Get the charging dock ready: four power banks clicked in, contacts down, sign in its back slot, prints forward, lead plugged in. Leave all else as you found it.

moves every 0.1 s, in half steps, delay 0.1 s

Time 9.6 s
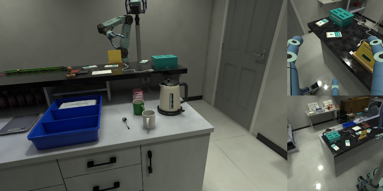C522 R434520682575547453435536433142t500418647i571541647m429541647e454469761

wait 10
R500494500
R500478500e500482502
R500462500e498462502
R500456496e498452502
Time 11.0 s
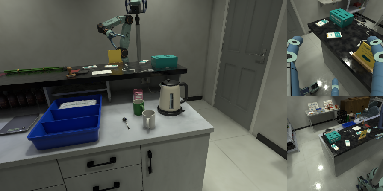C522 R434517683575547453435536433142t500418647i571541647m429541647e454466762

R500464496500500500500e496454500
R500478502e496466500
R500496502
hold
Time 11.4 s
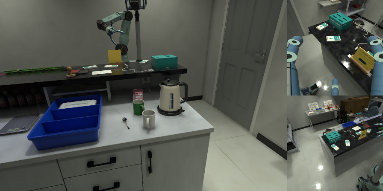C522 R434510682575547453435536433142t500418647i571541647m429541647e454458762

hold
hold
hold
Rt500504500i497498500m503498500
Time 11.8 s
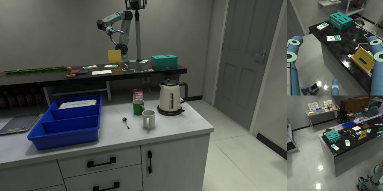C522 R434511682575547453435536433142t500418647i571541647m429541647e454459762

Ri485491504m515491504
Rt500503500i479488506m521488506
Ri479488505m521488505
Ri479488502m521488502
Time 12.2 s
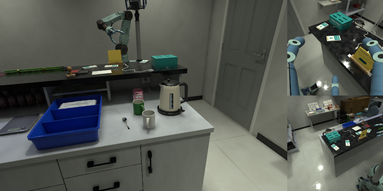C522 R434511682575547453435536433122t500422647i556532651m444532651e454459762

Ri479488500m521488500
Ri479488499m521488499
Ri482490499m518490499
Ri484491498m516491498
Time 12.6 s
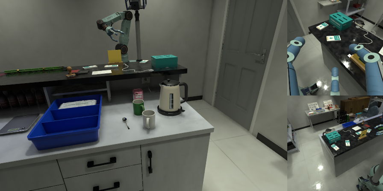C522 R434511682575547453435536433085t500422647i532518652m468518652e454459762

Rt500499500i484491497m516491497
Rt500497500i485491496m515491496
Ri486492496m514492496
Ri491495497m509495497
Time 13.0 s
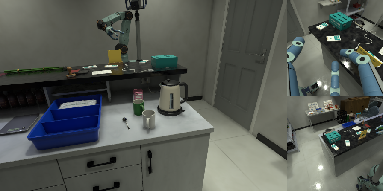C522 R434511682575547453435536433059t500420647i514508649m486508649e454459762

B504504500
B512512500
B520520500
B526526500
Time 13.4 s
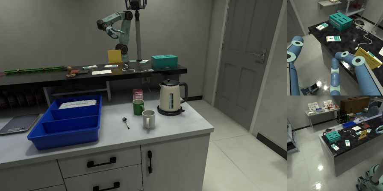C522 R435510681575546453435536433050t500419647i508504647m492504647e456459760

B529529500
B530531500
B528529500
B524525500
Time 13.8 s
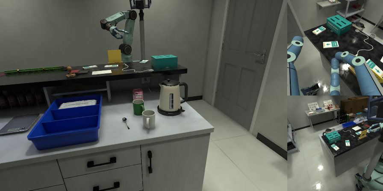C522 R448511667575547453435536433050t500419647i508504647m492504647e468459747

B518518499
B511510499
hold
hold
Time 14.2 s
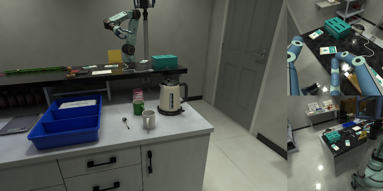C522 R457511658575547453435536433050t500419647i508504647m492504647e477459739

hold
hold
R502500498
hold
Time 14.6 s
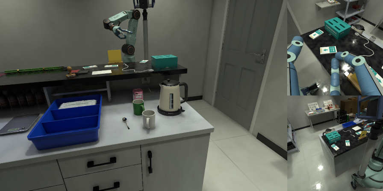C522 R456510659575547453435536433050t500419647i508504647m492504647e476459739

hold
R518500512498484502500
R538502522496466504500
R546504524494446506500
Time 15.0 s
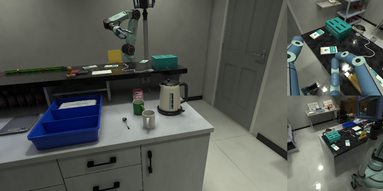C522 R460511661578547459441534427050t500419647i508504647m492504647e475458740

R540504520492428508500
R518504492488418510500
R498504462482416514500
R488510442476416516500
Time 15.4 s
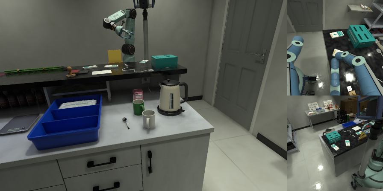C522 R466512663585552501486524404050t500419647i508504647m492504647e458456728

R486514436470420518500
R488518434466422520500
R490520434462422522500
R490522436460424522500
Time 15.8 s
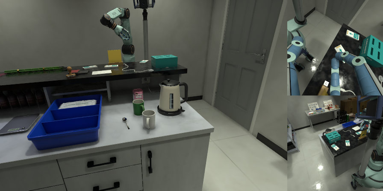C522 R463515650564569535544504410050t500419647i508504647m492504647e449459707

R488522438458424520500
R486524444462424520500
R484526448466422520500
R480530452472420520500
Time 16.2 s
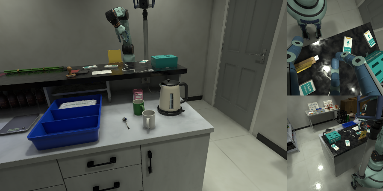C522 R459521637529587540587493452050t500419647i508504647m492504647e450462697

R478532458478418522500
R476534464484418522500
R472536468490418520500
R468540470496416520500
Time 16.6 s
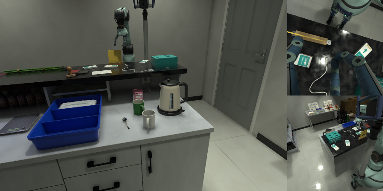C522 R453529627491594532599505513050t500419647i508504647m492504647e454464693

R468540472500418522500
R466544472506416522500
R466546476512416522500
R466548478518418520500
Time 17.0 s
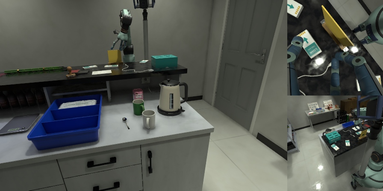C522 R445538620460590519570517570050t500419647i508504647m492504647e457464692

R466550478520420518500
R466554482522420516500
R470556486522424512500
R478548492518440506500
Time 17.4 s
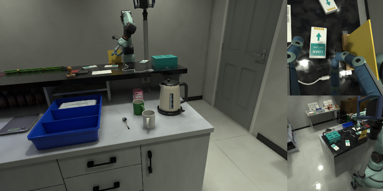C522 R438547615443582504522510597050t500419647i508504647m492504647e458465691

R486536496512460500500
R492520500506480498500
R498506502502494498500
hold
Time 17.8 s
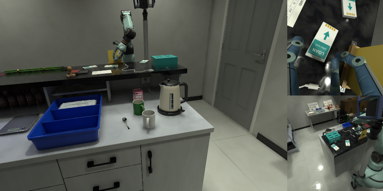C522 R435555613442581493488500599050t500419647i508504647m492504647e457464692

hold
R498500500
hold
R498500500
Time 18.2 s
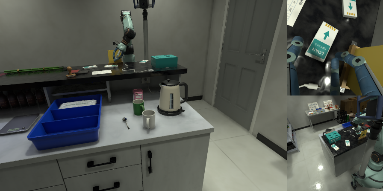C522 R435555613442581493488500599050t500419647i508504647m492504647e457464692

R498500500
hold
hold
R502508500
R504516498
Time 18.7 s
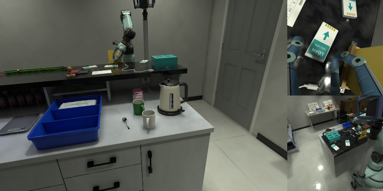C522 R435555613442581493488500599050t500419647i508504647m492504647e457464693

R506524498500498500500
R506528498
R506532498
R506534498
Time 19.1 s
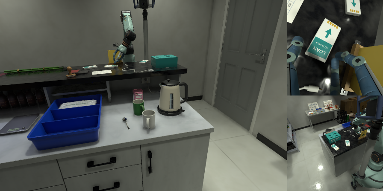C522 R436560613442581493488500599050t500419647i508504647m492504647e458465690

R504534500
R502530500
R500522500500498500500
R500514500
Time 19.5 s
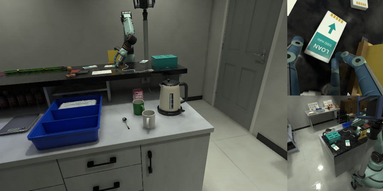C522 R437567612442581493488500599050t500419647i508504647m492504647e459467686

hold
R500504500m499500501
Rm497500502
Rm496500503
Rt500508500i495498497m496500502
Rt500521504m497500501
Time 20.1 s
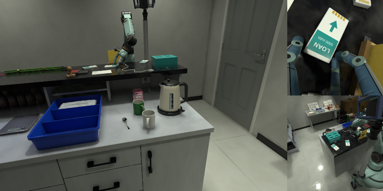C522 R437569613442581492487500599049t500419647i508504647m495504646e459467686

Rt500536505m501498497
Rt500535502m503497496
Rt500536499m504495494
Rt500536498i493492495m506490493
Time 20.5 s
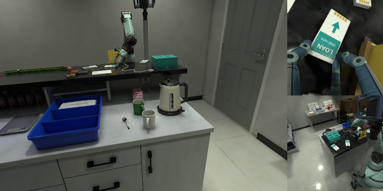C522 R437569612442581492486501599039t500439650i507508647m494508646e459467686

Rt500536497i490485492m507483491
Rt500536496i490478489m509478490
Ri490477488m508478491
hold
hold
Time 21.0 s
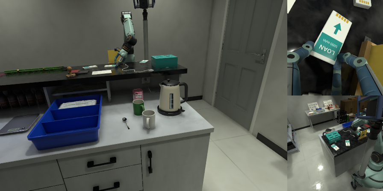C522 R437569612442581491487501599038t500441650i507509646m494509646e459467686

R510488500490506496500
R524470496478512492500
R548450492464516486500
R572440487454518480500
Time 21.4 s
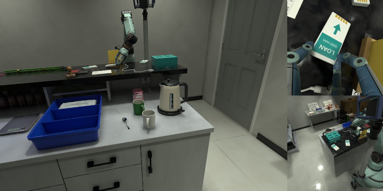C522 R443563611446582482495518598038t500442650i507509646m494509646e459464693

R588438485452518476500
R598442481452518472500
R602444481454518470500
R602446481458518468500
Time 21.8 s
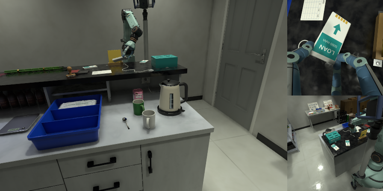C522 R464550607459582459516550585038t500442650i506509646m494509646e459460703

R602446481460516464500
R602446483462516462500
R604446483464516460500
R604448483468516456500
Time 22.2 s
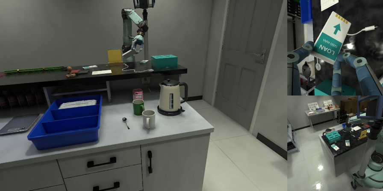C522 R487537602475577441542564565038t500442650i506509646m494509646e460459708

R604450485472516454500
R604452487474516452500
R604456489476516450500
R604460491480518448500
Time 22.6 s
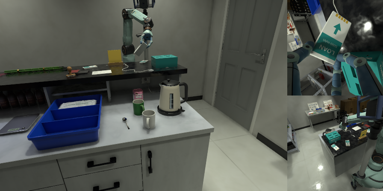C522 R511527599493570429571553545038t500442650i506509646m494509646e462459708

R606464493482518446500
R604470497486516444500
R598482501492518444500
R588496505496518448500
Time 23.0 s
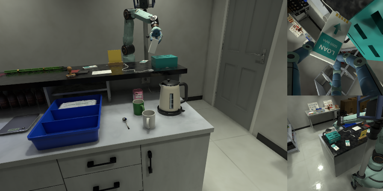C522 R534520598510562422593522529038t500442650i506509646m494509646e468460705

R568506504498516458500
R544512502502512470500
R520506500502506484500
R504502500
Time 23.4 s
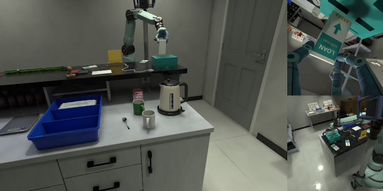C522 R545521598516560421598499520038t500442650i507509646m494509646e472462703

hold
hold
R512500504500498500500
R526502510
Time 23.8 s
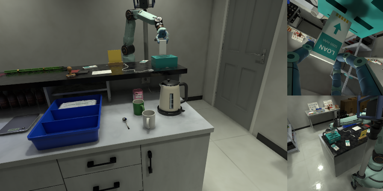C522 R546521599517559421598499520038t500442650i507509646m494509646e472462703

R540504516498496500500
R548504518498494500500
R546504516
R538504514500498500500
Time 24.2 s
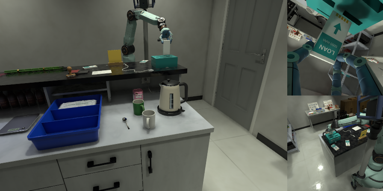C522 R556522602519559421597499523038t500442650i507509646m494509646e477464702

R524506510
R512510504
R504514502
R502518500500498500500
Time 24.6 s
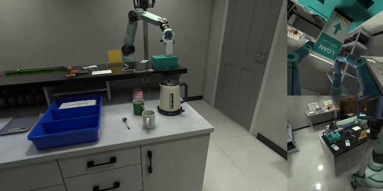C522 R559525604520559422597499523038t500442650i507509646m494509646e479464701

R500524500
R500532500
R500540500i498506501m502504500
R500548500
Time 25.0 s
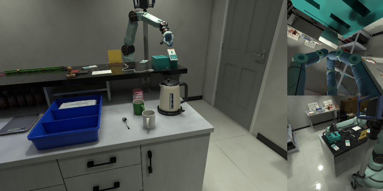C522 R560531604520559422597499524014t500477647i505490640m494492642e480465700

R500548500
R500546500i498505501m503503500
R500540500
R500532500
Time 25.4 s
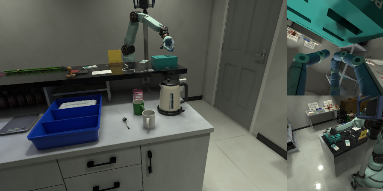C522 R560540604520559422597499524008t500478646i506501645m493503645e482467698

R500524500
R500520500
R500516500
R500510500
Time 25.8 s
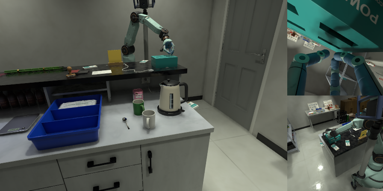C522 R560546604520559422597499524008t500478646i507501645m493504645e484468696

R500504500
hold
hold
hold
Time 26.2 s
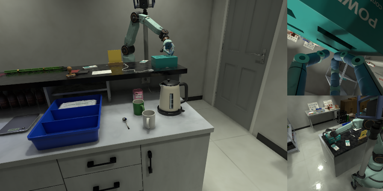C522 R560547604520559422597499524008t500478646i507501645m493504645e485468696

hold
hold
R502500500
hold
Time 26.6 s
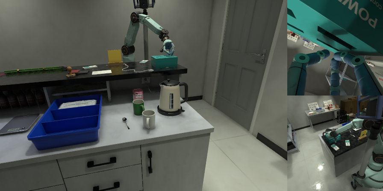C522 R560547604520559422597499524008t500478646i507501645m493504645e485468696

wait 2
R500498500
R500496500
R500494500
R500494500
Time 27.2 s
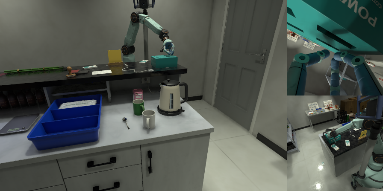C522 R560546604520559422597499524008t500478646i507501645m493504645e484468696

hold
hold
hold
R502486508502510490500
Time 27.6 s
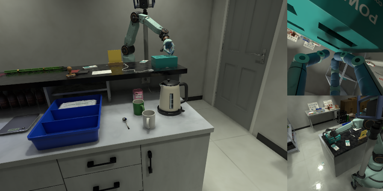C522 R560545604520559422597499524008t500478646i507501645m493504645e484468696

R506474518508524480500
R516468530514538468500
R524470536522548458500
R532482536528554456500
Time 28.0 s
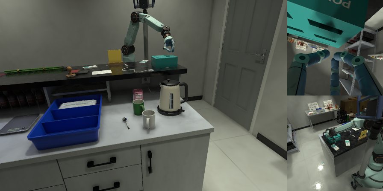C522 R563539610514563424597474496008t500478646i507502645m494504645e485467699

R536494534530558456500
R540502532534560458500
R542508530538558460500
R544514528538558460500
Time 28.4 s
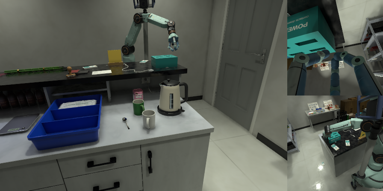C522 R571539617505579439572454447008t500478646i507502645m494504645e494472697

R542518526540558462500
R542522524544556464500
R542522522546556466500
R542524520548556468500
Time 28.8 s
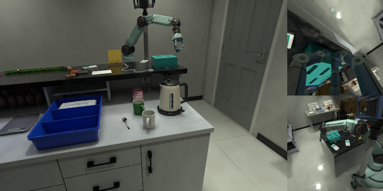C522 R580543623507592461533462414008t500478646i507502645m494504645e500478693

R540524520548554470500
R538522520552552470500
R530518518550548472500
R518512512540538478500
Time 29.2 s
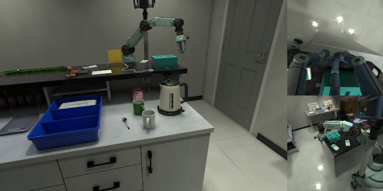C522 R590549630520598497485500401008t500478646i507502645m494504645e507490683

R510506506528528484500
R504504502514514492500
hold
R500500500
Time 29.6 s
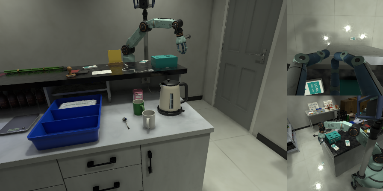C522 R591549631528596507473514405008t500478646i507502645m494504645e506491681

hold
R498498500500498500500
R492494502498486500500
R482488504496470504500
R462482508492450508500
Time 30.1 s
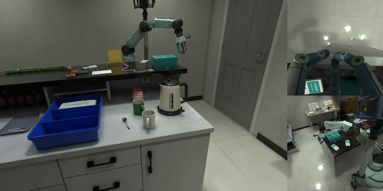C522 R591549631527596507477514404008t500478646i507502645m494504645e506490681

R446480512490434510500
R432482518492428514500
R424486519494426516500
R422486519496424516500
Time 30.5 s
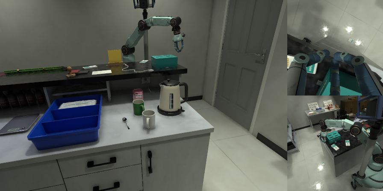C522 R579545634516598510521507402008t500478646i507502645m494504645e502486682

R420484519500424516500
R418484521504424518500
R416484521506424516500
R418484521508426516500
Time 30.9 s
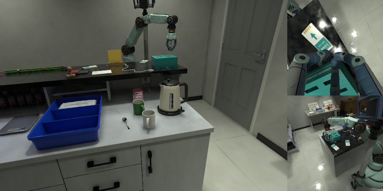C522 R559542639496599513575512435008t500478646i507502645m494504645e494477687

R416482521510428516500
R416482521514428514500
R414480523518426514500
R416478523520428514500
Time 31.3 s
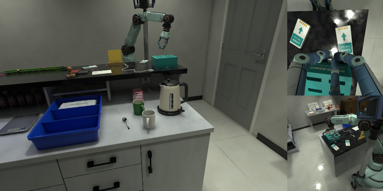C522 R542538643481597514595522478008t500478646i507502645m494504645e488473691

R416478521522428514500
R416478521524430514500
R418478521526432514500
R420478521530434514500
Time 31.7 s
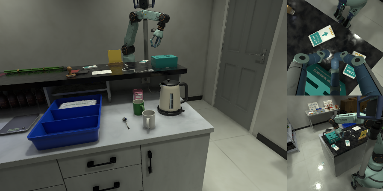C522 R521533649462592513586529541008t500478646i507502645m494504645e478465698

R420478521532434512500
R422478521534434510500
R424478521534434510500
R430482517534434510500
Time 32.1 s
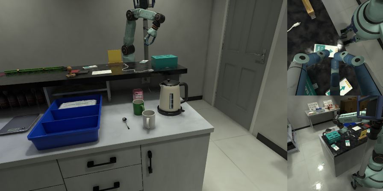C522 R503528654449585512552519583008t500478646i507502645m494504645e470461704

R440484516532436508500
R458488512524448504500
R476494508514464502500
R490498502508482500500
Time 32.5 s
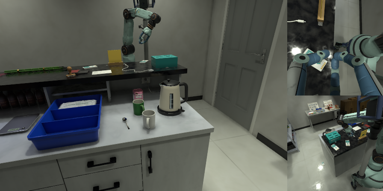C522 R491525657442581505511502599008t500478646i507502645m494504645e463458710

R498500500502494500500
hold
hold
hold
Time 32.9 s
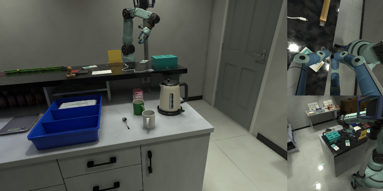C522 R490525657441581503505500600008t500478646i507502645m494504645e463458711

B499501499
B498503498
B498505497
B497507497
R502500500 B495510495
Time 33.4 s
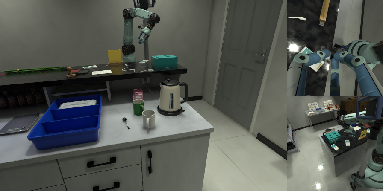C522 R491525657441581503506500600008t500478646i507502645m494504645e465458711

B494512494
B494514493
B493516492
B492518490
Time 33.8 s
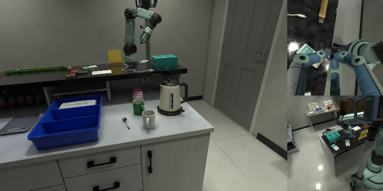C522 R496525659442581504508500600008t500478646i507502645m494504645e471458714

B491520489
B490521489
B489523488
B488525487
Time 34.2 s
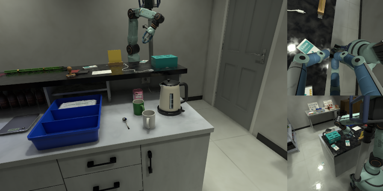C522 R503525662442581506512500599008t500478646i507502645m494504645e480458718

B487527486
B487529485
B487530484
B486531484
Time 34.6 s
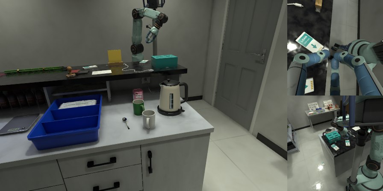C522 R512525665442581509516500599008t500478646i507502645m494504645e492458722

B485533483
B484534482
B484535481
B484536481
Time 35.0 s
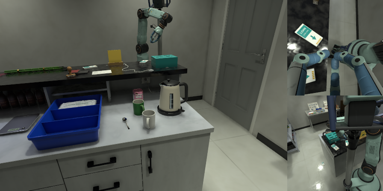C522 R524525668443581512521500598008t500478646i507502645m494504645e507458726

B483537481
B483538480
B483538480
B482539480
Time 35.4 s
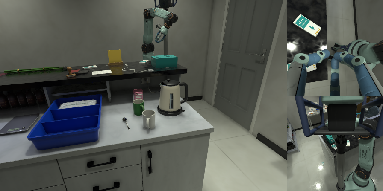C522 R537525671444581516527500596008t500478646i507502645m494504645e524458730

B482540479
B482540479
B482540479
B482540479
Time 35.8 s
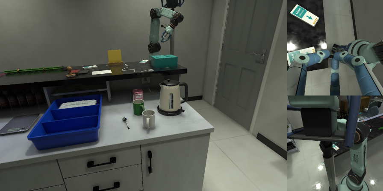C522 R551525674445581519533500594008t500478646i507502645m494504645e542458733

B482540479
B482540479
B482540479
B482540479
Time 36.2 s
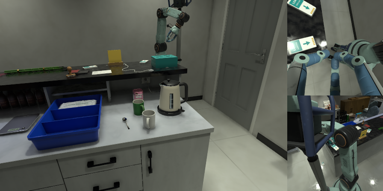C522 R563525675446581522539500592008t500478646i507502645m494504645e555458735

B482539480
B482538480
B483537480
B483537481
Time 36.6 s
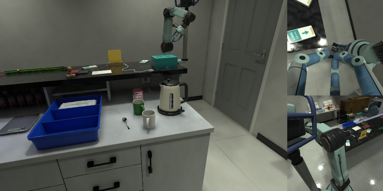C522 R579525675448581526545500589008t500478646i507502645m494504645e577458736

B484536482
B485535482
B485534482
B485532483
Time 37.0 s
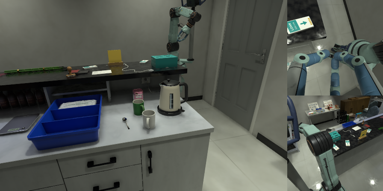C522 R590525675449581529549500587008t500478646i507502645m494504645e590458735

B486530484
B487529484
B487528485
B487527486
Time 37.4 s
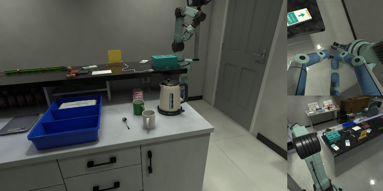C522 R602525674451581532554500584008t500478646i507502645m494504645e607458734

B488525487
B490523488
B491520490
B491518491
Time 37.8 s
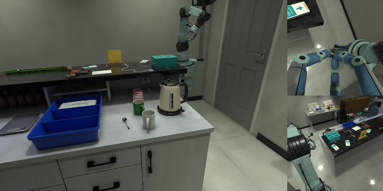C522 R612525673452581533558501582008t500478646i507502645m494504645e617458733

B492517491
B493515492
B494513493
B495511494
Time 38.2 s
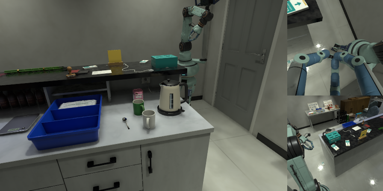C522 R617525672453581535559501580008t500478646i507502645m494504645e623458732

B496509495
B497506497
B498504498
hold
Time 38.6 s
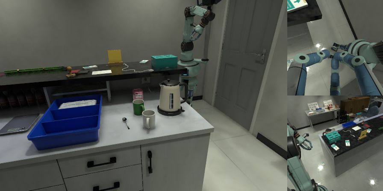C522 R620525671453581535561500580008t500478646i507502645m494504645e627458731

hold
B501502499
B501504498
B501505498
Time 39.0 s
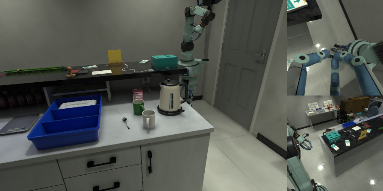C522 R620525671453581535561500579008t500478646i507502645m494504645e628458731

B502507497
B503508496
B503510495
R500500498 B503511495
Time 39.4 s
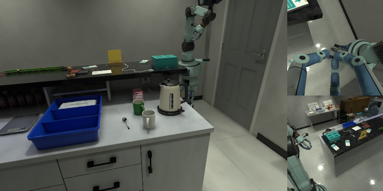C522 R621525669454581536562501579008t500478646i507502645m494504645e629458729

B504513494
B504515493
B505516492
B506517492
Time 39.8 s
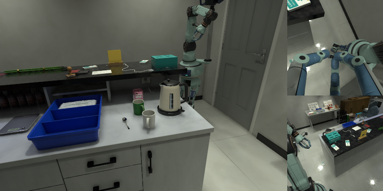C522 R623525665454581537563500578008t500478646i507502645m494504645e633458724

B506519491
B506520491
B506522490
B507523489
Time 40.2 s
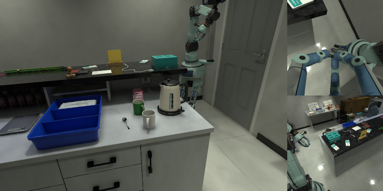C522 R627525657455581538565500576008t500478646i507502645m494504645e639458715

B508524488
B508525488
B508527488
B509528487
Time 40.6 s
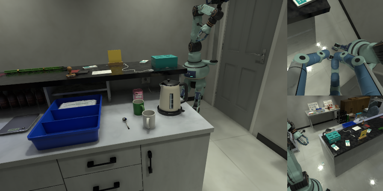C522 R630525648457581540568500573008t500478646i507502645m494504645e644458705

B510529486
B510530486
B510531485
B510533484
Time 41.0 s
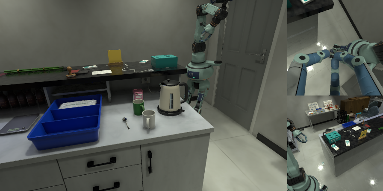C522 R634525637459581541571500570008t500478646i507502645m494504645e651458693

B510533484
B511534484
B511535484
B511536483
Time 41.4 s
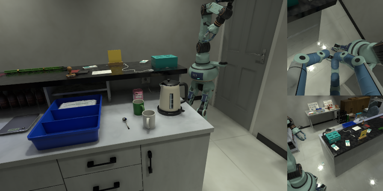C522 R638525624461581543575500567008t500478646i507502645m494504645e658458680

B511536483
B512537483
B512537482
B512538482
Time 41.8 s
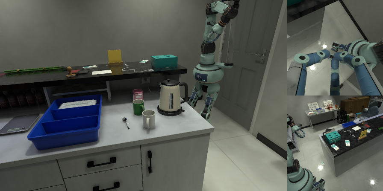C522 R642525610463581545578500563008t500478646i507502645m494504645e664458665

B512539482
B513539482
B513540481
B513540481
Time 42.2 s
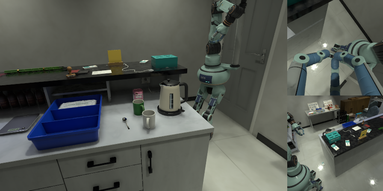C522 R645525595466581547581501558008t500478646i507502645m494504645e670458648

B513539481
B513540481
B513540481
B513540481
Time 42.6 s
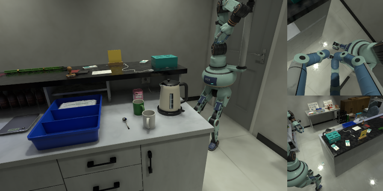C522 R646525581468581549584500554008t500478646i507502645m494504645e674458635

B513540481
B512540481
B512540481
B513540481
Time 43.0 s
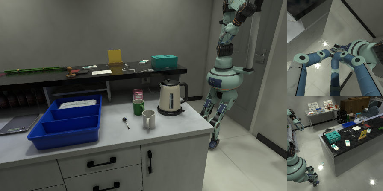C522 R648525564472581551588500548008t500478646i507502645m494504645e679458613

B513539481
B513539481
B512538482
B512539482
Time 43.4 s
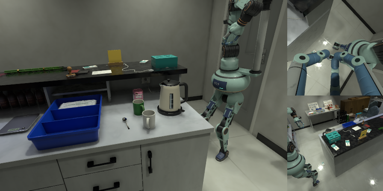C522 R648525548475581553590500543008t500478646i507502645m494504645e682458596

B512538482
B512537483
B512536483
B511536483
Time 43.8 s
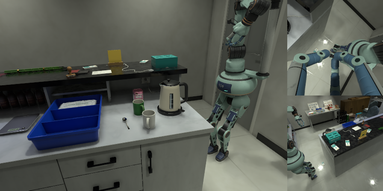C522 R648525535477581554592500539008t500478646i507502645m494504645e684458583

B511535484
B511534484
B511533484
B510531485
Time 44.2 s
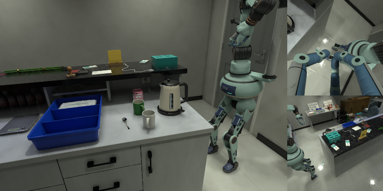C522 R646525520480581555594500533008t500478646i507502645m494504645e685458564

B510531485
B509531485
B509530486
B509528487
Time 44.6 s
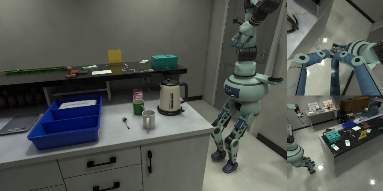C522 R644525509482581556596500529008t500478646i507502645m494504645e685458554

B508527488
B508525488
B508524488
B507523489
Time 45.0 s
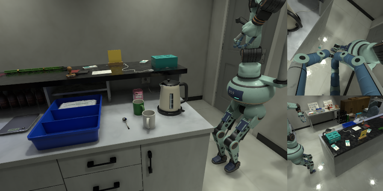C522 R642525498485581557597500525008t500478646i507502645m494504645e685458539

B506522490
B506520491
B506518491
B506517492
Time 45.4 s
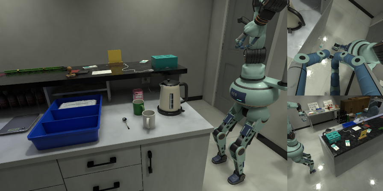C522 R641525489487581557598500522008t500478646i507502645m494504645e685458530

B505516493
B504514493
B504513494
B503511495
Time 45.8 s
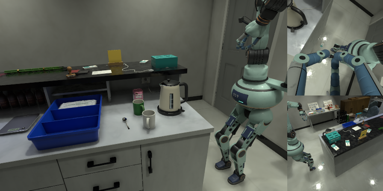C522 R639525484488581557598500520008t500478646i507502645m494504645e684458523

B503509496
B503508496
B502506497
B501505498
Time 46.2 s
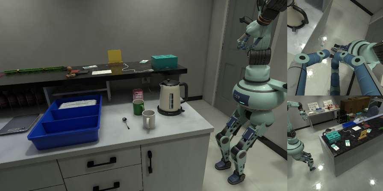C522 R638525481489581558598500519008t500478646i507502645m494504645e684458520

B501503498
hold
hold
hold
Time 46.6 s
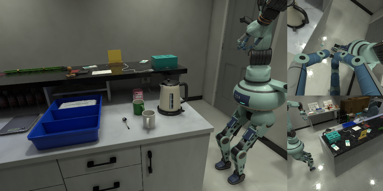C522 R638525479489581558598500518008t500478646i507502645m494504645e683458519

hold
hold
hold
hold
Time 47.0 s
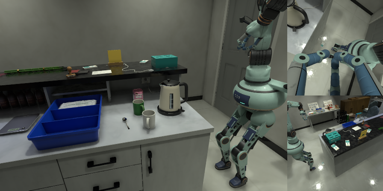C522 R638525480489581558598500518008t500478646i507502645m494504645e684458519

hold
R500506500
R500516500e500518500
R502526500e500532502
R504532500e500542502
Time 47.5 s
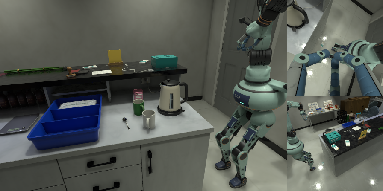C522 R637528479489581558598500518008t500478646i507502645m494504645e683462519

R502534500500500500500e500544502
R498544500e498546500
R498550500e498544500
R500548500e498542500
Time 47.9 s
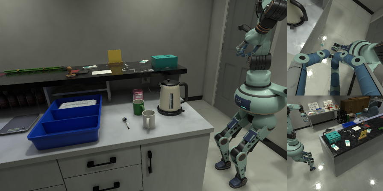C522 R638537480489581558598500518008t500478646i507502645m494504645e683471519

R500542500e498542500
R500536500e500540502
R498538500e500538502
R498538500e498538500
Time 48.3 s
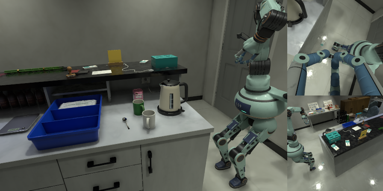C522 R638546480489581558598500518008t500478646i507502645m494504645e683480519

R500538500e498538500
R500538500e498538502
R500538500e498538502
R498542500e496540500
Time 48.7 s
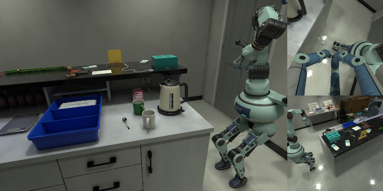C522 R638555480489581558598500518008t500478646i507502645m494504645e682489519

R498540500e496540502
R498542500e494542502
R500540500e494542502
R500542500e494542502
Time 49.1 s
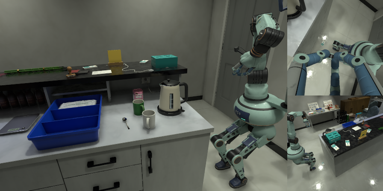C522 R638564480489581558598500518008t500478646i507502645m494504645e681498520

R498542500e492542502
R498540498e492542502
R500538498e492542504
R500538500e492542504
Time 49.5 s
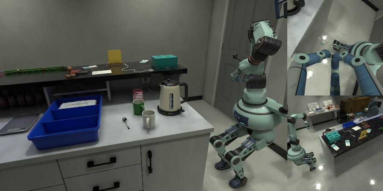C522 R637573479489581558598500518008t500478646i507502645m494504645e679507521

R500540500e490542504
R500538500e490542504
R500538500e490542506
R500538500e490542506
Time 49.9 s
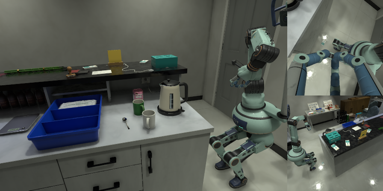C522 R637581479489581558598500518008t500478646i507502645m494504645e678514521

R500538500e490542506
R502540500e492540506
R502538500e492536504
R502530500e494532504
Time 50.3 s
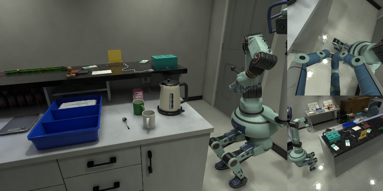C522 R637590479489581558598500518008t500478646i507502645m494504645e676524522

R502524500e496528504
R500518500e498518502
R500510500e500508500
hold
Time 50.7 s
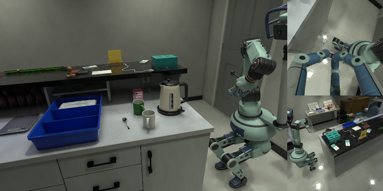C522 R638595479489581558598500518008t500478646i507502645m494504645e675530523

hold
Rt500494500i500502501m500500501
Rt500479501
Rt500470503i500502501m500500501
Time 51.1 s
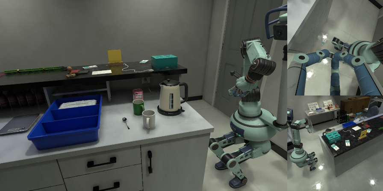C522 R638595479489581558598500518014t500471647i507503646m493504646e675530523

Rt500470501
Rt500477500
Rt500482499
Rt500488499
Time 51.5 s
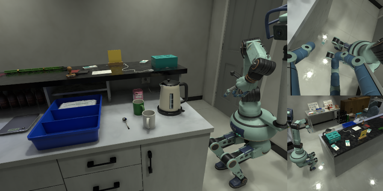C522 R638595479489581558598500518037t500438648i507503646m492504647e675530523

Rt500490499
Rt500491499
Rt500493500
Rt500493499
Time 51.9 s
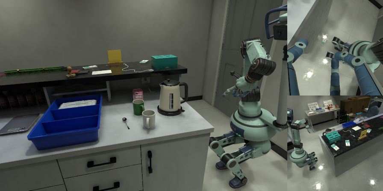C522 R638595479489581558598500518045t500426647i507503646m492504647e675530523

Rt500493499
hold
B496505500
B488513500
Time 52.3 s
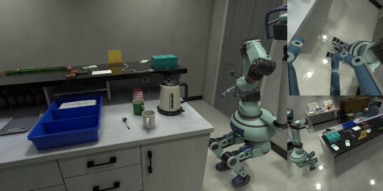C522 R638595479489581558598500518049t500419646i507503646m492504647e675530523

R504500498500500502500 B481521500
B477526500
B477526499
B480523499
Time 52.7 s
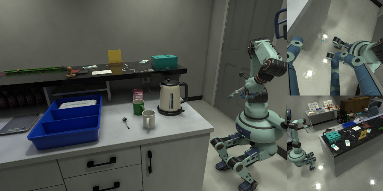C522 R648595472489581557598501518049t500419646i507503646m492504647e684530517

B486516500
hold
hold
hold
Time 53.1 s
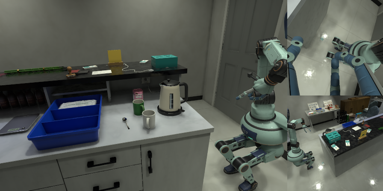C522 R654595468489581558598501518049t500419646i507503646m492504647e691530511

hold
hold
hold
R500530500
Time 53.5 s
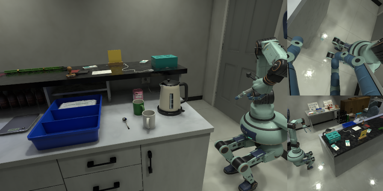C522 R654595468489581558598501518049t500419646i507503646m492504647e691530512

R500564498498500500500
R498596496
R498618496496500500500
R498634496
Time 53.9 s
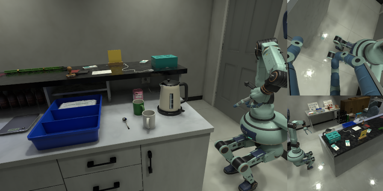C522 R654615467489582557598501518049t500419646i507503646m492504647e689531507

R496636498494500498500
R494634498
R494636500494498500500
R494638500494498500500
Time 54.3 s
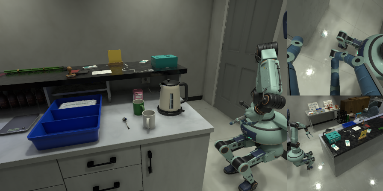C522 R653646467490583555598500518049t500419646i507503646m492504647e681537494

R494636502494500500500
R492636502494500500500
R490636502494500500500
R488634504494498500500
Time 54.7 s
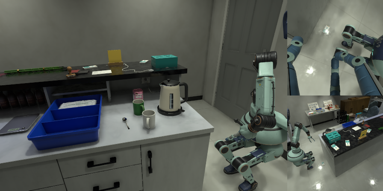C522 R651673467491584553598500518049t500419646i507503646m492504647e673546482

R486634504492498500500
R486634506
R486634508494500502500
R484636510494500500500
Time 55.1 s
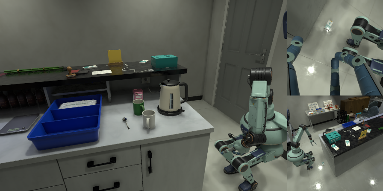C522 R648707469491586550598500518049t500419646i507503646m492504647e659571465

R482634512492500500500
R480634516
R480632518494498502500
R476632522492498502500
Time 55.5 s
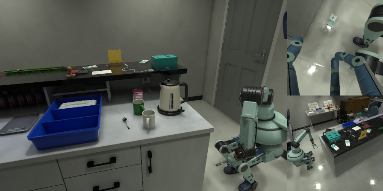C522 R644736472492587548598499518049t500419646i507503646m492504647e649597459

R474630526492498500500
R472630532492498500500
R470626538492500502500
R468622548492500502500
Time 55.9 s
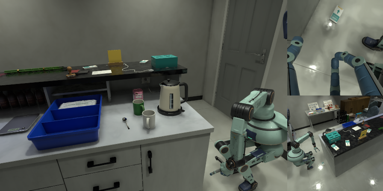C522 R639765479493590544598499518049t500419646i507503646m492504647e641623463

R466620556492498500500
R462612566492498500500
R459602576492500502500
R461590584490500502500
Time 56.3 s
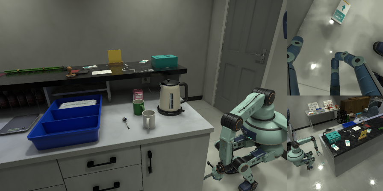C522 R632790494494592539598499517049t500419646i507503646m492504647e637647477

R465580592490498502500
R469566588492498502500
R475554582492498502500
R483546574492500500500
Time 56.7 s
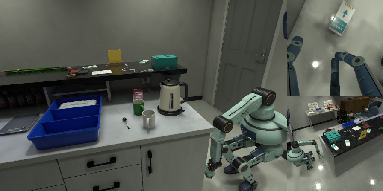C522 R627805510495594534598499518049t500419646i507503646m492504647e634658492

R493546570494500500500
R502544554494498502500
R510542542494500500500
R512534528496500500500
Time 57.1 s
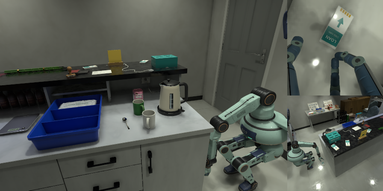C522 R627816525495596528598499518049t500419646i507503646m492504647e636669508

R510526514
R504514506498500500500
R502506502
hold
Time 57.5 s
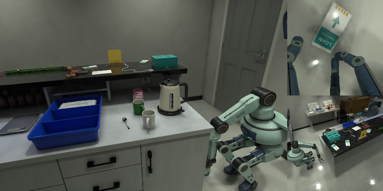C522 R628819527496596527598499518049t500419646i507503646m492504647e638673511

hold
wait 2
R498500500
hold
hold
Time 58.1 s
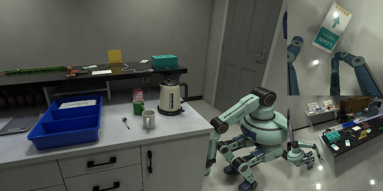C522 R628819527495596527598500518049t500419646i507503646m492504647e638673511

hold
R500502502506500502500
R500506504512500504500
R500512506518500504500
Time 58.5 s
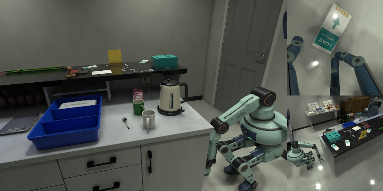C522 R628820527494595531598500518049t500419646i507503646m492504647e639674509

R500516506522500504500
R500520506518500502500
R502526504510500502500
R502528502504500502500
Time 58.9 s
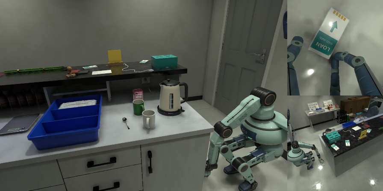C522 R628825529493590542598500518049t500419646i507503646m492504647e646682506

R502524500
R500518500
R500512498
R500506498
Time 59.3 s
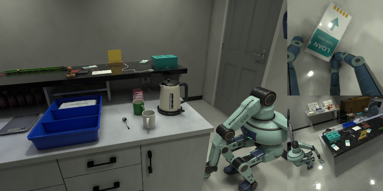C522 R628828529492590543598500518049t500419646i507503646m493504647e651687507

R500504500
Rm498500500
Rm497500501
Rt500508501i496499497
Rt500525504m498500501
Rt500536505m502498498
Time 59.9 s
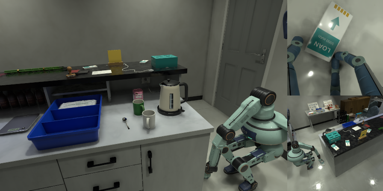C522 R628829529492590543598500518048t500420647i508504646m494504646e651688507

Rt500535502m504496497
Rt500536499i495496497m506493495
Rt500536498i492490495m508488493
Rt500536496i489484492m509481489
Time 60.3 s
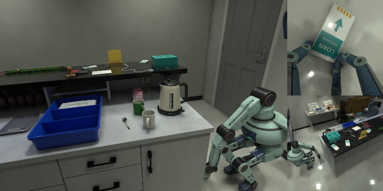C522 R627829529491590543598501518039t500440650i507509646m494509646e651688507

Rt500536496i491480491m510477488
Ri490477489
Ri490477488m510477488
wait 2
R504496502
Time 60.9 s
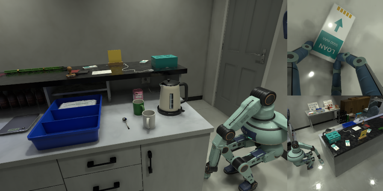C522 R628829529491590543598502518037t500440650i507508647m495508646e651688507

R504486502
R500472500
R494462498
R490452498
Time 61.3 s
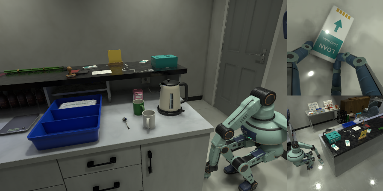C522 R628825529492590543598501518037t500440650i507508647m495508646e645681506

R488444496
R484442484
R482440470
R488442446
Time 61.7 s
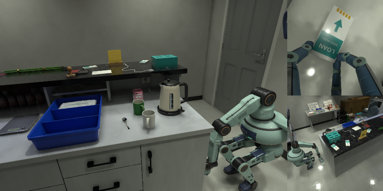C522 R625813526492590542598501518037t500440650i507508647m495508646e637668502

R497444424
R507442404
R519440394
R529434394
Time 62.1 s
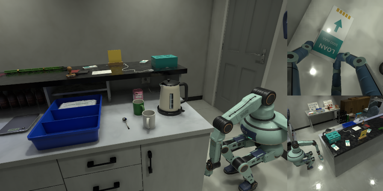C522 R624801511492590542598501518037t500440650i507508647m495508646e635659491

R533428402498502498500
R535418412
R535408420
R533400430
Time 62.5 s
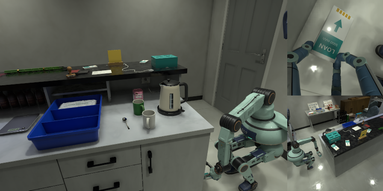C522 R631785490492591541598500518037t500440650i507508647m495508646e638642473

R530392438
R528386448
R526382454500500498500
R524380462
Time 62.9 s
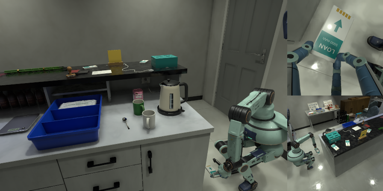C522 R639758474492591541598501518037t500440650i507508647m495508646e644613461

R520378468
R518378472
R518378474
R516376478
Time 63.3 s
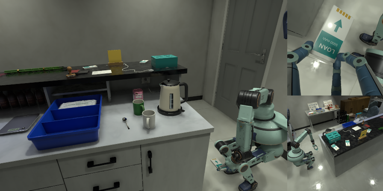C522 R644731467492591540598500518037t500440650i507508647m495508646e651587461

R514374482
R512374484
R510372484
R510372486
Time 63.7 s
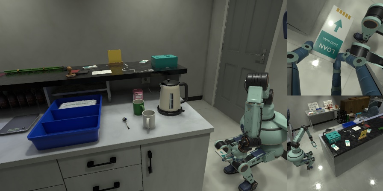C522 R647703463492591540598500518037t500440650i507508647m495508646e662563470

R508374488
R508374488
R508372490
R506372490500500500500
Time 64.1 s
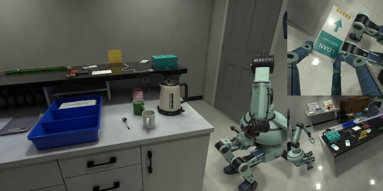C522 R650675461492591540598500518037t500440650i507508647m495508646e673545484

R504372492
R504370492
R504374492
R504380494
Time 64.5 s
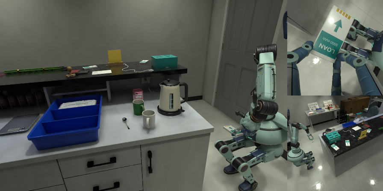C522 R651647459492592539598501518037t500440650i507508647m495508646e683535498

R502386496
R500398496
R500408496
R500410498
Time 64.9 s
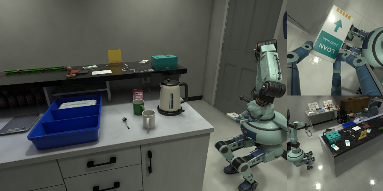C522 R652624459492592539598500518037t500440650i507508647m495508646e689531507

R500410498
R500412498
R500418498
R500432500
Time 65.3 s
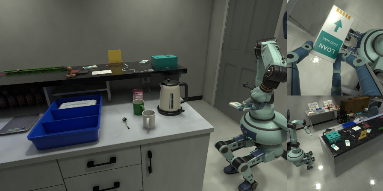C522 R652604458492592539598500518037t500440650i507508647m495508646e691530512

R500452500
R500476498
R500492498
R500498500500502500500
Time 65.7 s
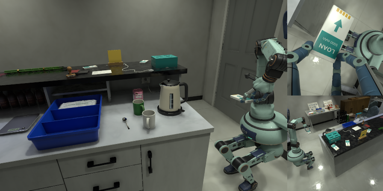C522 R652595458492591540598500518037t500440650i507508647m495508646e691530512

hold
hold
R500498500502500500500
R500490500e500492498
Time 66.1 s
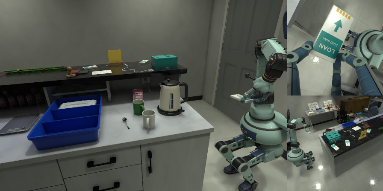C522 R652595458493592540598500518037t500440650i507508647m495508646e691530512

R500480500e502484500
R502470500e504476500
R502462500e506468500
R502454500e508462498
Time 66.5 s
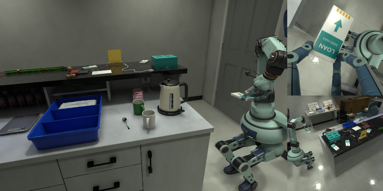C522 R652591458493591540598500518037t500440650i507508647m495508646e691527512

R500446500e510460498
R500448500e510458498
R502452500e512456498
R500458500500500502500e512456498
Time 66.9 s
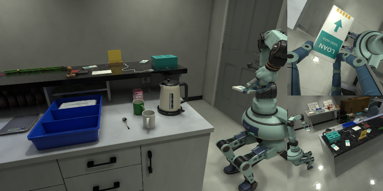C522 R653579458493591540598500518037t500440650i507508647m495508646e694515511

R500458500e510456496
R500458500e510456496
R500460500e510456496
R500460500e508458496
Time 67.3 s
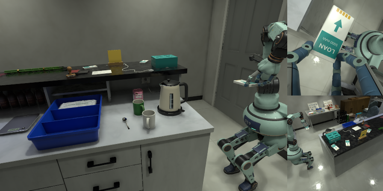C522 R653570458492591540598501518037t500440650i507508647m495508646e696508511

R498462500e508458496
R498464500e506458496
R498460500e506458496
R500460500e506460496
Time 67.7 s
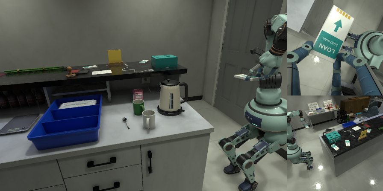C522 R653561458492591540598500518037t500440650i507508647m495508646e698496509

R500462500e504460496
R500460500e504460496
R498462500e502462498
R498460500e502462498
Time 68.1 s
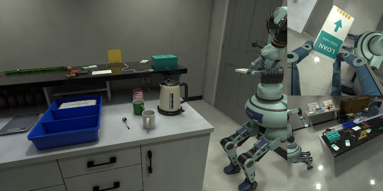C522 R652552458492591540598500518037t500440650i507508647m495508646e699488509

R500458500e502460498
R500458500e502460498
R500458500e502460498
R500458500e500460498
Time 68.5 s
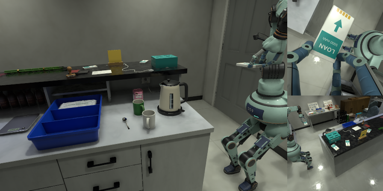C522 R652543458492591540598501518037t500440650i507508647m495508646e699479508

R498458500e500460498
R498460500e500460498
R500460498e500458498
R500458498e500456498
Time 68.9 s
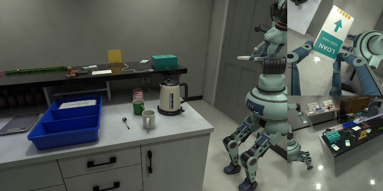C522 R652534458492591540598501518037t500440650i507508647m495508646e699470508

R500460500e500454500
R500470500e500454498
R500478500e500460498
R500486500e500474498
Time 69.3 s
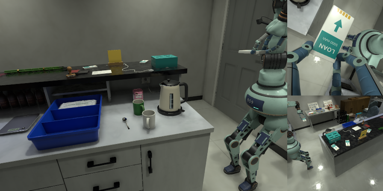C522 R652526458492591540598501518037t500440650i507508647m495508646e699460508

R502496500500500498500
hold
hold
hold
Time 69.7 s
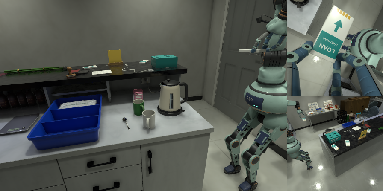C522 R652526458493591540598500518037t500440650i507508647m495508646e699459508

hold
hold
B500499500
B500498501
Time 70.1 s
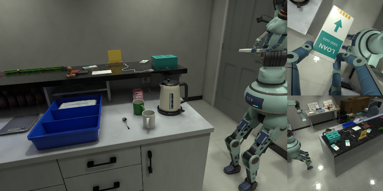C522 R652525458493591540598500518037t500440650i507508647m495508646e699459508

B499496502
B499495502
B498493503
B498492503
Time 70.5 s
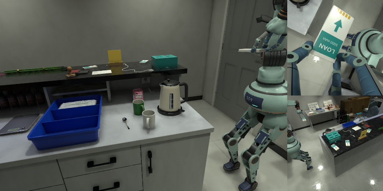C522 R653525460493591540598500518037t500440650i507508647m495508646e699459510

R500498502 B498491504
B498489505
B497488505
B496486506
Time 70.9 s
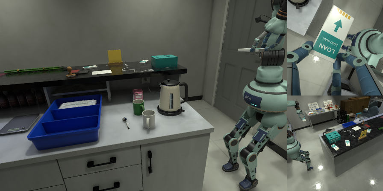C522 R653525463492591540598500520037t500440650i507508647m495508646e700459515

B496485506
B496483507
B496482508
B496481508
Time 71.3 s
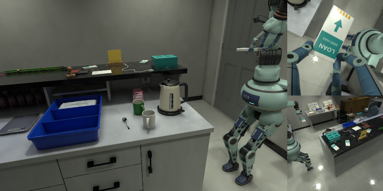C522 R655525469492591540598500522037t500440650i507508647m495508646e700459522

B496480508
B495479509
B494477510
B494476511
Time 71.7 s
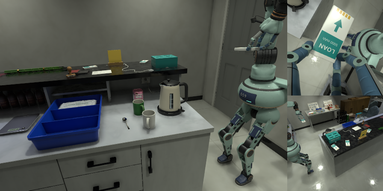C522 R656525477490591539597500524037t500440650i507508647m495508646e700459531

B494474511
B494473511
B494473512
B494472512
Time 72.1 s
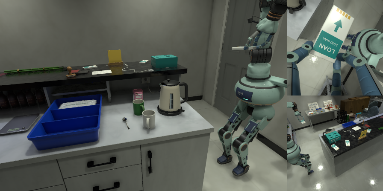C522 R657525487489591539596500527037t500440650i507508647m495508646e699459543

B493470513
B493469513
B493468514
B492468514
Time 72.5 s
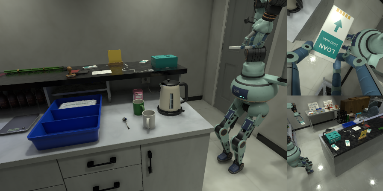C522 R659525499488591539595500531037t500440650i507508647m495508646e698459556

B492467514
B492466514
B492465515
B492465515
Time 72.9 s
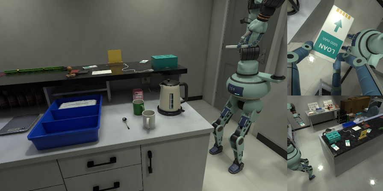C522 R660525512486591538593500536037t500440650i507508647m495508646e696459571

B492464515
B492463516
B492463516
B491462516
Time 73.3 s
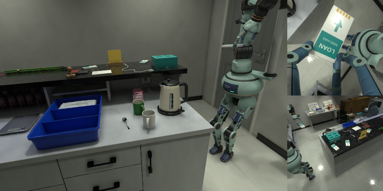C522 R660525524484591537592500539037t500440650i507508647m495508646e694459583

B491461517
B491460517
B491461517
B491460517
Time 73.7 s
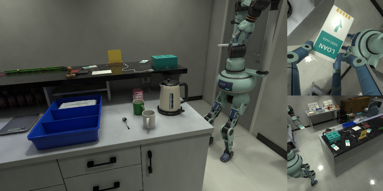C522 R659525541482591536589500545037t500440650i507508647m495508646e690459604

B491460517
B491460517
B491460517
B491459517
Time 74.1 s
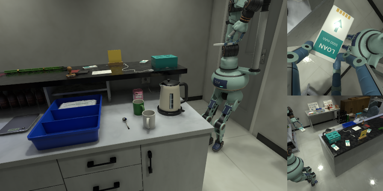C522 R658525556480591535587500549037t500440650i507508647m495508646e685459621

B491459517
B491460517
B491460518
B490459518
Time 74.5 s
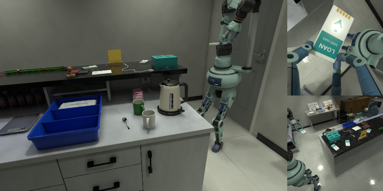C522 R656525572478591534584500554037t500440650i507508647m495508646e680459637

B490459517
B491459517
B491459517
B491460517
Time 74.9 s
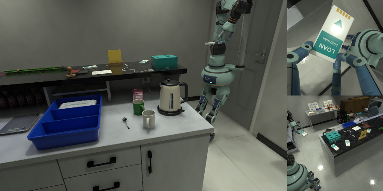C522 R653525587477591533581500558037t500440650i507508647m495508646e673459654

B491461517
B491462517
B491462517
B492461516
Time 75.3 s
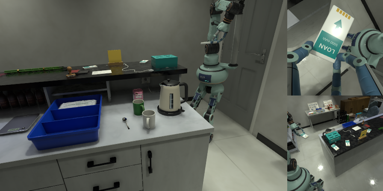C522 R650525600475591532578500562037t500440650i507508647m495508646e668459666

B492462516
B491463516
B491464515
B492464515
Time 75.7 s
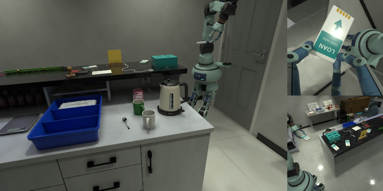C522 R645525616473591530575500566037t500440650i507508647m495508646e659459684

B493465515
B492466515
B492467514
B493468513
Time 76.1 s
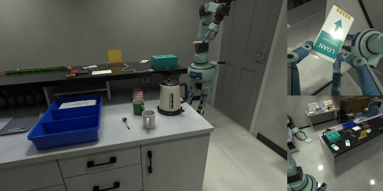C522 R640525628472591529572500570037t500440650i507508647m495508646e651459697

B493469513
B493470513
B493471513
B494472512
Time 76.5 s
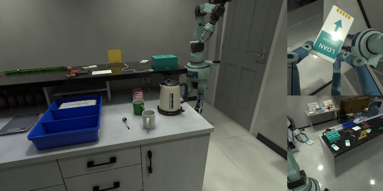C522 R636525639471591528569500573037t500440650i507508647m495508646e644459708

B494473512
B494474511
B494475511
B494476510
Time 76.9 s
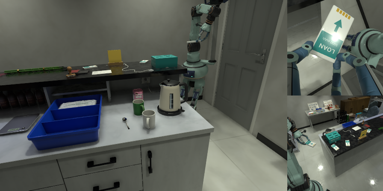C522 R632525649470591527566500575037t500440650i507508647m495508646e637459718

B494477510
B495479509
B496480508
B496481508
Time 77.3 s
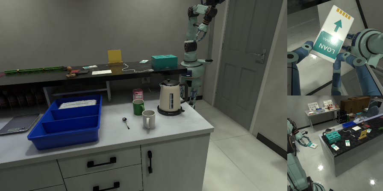C522 R628525656469591526564500577037t500440650i507508647m495508646e632459725

B496483508
B496485507
B496486506
B497486505
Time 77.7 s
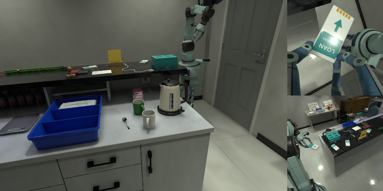C522 R625525662469591525562500578037t500440650i507508647m495508646e627459731

B497488505
B498490504
B498491504
B498492503
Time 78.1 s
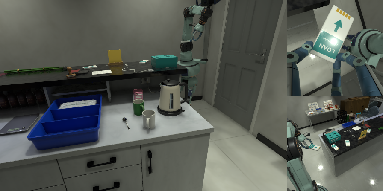C522 R623525666468591525561500579037t500440650i507508647m495508646e624459735

B498494503
B499496502
B500497501
hold
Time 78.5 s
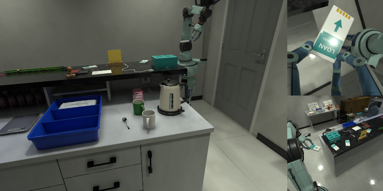C522 R622525668468592525561500580037t500440650i507508647m495508646e623459736

hold
B500498501
B502495503
B503493504
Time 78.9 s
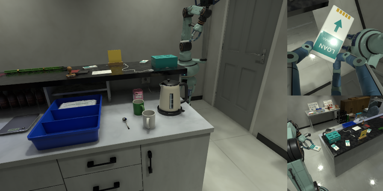C522 R622525668468591525560500580037t500440650i507508647m495508646e622459736

B504491505
B505489506
B507488507
B508486508
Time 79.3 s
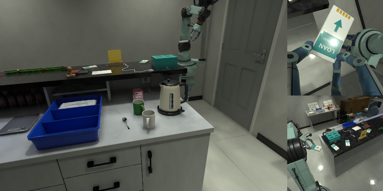C522 R618525669467591524559500581037t500440650i507508647m495508646e617459737

B508483509
B509481510
B510479511
B511478512
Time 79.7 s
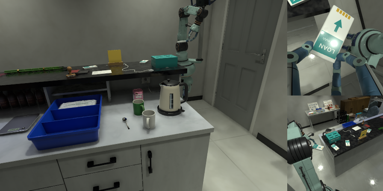C522 R613525669467591523557500582037t500440650i507508647m495508646e611459738

B512476513
B513474514
B514472515
B515472515
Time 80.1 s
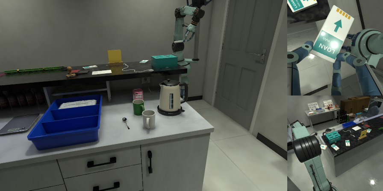C522 R604525671466591522553500585037t500440650i507508647m495508646e597459739

B516470516
B516468517
B516467518
B517466519
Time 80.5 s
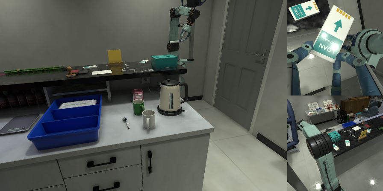C522 R593525671465591520549500587037t500440650i507508647m495508646e582459739

B518465519
B519464520
B519463520
B519462521
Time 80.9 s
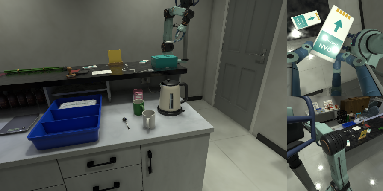C522 R582525672464591518544500590037t500440650i507508647m495508646e570459739

B519462521
B520461521
B521461521
B521461521
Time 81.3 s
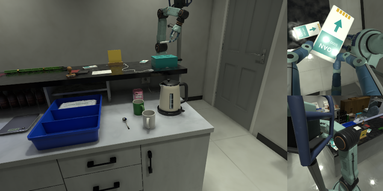C522 R567525672463591515537500593037t500440650i507508647m495508646e548459737

B520460522
B520460522
B520461521
B520461521
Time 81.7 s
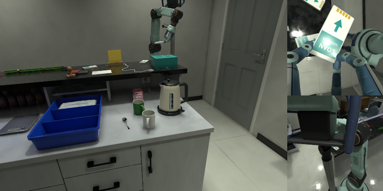C522 R553525670462591513531500595037t500440650i507508647m495508646e529459735

B520461521
B520462521
B519462521
B518463520
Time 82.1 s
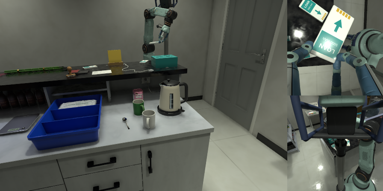C522 R539525668461591510525500597037t500440650i507508647m495508646e512459731

B519464520
B519465519
B518465519
B517466518
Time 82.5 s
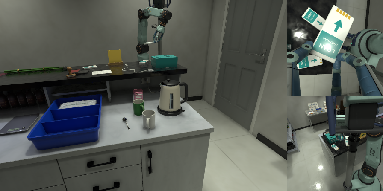C522 R527525665460591508519500598037t500440650i507508647m495508646e496459726

B516468517
B515469517
B515471516
B514473515
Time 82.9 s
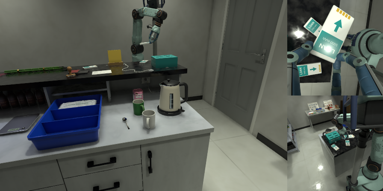C522 R517525662460591506514500599037t500440650i507508647m495508646e485459722

B513474514
B513475514
B512477512
B510478511
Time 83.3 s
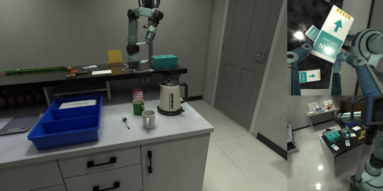C522 R507525658460591504509500600037t500440650i507508647m495508646e471459717

B509480511
B509483510
B508485508
B507487507
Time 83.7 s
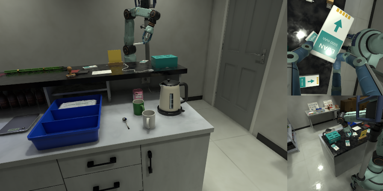C522 R501525656460592503506500600037t500440650i507508647m495508646e464459713

B506488506
B504490505
B503493504
B503495503
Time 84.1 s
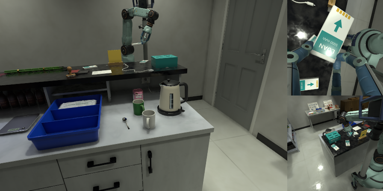C522 R498525655460592502505500600037t500440650i507508647m495508646e460459712

hold
hold
hold
R502490502490502492500
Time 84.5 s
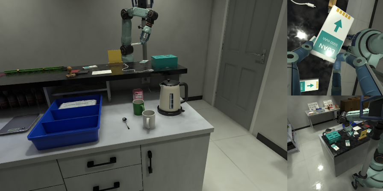C522 R497525654460591502504500600037t500440650i507508647m495508646e459459711

R502482498478504480500
R506472494462508468500
R516468486450512460500
R530470476444518456500
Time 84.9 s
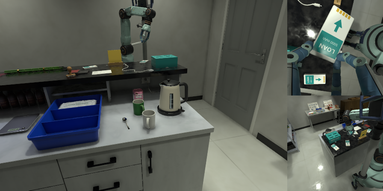C522 R499521652476596484511519598037t500440650i507508647m495508646e447457722

R542476464444524452500
R552486454450528450500
R558494446456528450500
R562500442464528450500
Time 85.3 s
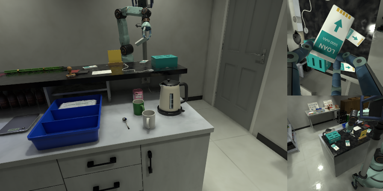C522 R509517643503586449540545579037t500441650i507508647m495508646e440457728

R564504442470526448500
R568508442476524446500
R570508443482522446500
R570508445490520446500
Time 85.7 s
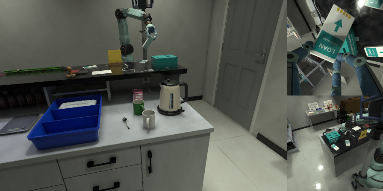C522 R524517630521569431571537560037t500441650i507508647m495508646e445456724

R570508451494518448500
R570508459498520450500
R568508468500522454500
R560508478498528466500
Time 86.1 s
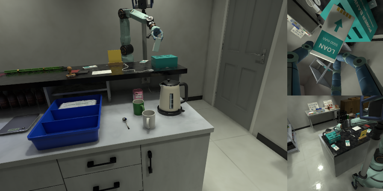C522 R538518620533558426587512548037t500440650i507508647m495508646e452457718

R552508488496532478500
R536508496494530490500
R520508500492524500500
R506504502494514502500
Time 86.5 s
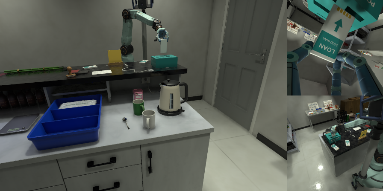C522 R550520617524551417597496525037t500440650i507508647m495508646e465460710

hold
hold
R500500500
hold
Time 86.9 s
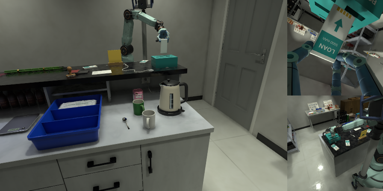C522 R550520617520549415598497522037t500440650i507508647m495508646e466460710

hold
hold
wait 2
R508502492
R516504480498500498500
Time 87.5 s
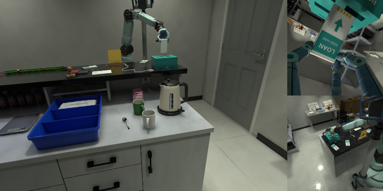C522 R550521617520549415598497522037t500440650i507508647m495508646e467461710

R524504468496500498500
R530506460496500498500
R530506460496500498500
R526506464496498498500
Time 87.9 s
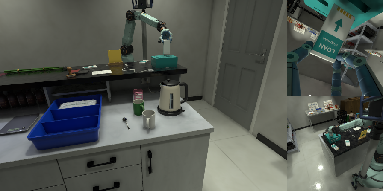C522 R557522608521547414598496521037t500440650i507508647m495508646e474464705

R520504472
R514504480498500500500
R508508490
R504514496
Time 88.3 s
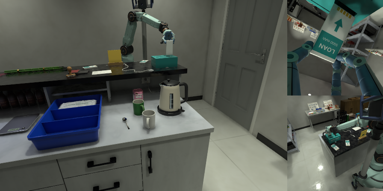C522 R560523604521546414597496522037t500440650i507508647m495508646e478466701

R500516500
R498516500
R500512500
R500510500
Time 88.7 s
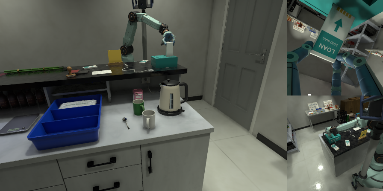C522 R560526603521546414597496522037t500440650i507508647m495508646e479466701

hold
hold
hold
R502508500
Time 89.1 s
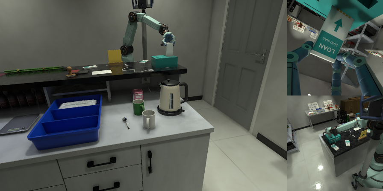C522 R560527603521546414597496522037t500440650i507508647m495508646e479467701

R502516500
R502530500
R500540502
R500546502
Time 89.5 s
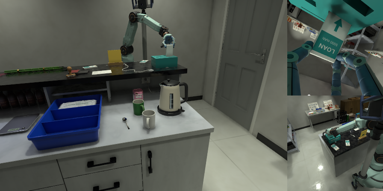C522 R560533603521546414598497522037t500440650i507508647m495508646e481468699

R502546500
R502542500
R502532500
R502526502
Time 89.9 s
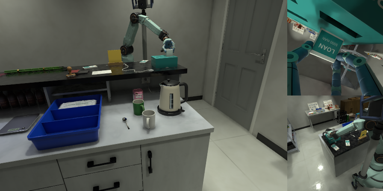C522 R560542603521546413598497522037t500440650i507507646m495508646e484470697

R502522502
R502526500
R502528500
hold
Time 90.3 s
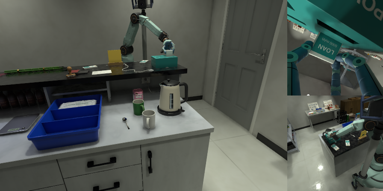C522 R560543604521544413597498522037t500440650i505507646m493507646e484471697

R504526498504500496500
hold
R502524498
hold
R502520498
R502514498
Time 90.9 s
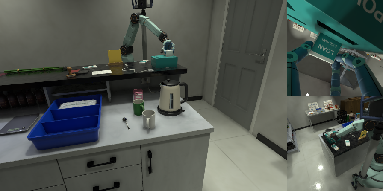C522 R560543604521544412597499523037t500439650i504507645m492507646e485471697

R502506498
R502498498
R502492498
R502490500
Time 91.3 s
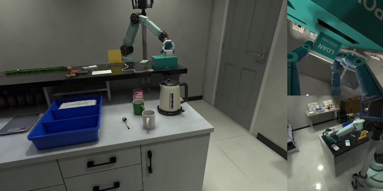C522 R560543603521545413597498522037t500439650i506507646m493507646e484470697

hold
R502492502
hold
hold
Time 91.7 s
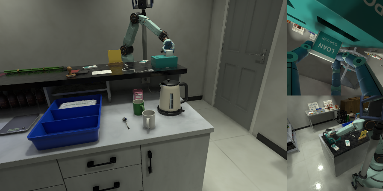C522 R560542603521546414598496522037t500439650i507507646m495507646e483470697

Rt500491499i499495500m497494502
Rt500482496i499493500m495492502
Rt500477494i498491500m493489502
Rt500478493i496491498m493489501
Rt500491498i494492496m494491499
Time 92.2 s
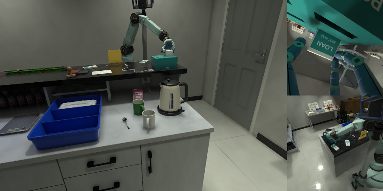C522 R561542604522545414597496522051t500417644i509502649m492502648e483470697

Rt500497500i493495494m495493498
Rt500499501i495499496m494497498
hold
hold
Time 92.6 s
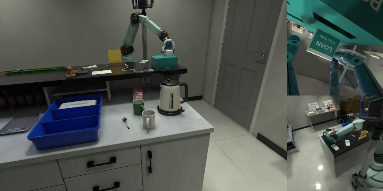C522 R561542604522545414597496523054t500412644i506503646m490503647e484470697

hold
hold
R498498498t500494497i501500500m504501500
R502496500m508501500
R506494506i502501500m512501499
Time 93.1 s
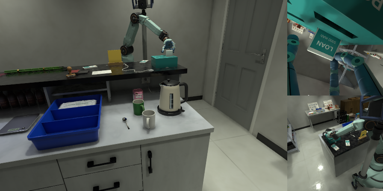C522 R561541604522545414597496522057t500409643i506504646m490504647e484470697

R508488514i502501500m509500499
R502478522502500500500t500505503i499500500m501499499
R492470528504500500500t500509504m498499499
R476472532512506502500t500510504m497499499
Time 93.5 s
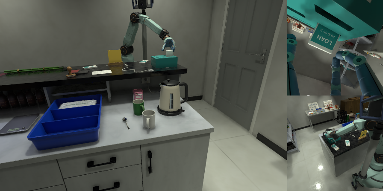C522 R562536608522546414597496522055t500410644i509504647m495505647e481468700

R458482534522512506500t500507502
R440498532532520510500t500504501m499500500
R426512529540526512500
R416522525548528512500
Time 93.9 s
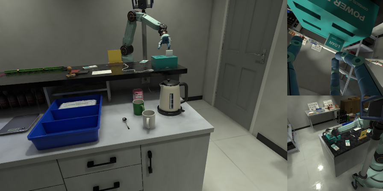C522 R549536616507565424600498508050t500418646i508504647m493504647e475464704

R412524523552528512500
R412524521556526508500
R410526521560526504500
R412528519564526498500
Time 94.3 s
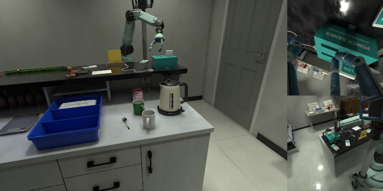C522 R529542622491590456599505489050t500418646i508504647m493504647e470464702

R416528519568524492500
R420530517568520486500
R428534517568520482500
R438542514570518477500
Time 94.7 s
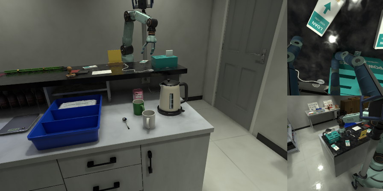C522 R514548627496600500597504477050t500418646i508504647m493504647e467465696

R450546510568516474500
R466540506556512478500
R482530504538508484500
R492518502520504492500
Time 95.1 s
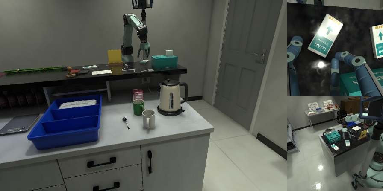C522 R505557630515588545595500468050t500418646i508504647m493504647e465474679

hold
hold
hold
R498508500
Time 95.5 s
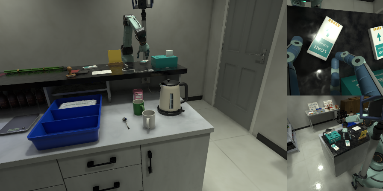C522 R505558630516587547595500467050t500418646i508504647m493504647e465475677

R498518498
R498526496
R500532496
R500536498
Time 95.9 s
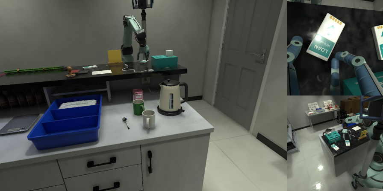C522 R505563630516587547595500467050t500418646i508504647m493504647e466477675

R498534500
R498524500
R500516500
hold
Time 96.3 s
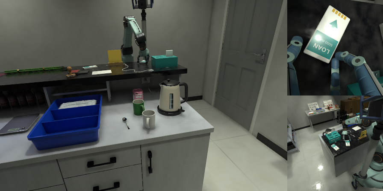C522 R504568630516587547595500467050t500418646i508504647m494504646e466478674

R500504500
Rm498500501
Rm496500502
Rt500509501i496498497m497500502
Rt500523504m498500501
Rt500536505m502498498
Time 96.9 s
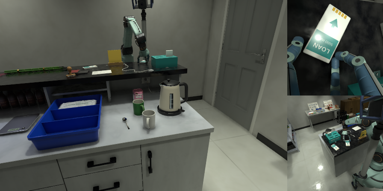C522 R505568630516587547595500467043t500427648i508503646m494504646e466478674

Rt500535502i496499498m503497496
Rt500536499i495497497m505495495
Rt500536498i492492494m505490493
Rt500536496i489485490m507483490
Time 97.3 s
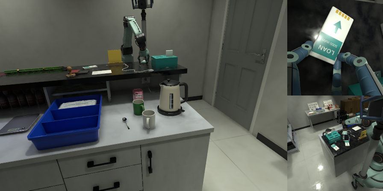C522 R504568630516587547595500467039t500441650i507510647m494510646e466479674

Rt500536495i489479488m510477488
Ri490477488m509478489
R502504500500500498500m508478490
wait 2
R504480500490500502500
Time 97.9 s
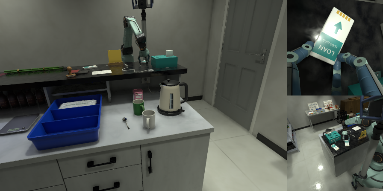C522 R504568630516587547595501467038t500441650i506509646m494509645e466479673

R506452498480500506500
R512422494464498510500
R518402490448496516500
R524394484438492520500
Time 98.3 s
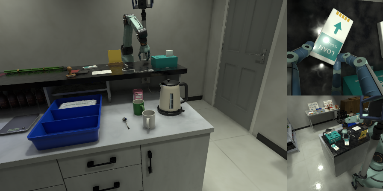C522 R506557628510595529595500468038t500441650i506509646m494509645e465469688

R530398478434490520500
R534406472432490518500
R536414468430490513500
R540422462430486509500
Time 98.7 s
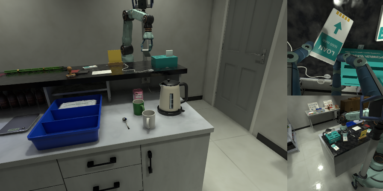C522 R511538623497599485597499474038t500441650i506509646m494509645e463463701

R542432460430484505500
R544446458434480504500
R546460458438474504500
R544480462444468504500
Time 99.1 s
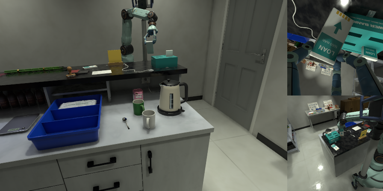C522 R521520611499575433599494491038t500441650i506509646m494509645e459459711

R538500468452466504500
R528516478468470504500
R518524488482476504500
R508518494492488502500
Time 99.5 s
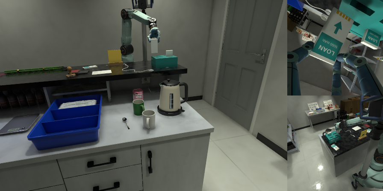C522 R529520605514552416599497515038t500441650i506509646m494509645e459459711

hold
R498502500
hold
hold
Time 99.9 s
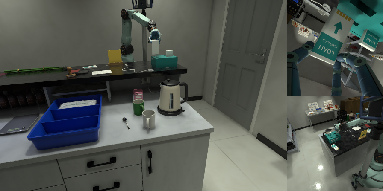C522 R530522604517550415598498518038t500441650i506509646m494509645e459459711

hold
R508502494500498500500
R520504486500496500500
R528506480498496500500
R530506478498496500500
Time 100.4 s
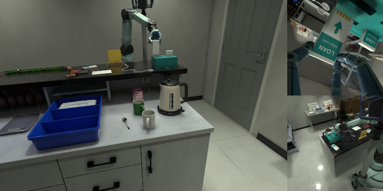C522 R533522602519550415598498520038t500441650i506509646m494509645e462460708

R526506482
R516506488
R510508494
R504512498
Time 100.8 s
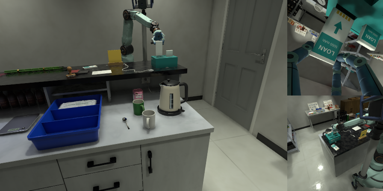C522 R538524599520549415598498521038t500441650i506509646m494509645e465461705

R500516500
R500516500
R500512500
R500510500
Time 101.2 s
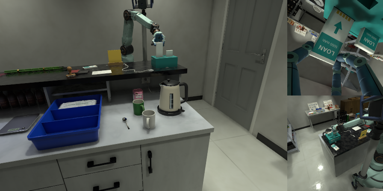C522 R538527599520549415598498522038t500441650i506509646m494509645e466462704

hold
hold
hold
R500506500
R500516500
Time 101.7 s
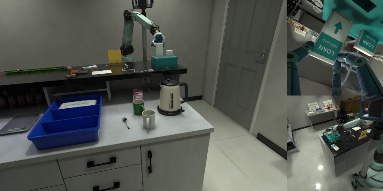C522 R538528599520549415598498522038t500441650i506509646m494509645e467462704

R500530500
R500540500
R500546500
R500546500
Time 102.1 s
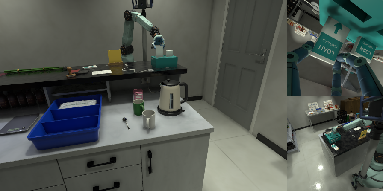C522 R538535599520549415598498521038t500441650i506509646m494509645e469464701

R500540500
R500532502
R500526502
R500522500
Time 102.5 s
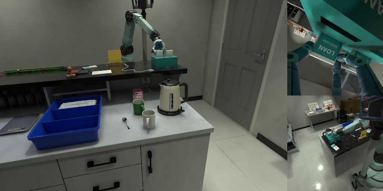C522 R538543599520549415598498521038t500441650i506509646m493509645e471465699

R500524500
R500526498
R500524498
hold
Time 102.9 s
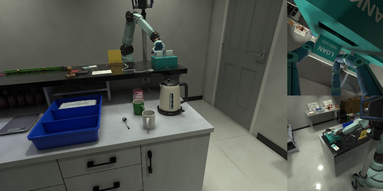C522 R538544599519548414598500522038t500441650i503509645m491509646e472465698

hold
R500518498
R500512498
R500504498
R500498498
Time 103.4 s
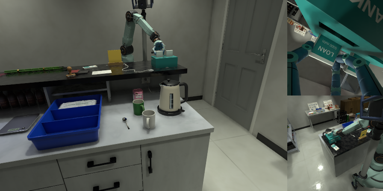C522 R538544599519548415598500522038t500441650i503509645m491508646e472465699

R500492498
R498490500
R498490500
hold
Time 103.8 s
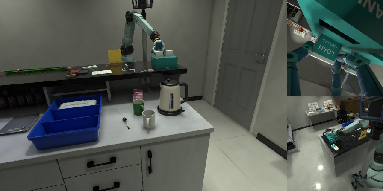C522 R538543599520550415598499522038t500441650i506509646m493509645e471465699

hold
Rt500511501i501493501m499493502
Rt500485498i502489501m499488501
Rt500479496i502485500m500483500
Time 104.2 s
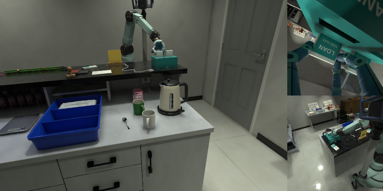C522 R538543599520550416598497521039t500440650i508509647m494509647e471465699

Rt500474493i499481497m499482499
R494502498t500484495i495481493m498483497
Rt500493499i493483491m495485496
Rt500498501i494488493m488490498
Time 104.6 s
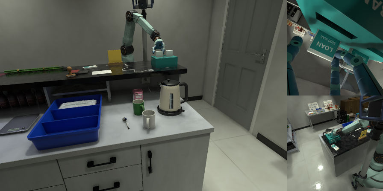C522 R540542599520549415597498522051t500415644i510501649m495501648e471465700

Rt500498500i495493494m485494499
hold
hold
hold
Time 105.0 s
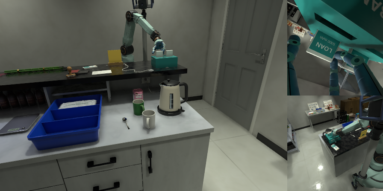C522 R540542599520549415597498522056t500413644i509503647m489503647e471465699

hold
R492498498
R496498500
R500494506t500495498i498501499m507501499
R500486514i496503499m513503499
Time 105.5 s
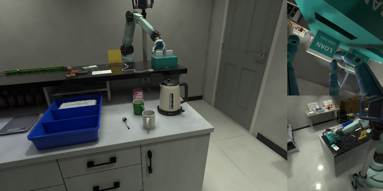C522 R540542599520549415598498522058t500413644i509502647m486502647e472465699

R498474524500500502500i494506499m517508498
R502470534500500504500t500500501i497503500m510502499
R512472550504502510500t500506503i499500500m501499499
R524480562510506518500t500508503i499497499m499496498
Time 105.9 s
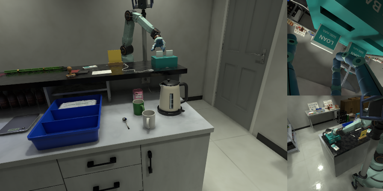C522 R540536605518550415598500521059t500408643i508507648m495508648e469462705

R539498570520512526500t500509503m498497499
R553520574532516530500
R559532570544514530500
R558536566554512530500
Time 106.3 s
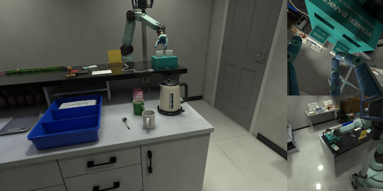C522 R549537621500566425598516514051t500417646i508504647m493504647e479466704

R552536558562510524500t500501500
R546538552568506518500
R536538544574500513500
R524538536578494505500
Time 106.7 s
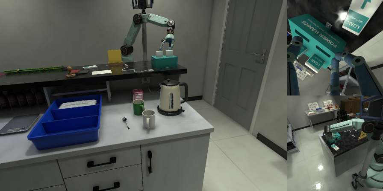C522 R559546634484591463595525519050t500419646i508504647m493504647e495477696

R510542526580490499500
R500544516576488495500
R496542508562490492500
R496534504544492492500
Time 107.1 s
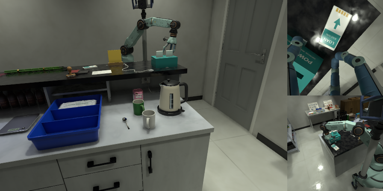C522 R561553641485598511593510535050t500419646i508504647m493504647e501487685

R496520502524496496500
hold
hold
hold
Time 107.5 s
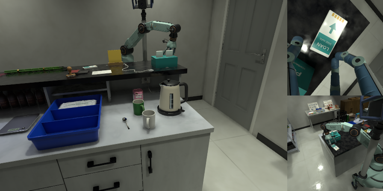C522 R561557642487595530592500539050t500419646i508504647m493504647e502494679

hold
hold
R502508500
R502518500500498500500
R502526500
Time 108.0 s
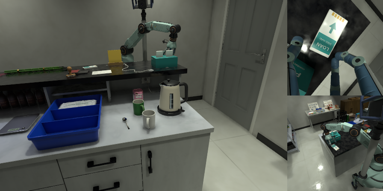C522 R561559642487595530592500540050t500419646i508504647m493504647e503495679

R502532500
R502536498
R502534498
R500526500
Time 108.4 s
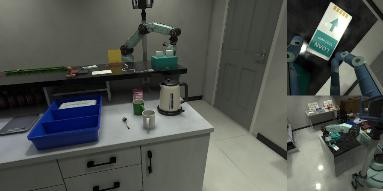C522 R562567642487595530592500540050t500419646i508504647m493504647e503496678

R500516502
hold
Rm498500500
Rm497501501
Rm496501502
Rt500508501i496498497m497501502
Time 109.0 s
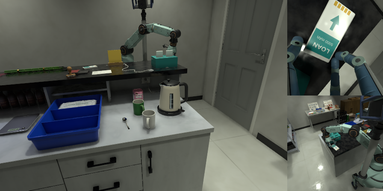C522 R562568642487595530592500540049t500419646i508504647m494503645e504496678

Rt500524504m498501501
Rt500536505m503499498
Rt500535502m505498497
R500504500t500536499i495497497m507495495
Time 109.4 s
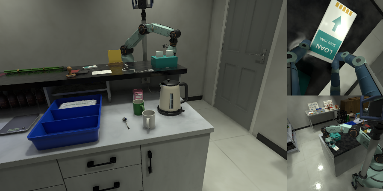C522 R561568642487595529592500540039t500437650i507507646m494507646e503496678

Rt500536498i492492495m508489493
Rt500536497i489485492m509483491
Rt500536495i489480489m510478488
Ri490477488m510477488
Ri490477488
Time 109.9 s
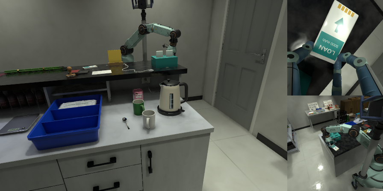C522 R561568642486595529592501540038t500441650i507509647m495509646e504497678

hold
hold
R500480498490504498500
R498454494476508496500
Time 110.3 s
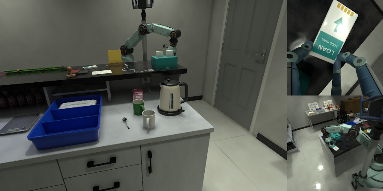C522 R561567641487596526592502539037t500440650i507508646m495508646e503495679

R492420486460512498500
R490398478446518500500
R492392468434520498500
R492398460430520495500
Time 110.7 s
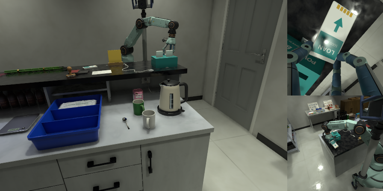C522 R560547635490599490596513524037t500440650i507508646m495508646e495479691

R492404454428518491500
R490408450426516485500
R486418450426510479500
R482426448428504475500
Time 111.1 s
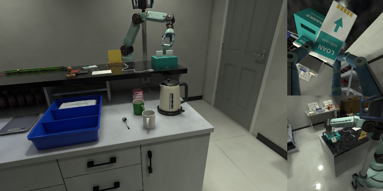C522 R557528623495580441599510506037t500440650i507508646m495508646e484469701

R474440452434494474500
R464456458440488476500
R452480472450484480500
R446504488460482486500
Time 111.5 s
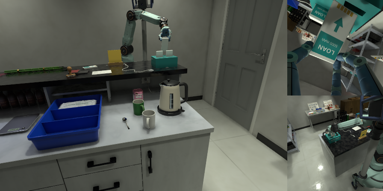C522 R550517613513547413599495512037t500440650i507508646m495508646e470462708

R452520502472486494500
R466524508482492500500
R482516504
hold
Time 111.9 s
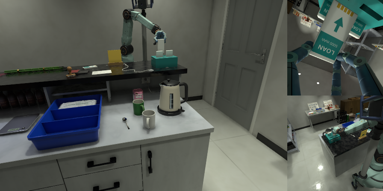C522 R542521614520533408598495520037t500440650i507508646m495508646e464460711

hold
R500500500
R502500500
R514502504
R528504506498498500500
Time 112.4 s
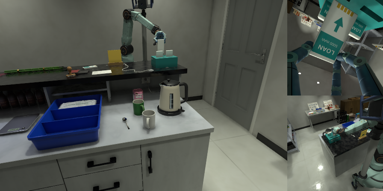C522 R543521614520533408598495519037t500440650i507508646m495508646e464460710

R542504510
R550506512500498502500
R546506512
R536508508500498500500
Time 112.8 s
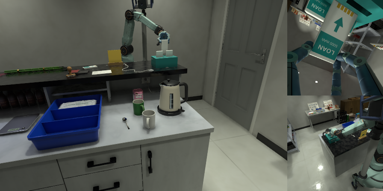C522 R552522616521533408598496521037t500440650i507508646m495508646e470461709

R524510504
R510512502500498500500
R504516502
R500518500
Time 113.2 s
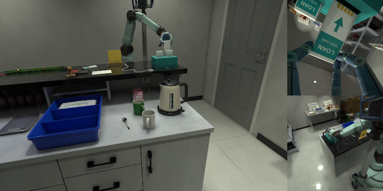C522 R557525617522533408597496522037t500440650i507508646m495508646e474463707

R500514500
R500510500
hold
R498502500
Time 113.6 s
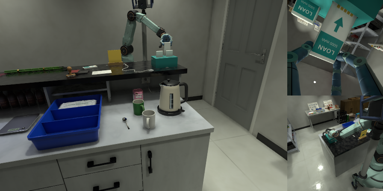C522 R557528617522533408597496522037t500440650i507508646m495508646e475464706

hold
hold
R500506500
R500516500
R500530500
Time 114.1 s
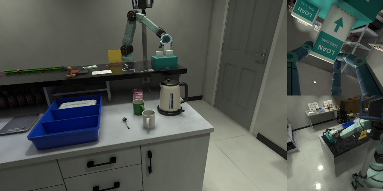C522 R557530617522533408597495522037t500440650i507508646m495508646e476464706

R500540500
R500546500
R500546500
R500540500
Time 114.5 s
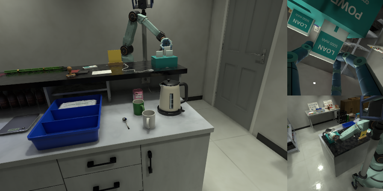C522 R557539617522533408597496522037t500440650i507508646m495508646e480466703

R500532500
R500528502
R500522502
R500524500
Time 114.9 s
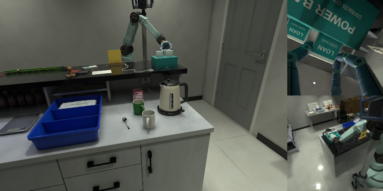C522 R557543617522532408597496522037t500440649i506508646m493508646e483468702

R500526498
R500526500
hold
hold
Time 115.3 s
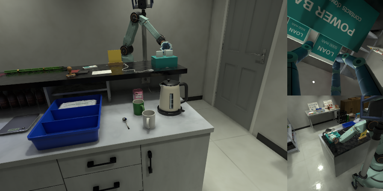C522 R557544617522531407597498522037t500440649i504508645m492508646e484468702

R500518498
R500512498
R500504498
R500498498
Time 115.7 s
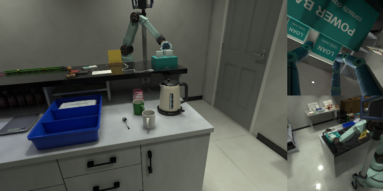C522 R557544617522532408597498522037t500440649i505508646m492508646e483468702

R500494500
R500490500
hold
hold
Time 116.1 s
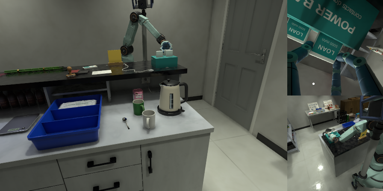C522 R557543617522533408597496522037t500440649i507508646m495508646e482467702

hold
Rt500490499i500493501m497492502
Rt500482497i499490500m495489502
Rt500478494i499487499m493486501
Rt500479493i496487496m492486500
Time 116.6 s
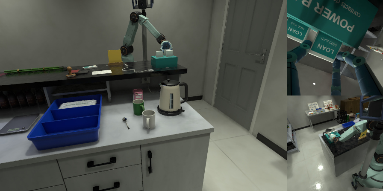C522 R557542617522533408597495522041t500433649i509505648m495506647e482467703

Rt500490498i493489494m492487499
Rt500498501i492491493m492489498
Rt500500502i493495494m492491497
hold
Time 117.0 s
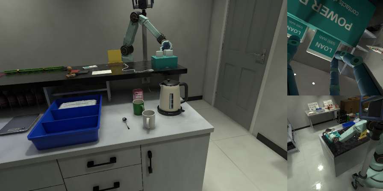C522 R558543618523533408597496523051t500415645i508502647m493502647e482467703

R488496498500502500500
R488496498
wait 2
R492496500
R498494502
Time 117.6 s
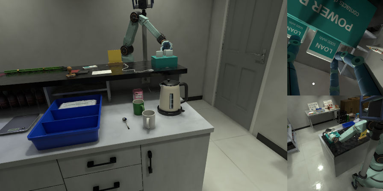C522 R558543617522533408597496522052t500414645i507503646m491503646e482467702

R500490508t500492496i500501500m502502501
R500486514i501504502m505505502
R496478522504498498500i503507503m510508501
R488472524508494494500t500500501i502504502m505503500
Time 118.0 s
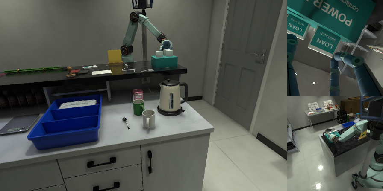C522 R558539620523534409597494522058t500407642i507505647m493506648e480466705

R468468516514488492500t500506503i500500499m501499499
R444466502522484492500t500509504i498498499m499496499
R412470487520488496500t500509503i498498499m499497499
R388478477516496504500m499498499
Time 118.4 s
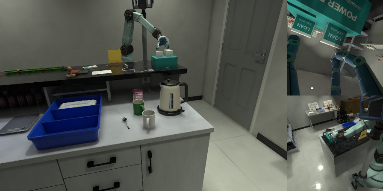C522 R549533622532542415595487530054t500414645i508505647m493505648e468461709

R380492473514510508500t500503500
R378502471514524508500t500501500
R378510469518534508500t500501500
R380512469520538506500
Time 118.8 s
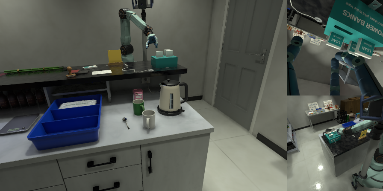C522 R523532616522552418598488519050t500418646i507505647m492504647e453457717

R382516471522542506500
R382520473524546504500
R384522473528548502500
R384522473530550500500
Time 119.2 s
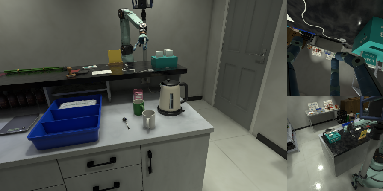C522 R496536610496566425598490486050t500419646i507505647m492504647e450457719

R386522475532550496500
R386522475536550492500
R386524475538548488500
R384526475538548482500
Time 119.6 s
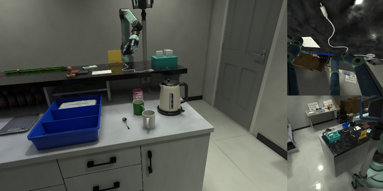C522 R467541605476585453584494446050t500419646i507505647m492504647e453459710

R384526477538546476500
R384524479538542470500
R384524481534536464500
R380524481532532458500
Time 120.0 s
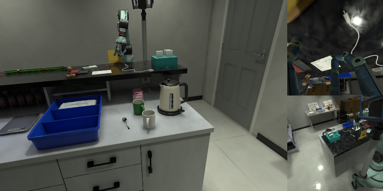C522 R442547601488598486561496421050t500419646i507504647m492504647e449464694

R380522483530524454500
R382522483528514452500
R392520485528502456500
R410516489526492464500
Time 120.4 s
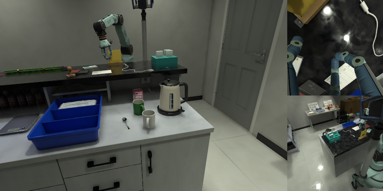C522 R417551598522597508551496414050t500419646i507504647m492504647e431479674

R444510494522488476500
R472506496518488486500
R492504498512494494500
hold
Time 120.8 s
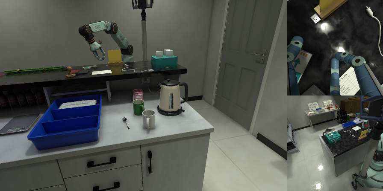C522 R409552597534591523557500418050t500419646i507504647m492504647e421493663

hold
hold
R500500500
B501498500
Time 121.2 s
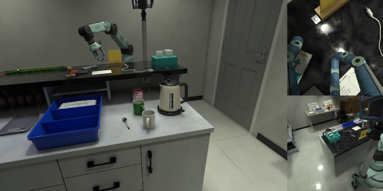C522 R409552597534591523556500417050t500419646i507504647m492504647e421493662

B502494500
B503487500
B505480500
B506475500
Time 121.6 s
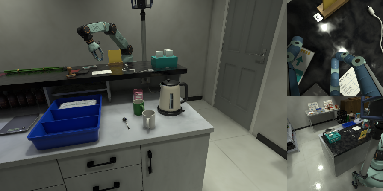C522 R404552596533591523557500417050t500419646i507504647m492504647e416493661

B507471500
B508468500
B509467500
B509467500
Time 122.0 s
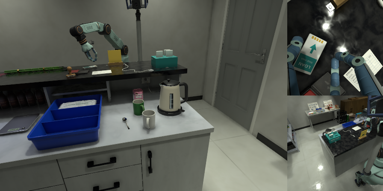C522 R390552592533591523556500417050t500419646i507504647m492504647e403493657

B508469500
B507472500
B506476500
B505482501
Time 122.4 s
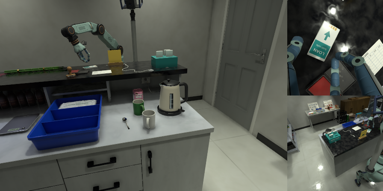C522 R377552589534591523556500417050t500419646i507504647m492504647e390493654

B503488501
B502494500
hold
hold
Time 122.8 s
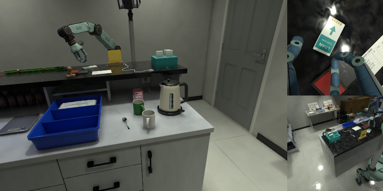C522 R374552588534591523557500418050t500419646i507504647m492504647e387493653

hold
hold
hold
R502506498
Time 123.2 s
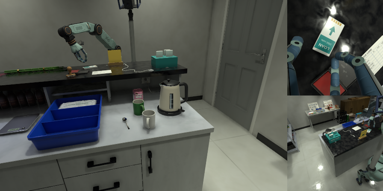C522 R374552588533591523557500418050t500419646i507504647m492504647e387493653

R504514498498498500500
R504524498
R502526498500498500500
R500518500
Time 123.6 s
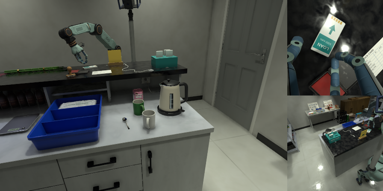C522 R375557587533591523558500418050t500419646i507504647m492504647e387494653

hold
R500500500
hold
hold
R502508498
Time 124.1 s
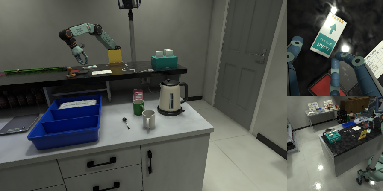C522 R375558587533591523558500418050t500419646i507504647m492504647e387494652

R502516498
R504526498
R504532500500498500500
R504534500
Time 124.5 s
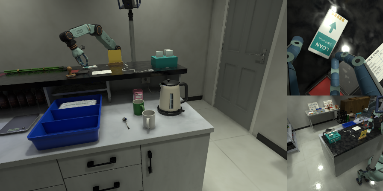C522 R375562587533591523558500418050t500419646i507504647m492504647e387494652

R502532500
R500524500
R500516500
R500508500
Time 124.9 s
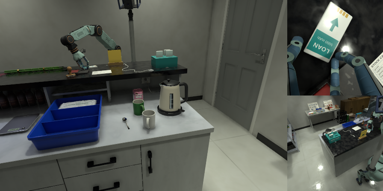C522 R376568587533591523558500419049t500419646i507504647m493504646e387496651

hold
R500504500m499501501
Rm499502502
Rt500509501i496498497m499501502
Rt500526505m499501501
Rt500536505m502499498
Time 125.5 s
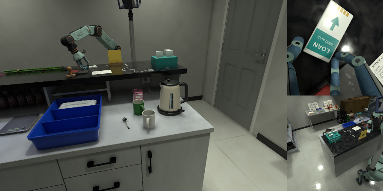C522 R375568587533592523558500419042t500428648i507504646m494503646e387496651

Rt500535502m504498496
Rt500536499i496497497m504495495
Rt500536497i493491494m505490493
Rt500536496i490483491m507483491
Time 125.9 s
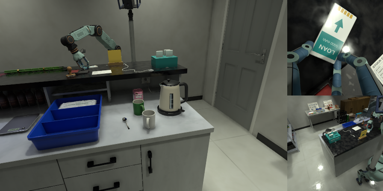C522 R375568587532591524559501419039t500442650i507510647m494510646e387496651

Rt500536495i490477488m510477488
Ri490477488m509478489
hold
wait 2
R518486500498500506500
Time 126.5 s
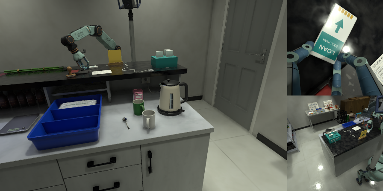C522 R376568587532592524559501419038t500442650i506509646m494509645e387496651

R540466500496500514500
R572444503494496524500
R600434503492490534500
R618438503490482538500
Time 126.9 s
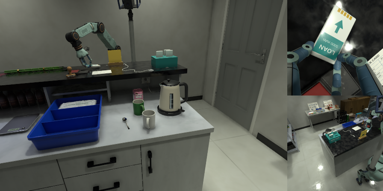C522 R384562587522595522559505420038t500442650i506509646m494509645e395488655

R626444503488478538500
R628450505484476534500
R628454507482474530500
R630454509478474528500
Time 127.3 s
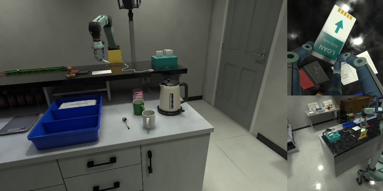C522 R413549588489599511570516430038t500442650i506509646m494509645e418474668

R630456511474472524500
R628460513472472520500
R628460515470470518500
R626462515470470514500
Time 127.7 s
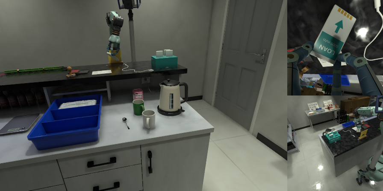C522 R442539590471595486580516443038t500442650i506509646m494509645e429468679

R628462517468470512500
R626464519466470510500
R628466521466470506500
R628468525466470504500
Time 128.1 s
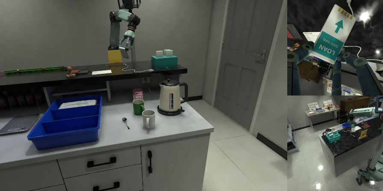C522 R470531593469584456590512459038t500442650i506509646m494509645e435466687

R626470527466470502500
R626472529466468498500
R626474531466466496500
R622478535466466496500
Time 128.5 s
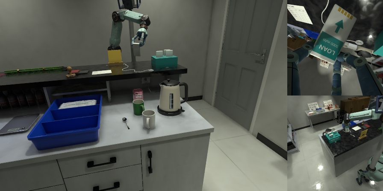C522 R498524598482569430598504479038t500442650i506509646m494509645e441465692

R622482539466464494500
R618492543468464494500
R608500547472464494500
R580506539478468496500
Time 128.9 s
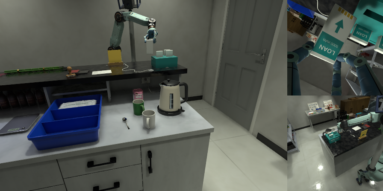C522 R525520607505550413600498505038t500442650i506509646m494509645e447466696

R552512526484476498500
R524510512492486498500
R506504502
hold
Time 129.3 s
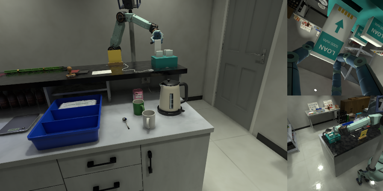C522 R536521612519541411598498520038t500442650i506509646m494509645e448466697

hold
hold
hold
R498502502
R498508504500498502500
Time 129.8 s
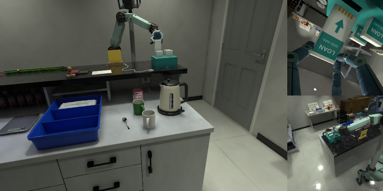C522 R535521612519541411598498520038t500442650i506509646m494509645e448466697

R498514504
R496518504
R498520502
R500518500
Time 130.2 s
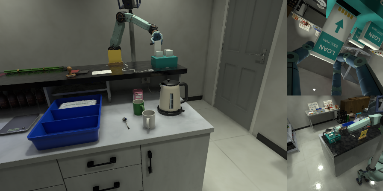C522 R535525613520541411598498521038t500442650i506509646m494509645e448466697

R500514500
R500510502
R500506502
R500502500
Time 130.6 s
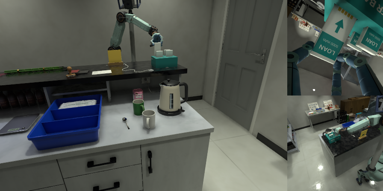C522 R535528613519541411598498521038t500442650i506509646m494509645e449467696

hold
hold
R500506500
R500516500
R500530500
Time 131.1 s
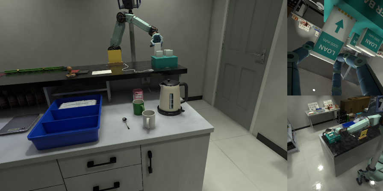C522 R535529613519541411598498521038t500442650i506509646m494509645e450467696

R500540500
R500546500
R500544502
R500538502
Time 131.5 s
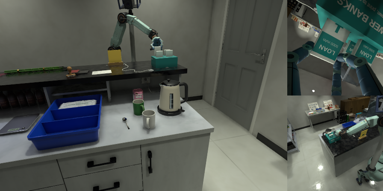C522 R535537612519541411598498521038t500442650i506509646m494509645e452469695

R498534500
R500526500
R500522500
R500524500
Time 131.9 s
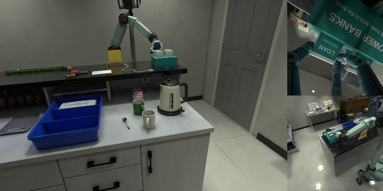C522 R535543613519540411598498520038t500442650i506509646m493509645e455470693

R500526498502500500500
R500524498
R500522498504500498500
R500522498
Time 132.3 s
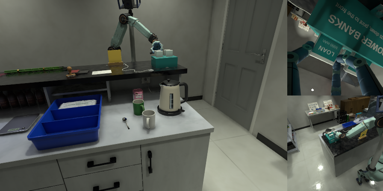C522 R535544613519539410598501521038t500442650i504509645m491509646e456471693

hold
hold
R500516498
R500512498
R500504498
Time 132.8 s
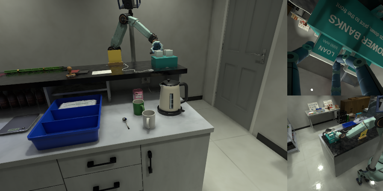C522 R535544613519540410598501521038t500442650i504509645m491509646e455471693

R500496498
R500492498
R500490500
R500490500
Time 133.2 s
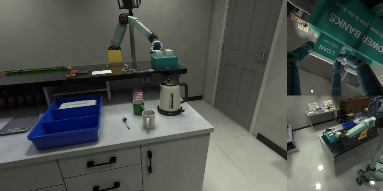C522 R535543613519541411598499521038t500442650i506509646m493509645e454470694

hold
hold
hold
Rt500489499i501491501m498490502
Rt500480496i501486500m499484500
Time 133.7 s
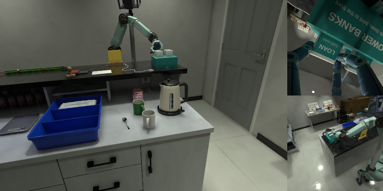C522 R535543613520541411598498521038t500441650i507509646m495509645e454470694

Rt500474493i499482499m500482499
Rt500476492i496482497m498483499
Rt500490498i492485494m495485498
Ri491488492m493488497
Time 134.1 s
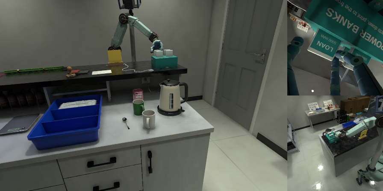C522 R537542613521541411598498522052t500413643i510501650m495501648e454470694

Rt500500502i495495495m487493499
hold
hold
hold
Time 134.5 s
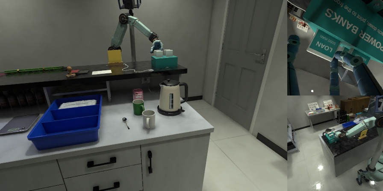C522 R537542613521541411598498522055t500412644i509503648m491503647e454470694

hold
R492498496
R498498498
R500494504t500494497i497501497m505501499
R500488512i496504497m511504498
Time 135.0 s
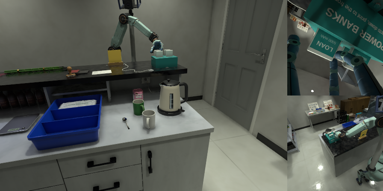C522 R537541613520541411598498521059t500412645i509502648m486500648e455470694

R498476518500504500500i496507497m518508495
R494462518502508498500t500501500i498504498m506503498
R484444500508516494500t500506503i499499500m500499500
R472430474514526490500t500509503m498497500
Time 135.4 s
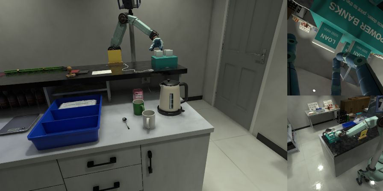C522 R536534616517542411599497517059t500408642i508508646m495507647e452468697

R456428452524534484500t500508503i499497501
R442434442532538478500t500506502
R426442443538536474500
R416452449542530474500
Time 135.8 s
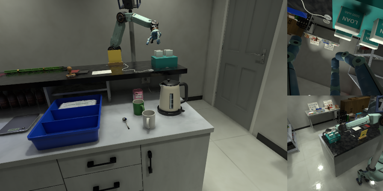C522 R525520606501558419598483489051t500417646i508505647m493504647e446467694

R402462459544526472500t500501500
R396472467542522472500
R390480477542520472500
R384490485544520472500
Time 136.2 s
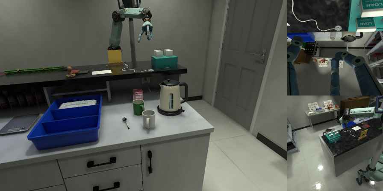C522 R503513598503581441588470464050t500418646i508505647m493504647e434463692

R382500495546518474500
R382506501548518476500
R384510509550516478500
R382516515552514478500
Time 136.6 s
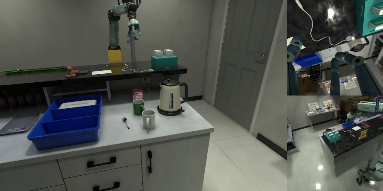C522 R477513598514594471576470442050t500418646i508505647m493504647e425462691

R382522519554514474500
R384528523554512470500
R386532527554510466500
R390536531554510462500
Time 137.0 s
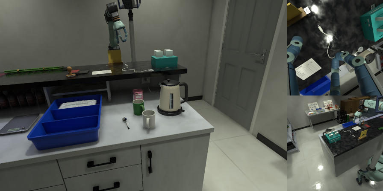C522 R452517604534594506565481426050t500418646i508505647m493504647e417464684

R392540537552512456500
R394544543550514452500
R398546547544518450500
R402550551538524450500
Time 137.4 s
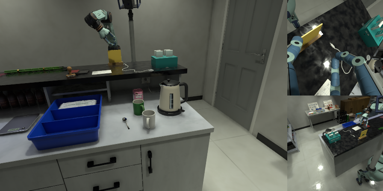C522 R433524611561573529554489416050t500418646i508505647m493504647e408468678

R408554559528530460500
R420554563520534472500
R446546556514530488500
R472536540510520498500
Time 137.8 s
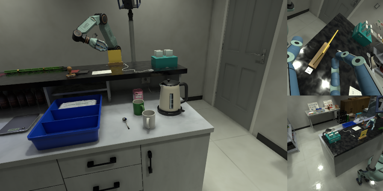C522 R412535625588542522527495404050t500418646i508505647m493504647e395469679

R490520522506510502500
hold
R500502500
hold
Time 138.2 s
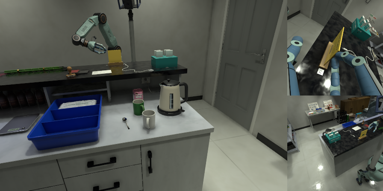C522 R409539629589542517520498402050t500418646i508505647m493504647e394469680

Rt500509501i509505500m491505500
Rt500525505
Rt500536505i509505499m491505499
Rt500535502i509505500m491505500
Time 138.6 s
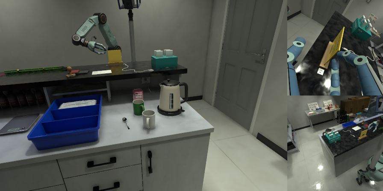C522 R409539629589542518520498402050t500434649i514508647m487508647e394469680

Rt500531497m493504500
Rt500521495
hold
hold
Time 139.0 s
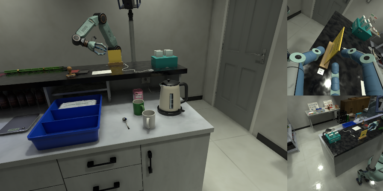C522 R409539629589542518520498402036t500471647i521512647m479512646e394469680

hold
Rt500501500
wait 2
R504502498t500492495i506504486m494504486
R510506496t500494490
R518510496498498500500t500496487
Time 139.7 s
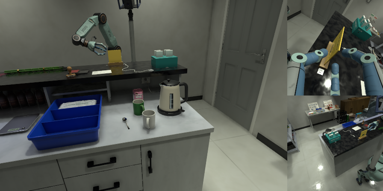C522 R410539628589542518521498402038t500470644i522513641m478513640e395469680

R524512498t500503491i498498496m502498496
R532514500t500504495
R536516504t500504498
R536516506t500499501i497498498m503499498
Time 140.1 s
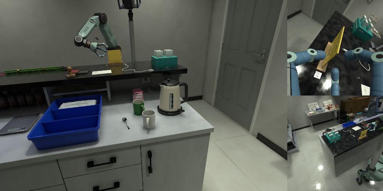C522 R416542628589542518521497402038t500472633i523513633m477513633e397468680

R532516506t500504498i488493493m511494494
R524512506t500503500i499500500m501500500
R516508504
Rm495503503
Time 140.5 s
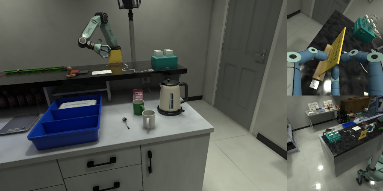C522 R422545629589542518521498402025t500474632i515509629m484509629e398468680

R502500500i503502501
hold
hold
Rt500506500i496498500m504498500
hold
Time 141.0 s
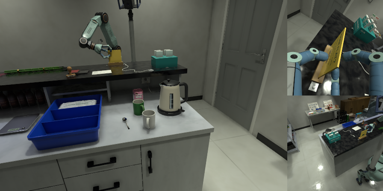C522 R423545630589542518521498402031t500476633i520512632m480512632e399468680

hold
Rt500504500i496497500m504497500
Rt500503500i496497500m504497500
Rt500503500i496497500
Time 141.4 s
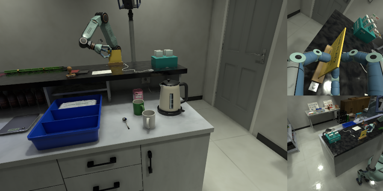C522 R423545630589542518521497402019t500483633i515509633m485509632e399468680

Rt500504500i496498500m504498500
Rt500504500i496498500m504498500
Rt500504500i496498500m504498500
Rt500505500i496498500m504498500
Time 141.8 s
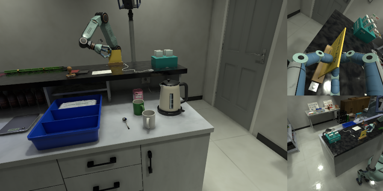C522 R423545630589542518521498402009t500487633i511506633m489506632e399468680

Rt500505500i496497500m504498500
Rt500500499i496497500m504498500
Rt500499499i495497499m499500500
Rt500502499i499499499m501499500
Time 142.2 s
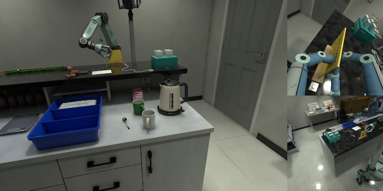C522 R423545630589542518521498402004t500488633i507505634m492505633e399468680

Rt500508496i494496494m506496495
Rt500512493i489493489m512493490
Rt500513490i485490485m515491486
Ri486490486
Rt500512491i487490487m513490488
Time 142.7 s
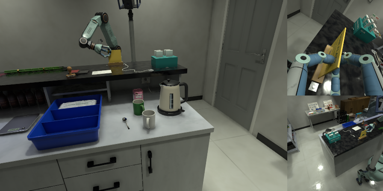C522 R423546630589542518521497402001t500491632i505505631m494505631e399468680

hold
Ri487490488
hold
R500494500
R500486500
R502474500498500502500
R508464496496500504500
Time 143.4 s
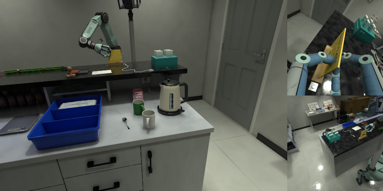C522 R423544630589542518521497402000t500491632i505505632m494505631e399467681

R526454488490500510500
R546450478482498516500
R568450468478494518500
R582452459478492516500
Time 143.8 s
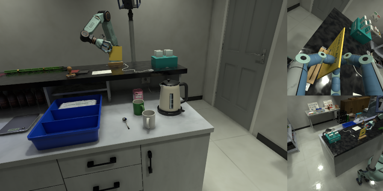C522 R430534626584552514523490403001t500491632i505505632m494505631e407462690

R590456455478492512500
R592458455478494510500
R594462457480496506500
R596466457484496504500
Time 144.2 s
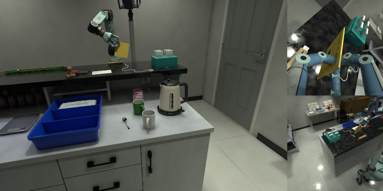C522 R450524616578562510530477408001t500491632i505505632m494505631e412461692

R598468455486496502500
R598470455486498500500
R598472459488502496500
R598474461490504494500
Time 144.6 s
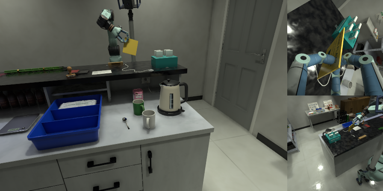C522 R472517607576565506534468411001t500491632i505505632m494505631e417463687

R600476461492504494500
R600480461494504494500
R602484461496506492500
R602488465498506492500
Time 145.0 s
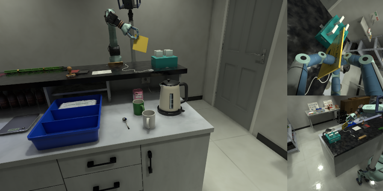C522 R494512598578562501530463412001t500491632i505505632m494505631e423467680

R604492467500506492500
R606498469504506490500
R606506471508506490500
R604516473512506490500
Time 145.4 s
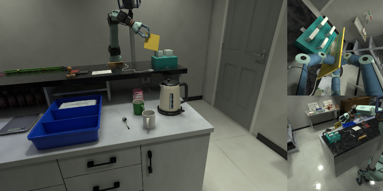C522 R517510591582558499525463410001t500491632i505505632m494505631e433475670

R598530481518504492500
R588544487524502494500
R564546490522500496500
R540538496518500498500
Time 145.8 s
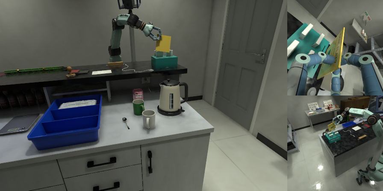C522 R536515588584554505522474406001t500491632i505505632m494505631e442485661

R516520500
R504506500
hold
hold
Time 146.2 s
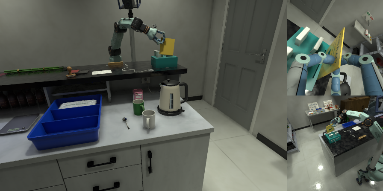C522 R541520588584553509522481404001t500491632i505505632m494505631e446491657

R500508502500506500500
R500516504500510500500
R496514504498508500500
R492512502
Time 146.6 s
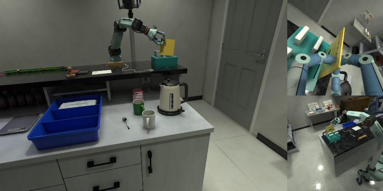C522 R541522588585553505518481403001t500491632i505505632m494505631e445487660

R488508502502502502500
R486506502
R486506502504500502500
R486504502
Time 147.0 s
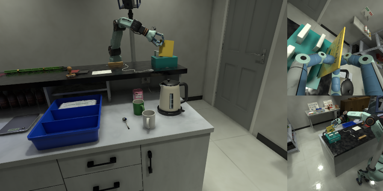C522 R538524588584554504516482403001t500491632i505505632m494505631e443486661

R492502498506500502500
R500502492508500502500
R508504488510500500500
R512506488510500498500
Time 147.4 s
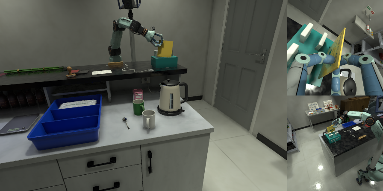C522 R537525587584554507517487402001t500491632i505505632m494505631e444489658

R514506490508498496500
R512506492508498496500
hold
R502500500
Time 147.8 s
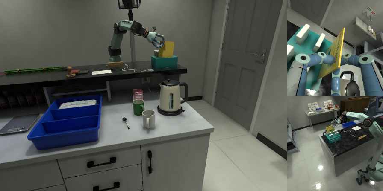C522 R540526585585552511517493402000t500491632i505505632m494505631e446494655

hold
hold
R502502498502502498500
R504504494504500496500
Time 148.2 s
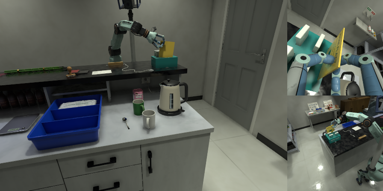C522 R540526586585552511517493402000t500491632i505505632m494505631e446494655

R502506494506500496500
R502508494506500496500
R498508496506500494500
R496510496504500492500
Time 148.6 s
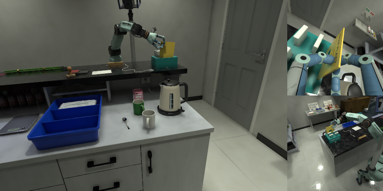C522 R541527584586549513517497401000t500491632i505505632m494505631e446496653

R494512496504500492500
R492512496504500494500
R492512496502500494500
R492512498502500494500
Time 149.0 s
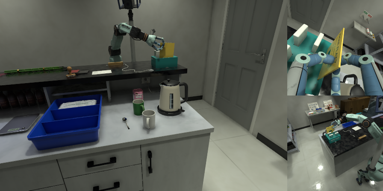C522 R540530583589544514517499401000t500491632i505505632m494505631e445497652

R494512500502500494500
R494508500500500494500
R498506500
hold
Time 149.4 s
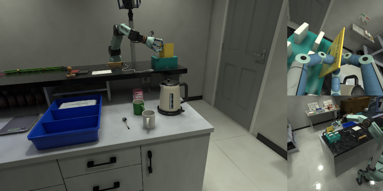C522 R538531583591540515516499401000t500491632i505505632m494505631e444496651

hold
Rt500506496i493495494m507495494
Rt500500499i499500500m501500500
Rt500498500i502501500m498501500
Rt500496500i503502500m496502500
Rt500489500i509505500m491505500
Rt500485501i512505500m489505500
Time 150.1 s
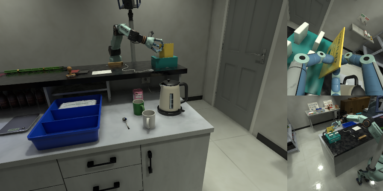C522 R538532583591540515516499401006t500488632i508507632m492507632e444497651

Rt500491500m490504501
hold
hold
Rt500501500
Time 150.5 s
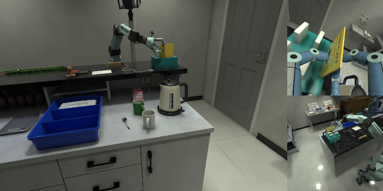C522 R538532583591540515516499401029t500476633i519511632m481511632e444497651

hold
R498500500
R496498500
R492496498
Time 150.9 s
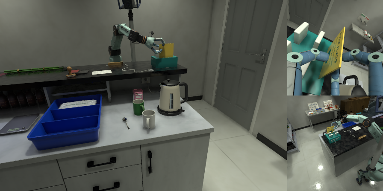C522 R538532583591540515516499401029t500477633i519511632m481511632e444496651

R484494496
R474488496
R464484496500498502500
R454484496498498504500
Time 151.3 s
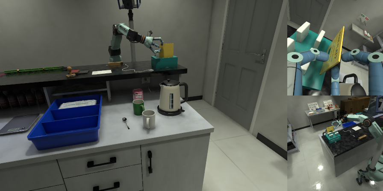C522 R534530582590540515517499401029t500477633i519511632m481511632e441495652

R440490500490496512500
R424502509480492524500
R412518521476490534500
R404536531476488542500
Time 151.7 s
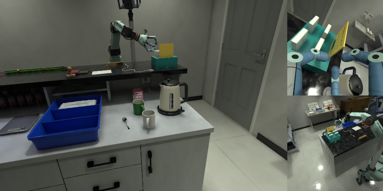C522 R519530583584553513521491403029t500477633i519511632m481511632e434486657

R400548537476484548500
R402554539478482548500
R402556541478478548500
R402554543480476550500
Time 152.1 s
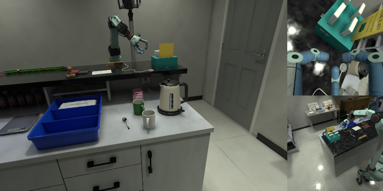C522 R496541592561579510537483409029t500477633i519512632m481511632e429476667

R404552545480472548500
R404552549482468548500
R408552551482464548500
R414552549484460548500
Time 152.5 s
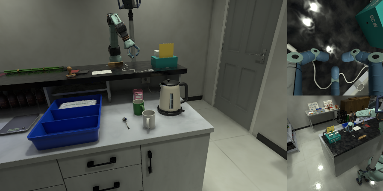C522 R474553602529596506560486422029t500477633i519512632m481511632e427469677

R430546539488460542500
R452540528490466532500
R474528516494478520500
R490512508
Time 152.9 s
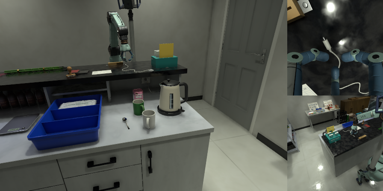C522 R460563609502600500581498441029t500477633i519511632m481511632e426466682

hold
hold
hold
R500508498
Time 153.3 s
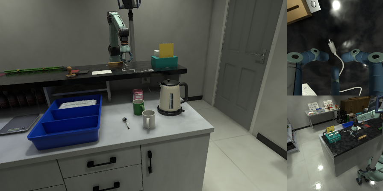C522 R459564610500600500582500443029t500477633i519511632m481511632e427466682

R500516496
R500522496
R500528498
R500530498
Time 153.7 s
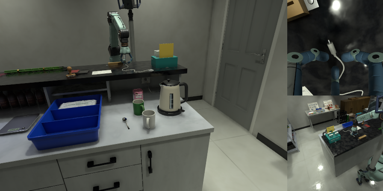C522 R459569609500600500582500443029t500477633i519511632m481511632e427467680

R500526498
R500518500
R500512500
hold
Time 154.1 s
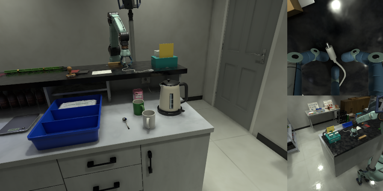C522 R459573609500600500582500443029t500477633i519511632m481511632e428468678

hold
Rt500505500i496498500m504497500
hold
hold
Rt500503500i497498500m504498500
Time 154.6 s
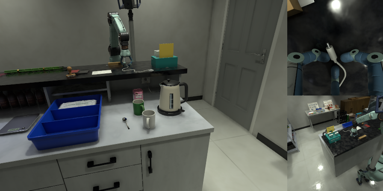C522 R459573609500600500582500443023t500481632i517510632m483510632e428469678

Rt500503501i497498501m504498501
Ri497498501
Rt500503500i497498500m504498500
Rt500504500i496497500m504498500
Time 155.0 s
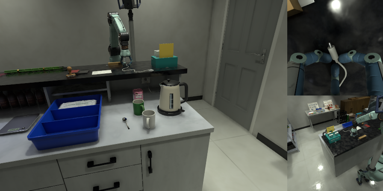C522 R459573609500600500582500443014t500485633i513508633m487507633e428468678

Rt500504500i496497500m504497500
Rt500499500i501500500m504498500
Ri501500500m504498500
Rm504498500
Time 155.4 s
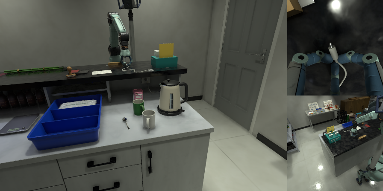C522 R459573609500600500582500443009t500486633i512507633m492505632e428469678

Rm504498500
Rm501500500
Rt500504498i495497497m503498497
Rt500507497i491495495m507496494
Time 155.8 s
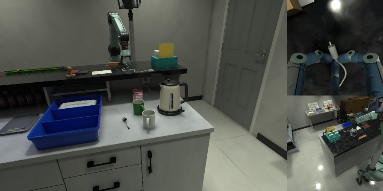C522 R459573609500600500582500443008t500485632i513507632m494503632e428469678

Rt500508496i489494493m510494492
Rt500507496
Ri490496494
hold
hold
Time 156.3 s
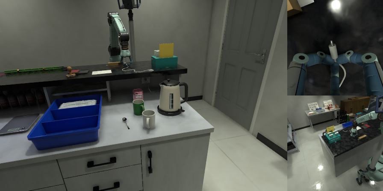C522 R459573609500600500582500443002t500489631i511505631m495502631e428469678

R500498500m509495493
R500492500t500506497
R500484500
R502478500498502500500
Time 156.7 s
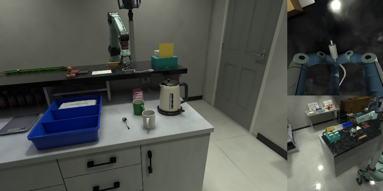C522 R459571609500600500582500443002t500490631i510505631m495502631e428468679

R508474500494510500500
R516470498490518500500i489495493m510495492
R528474496482528498500
R540480492476538496500
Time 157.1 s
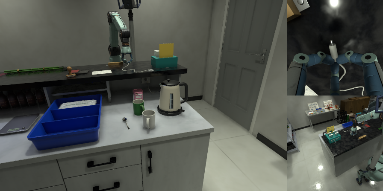C522 R462566608500600494576496435002t500490631i510505631m495502631e427467682

R548486490476540492500
R550492490476540488500
R550498488476540484500
R550500488478540482500
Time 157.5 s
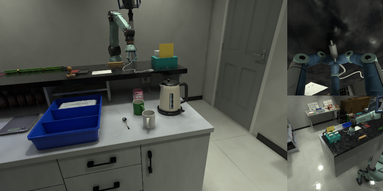C522 R474563605503596473548475416002t500490631i510505631m495502631e429465687

R550500488482540478500
R550502486484538474500
R550504486484538470500
R550504486486536470500
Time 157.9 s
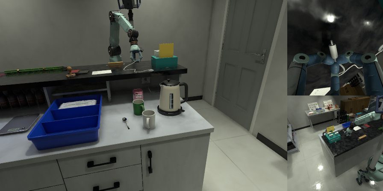C522 R485563602511591460515459410002t500490631i510505631m495502631e432465687

R550504488490534468500
R550504488492534464500
R550502490494532464500
R550500494498530466500
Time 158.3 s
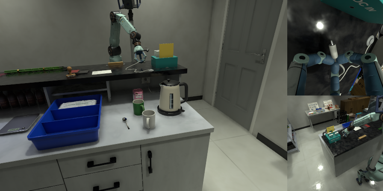C522 R497564599521584451480454413002t500490631i510505631m495502631e435466686

R544500498500522472500
R532502498500514480500
R516500500500508490500
hold
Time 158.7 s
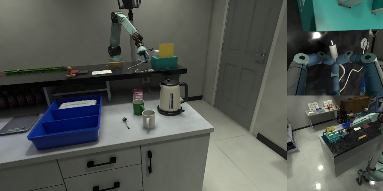C522 R504564599527581448463459417002t500490631i510505631m495502631e437467685

R500500500
hold
R500500500
R502500504502506498500
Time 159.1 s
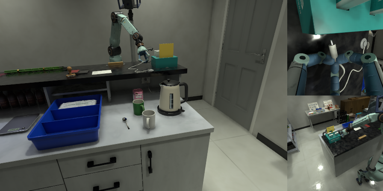C522 R504564599527581448463459417001t500490631i510504631m496501631e437467685

R502500508504514498500t500503498i492497496m507497496
R504500510506518500500
R508502512508518500500
R510502510506512500500
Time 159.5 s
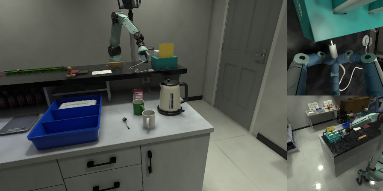C522 R505564601522583449453463420002t500490631i511504632m496501631e438467685

R512500506502508500500
R512500504
R512500502
R514500502t500505497i491497494
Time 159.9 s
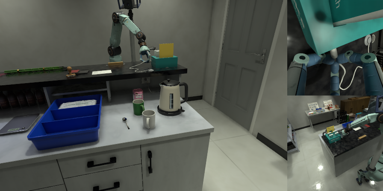C522 R507564602520583449450464421002t500490631i510504632m496501631e440468685

R518500504i490496494m509496494
R520500504t500506496i489495493m510495493
R522500504t500506496i489494492m511494492
R522498504
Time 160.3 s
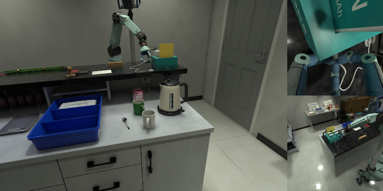C522 R509564602520584449450464421001t500491632i510506632m495503632e441469685

R518500502t500506496
R516500502i489493492
hold
hold
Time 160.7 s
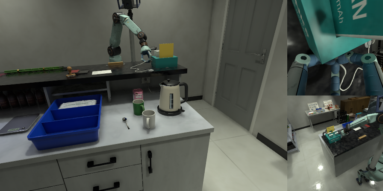C522 R509564603520584449450464421001t500492632i510506632m495503632e442469685

R512500500
R508500498
R502500498
R494500496
R492500496
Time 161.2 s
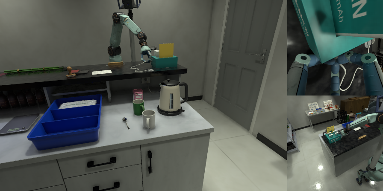C522 R509564603520583449450464421001t500491632i510505632m496502632e441468685

R490500496
hold
Rt500507495i487495492
hold
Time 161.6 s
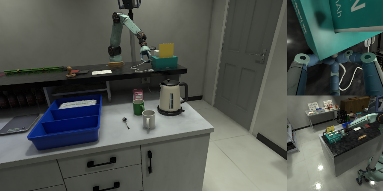C522 R508564602520583449450464421001t500490632i511504632m497501632e440468685

hold
Rt500506496i489496493m508496493
Rt500500498i495500496m500501497
Rt500494500i502504499m491507500
Rt500492501i505506501m488509501
Ri505506501m487509502
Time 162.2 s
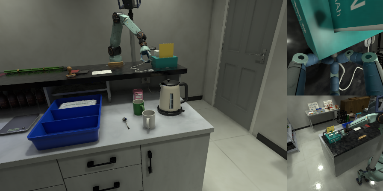C522 R507564602520583449450464421011t500485632i513506632m491505631e440468685

R498500500i504505502m492505502
Ri502502500m497502500
Ri500499500
Ri499499500m501499500
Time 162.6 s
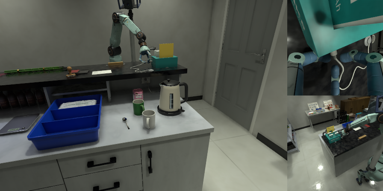C522 R507564602520583449450464421022t500481633i516509633m484510632e440468685

R502500500
hold
R502500500
R502500500
R502500502
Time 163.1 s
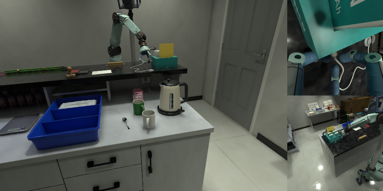C522 R508564602520583449450464421021t500481633i516509633m484509633e440468685

R502500502
R502500500
R502500500
R502500500
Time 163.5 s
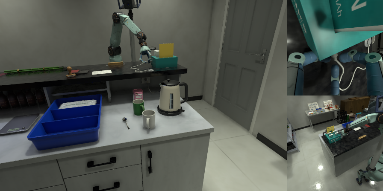C522 R508564602520583449450464421021t500481633i516509633m484509633e441468685

hold
hold
R496500500
R488498500
R482492500
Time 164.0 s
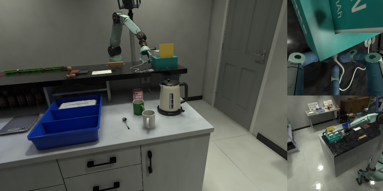C522 R508564602520583449450464421021t500481633i516509633m484509633e440468685

R476484504
R472478510
R470476510
R472478508
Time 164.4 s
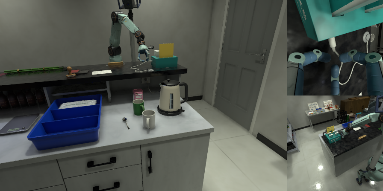C522 R503561603520583449450464421021t500481633i516509633m484509633e436466688

R476482508
R484488506
hold
hold
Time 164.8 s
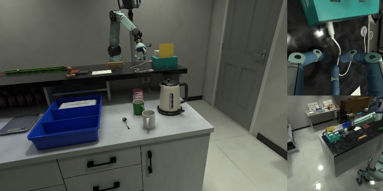C522 R498557605520583449450464421021t500481633i516509633m484509633e432463691

hold
hold
R494488500t500494500i505503500m495503500
R488476500t500485502i516509505m485509505
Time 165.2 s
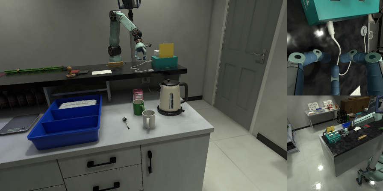C522 R498557605520583449450464421021t500481633i516509633m484509633e432463692

R482464500t500483508i519511511m481511511
R478456500t500484510
R476452502t500491507
R476452502
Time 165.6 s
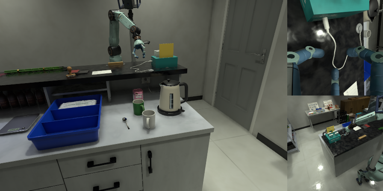C522 R494550605520583448450463421058t500464640i533519642m467519642e428461695

R476452500t500498501
R478452500t500499500
R482460500t500499500
R486474500t500499500
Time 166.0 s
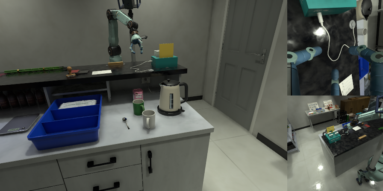C522 R488538605520583448450463421065t500460643i535520644m465520644e422459701

R494486500
hold
R500500500
hold
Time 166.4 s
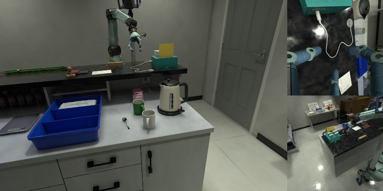C522 R487535605520583449450464421066t500459643i535520644m465520644e422459702

hold
hold
hold
hold
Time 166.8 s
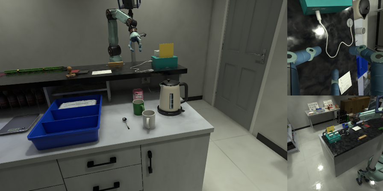C522 R487535605520583449450464421066t500459643i535520644m465520644e422459702

hold
hold
hold
hold
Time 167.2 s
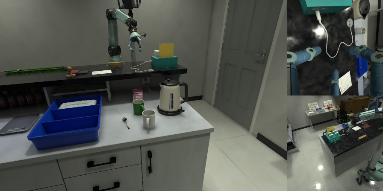C522 R487535605520583449450463421066t500459643i535520644m465520644e422459702

done
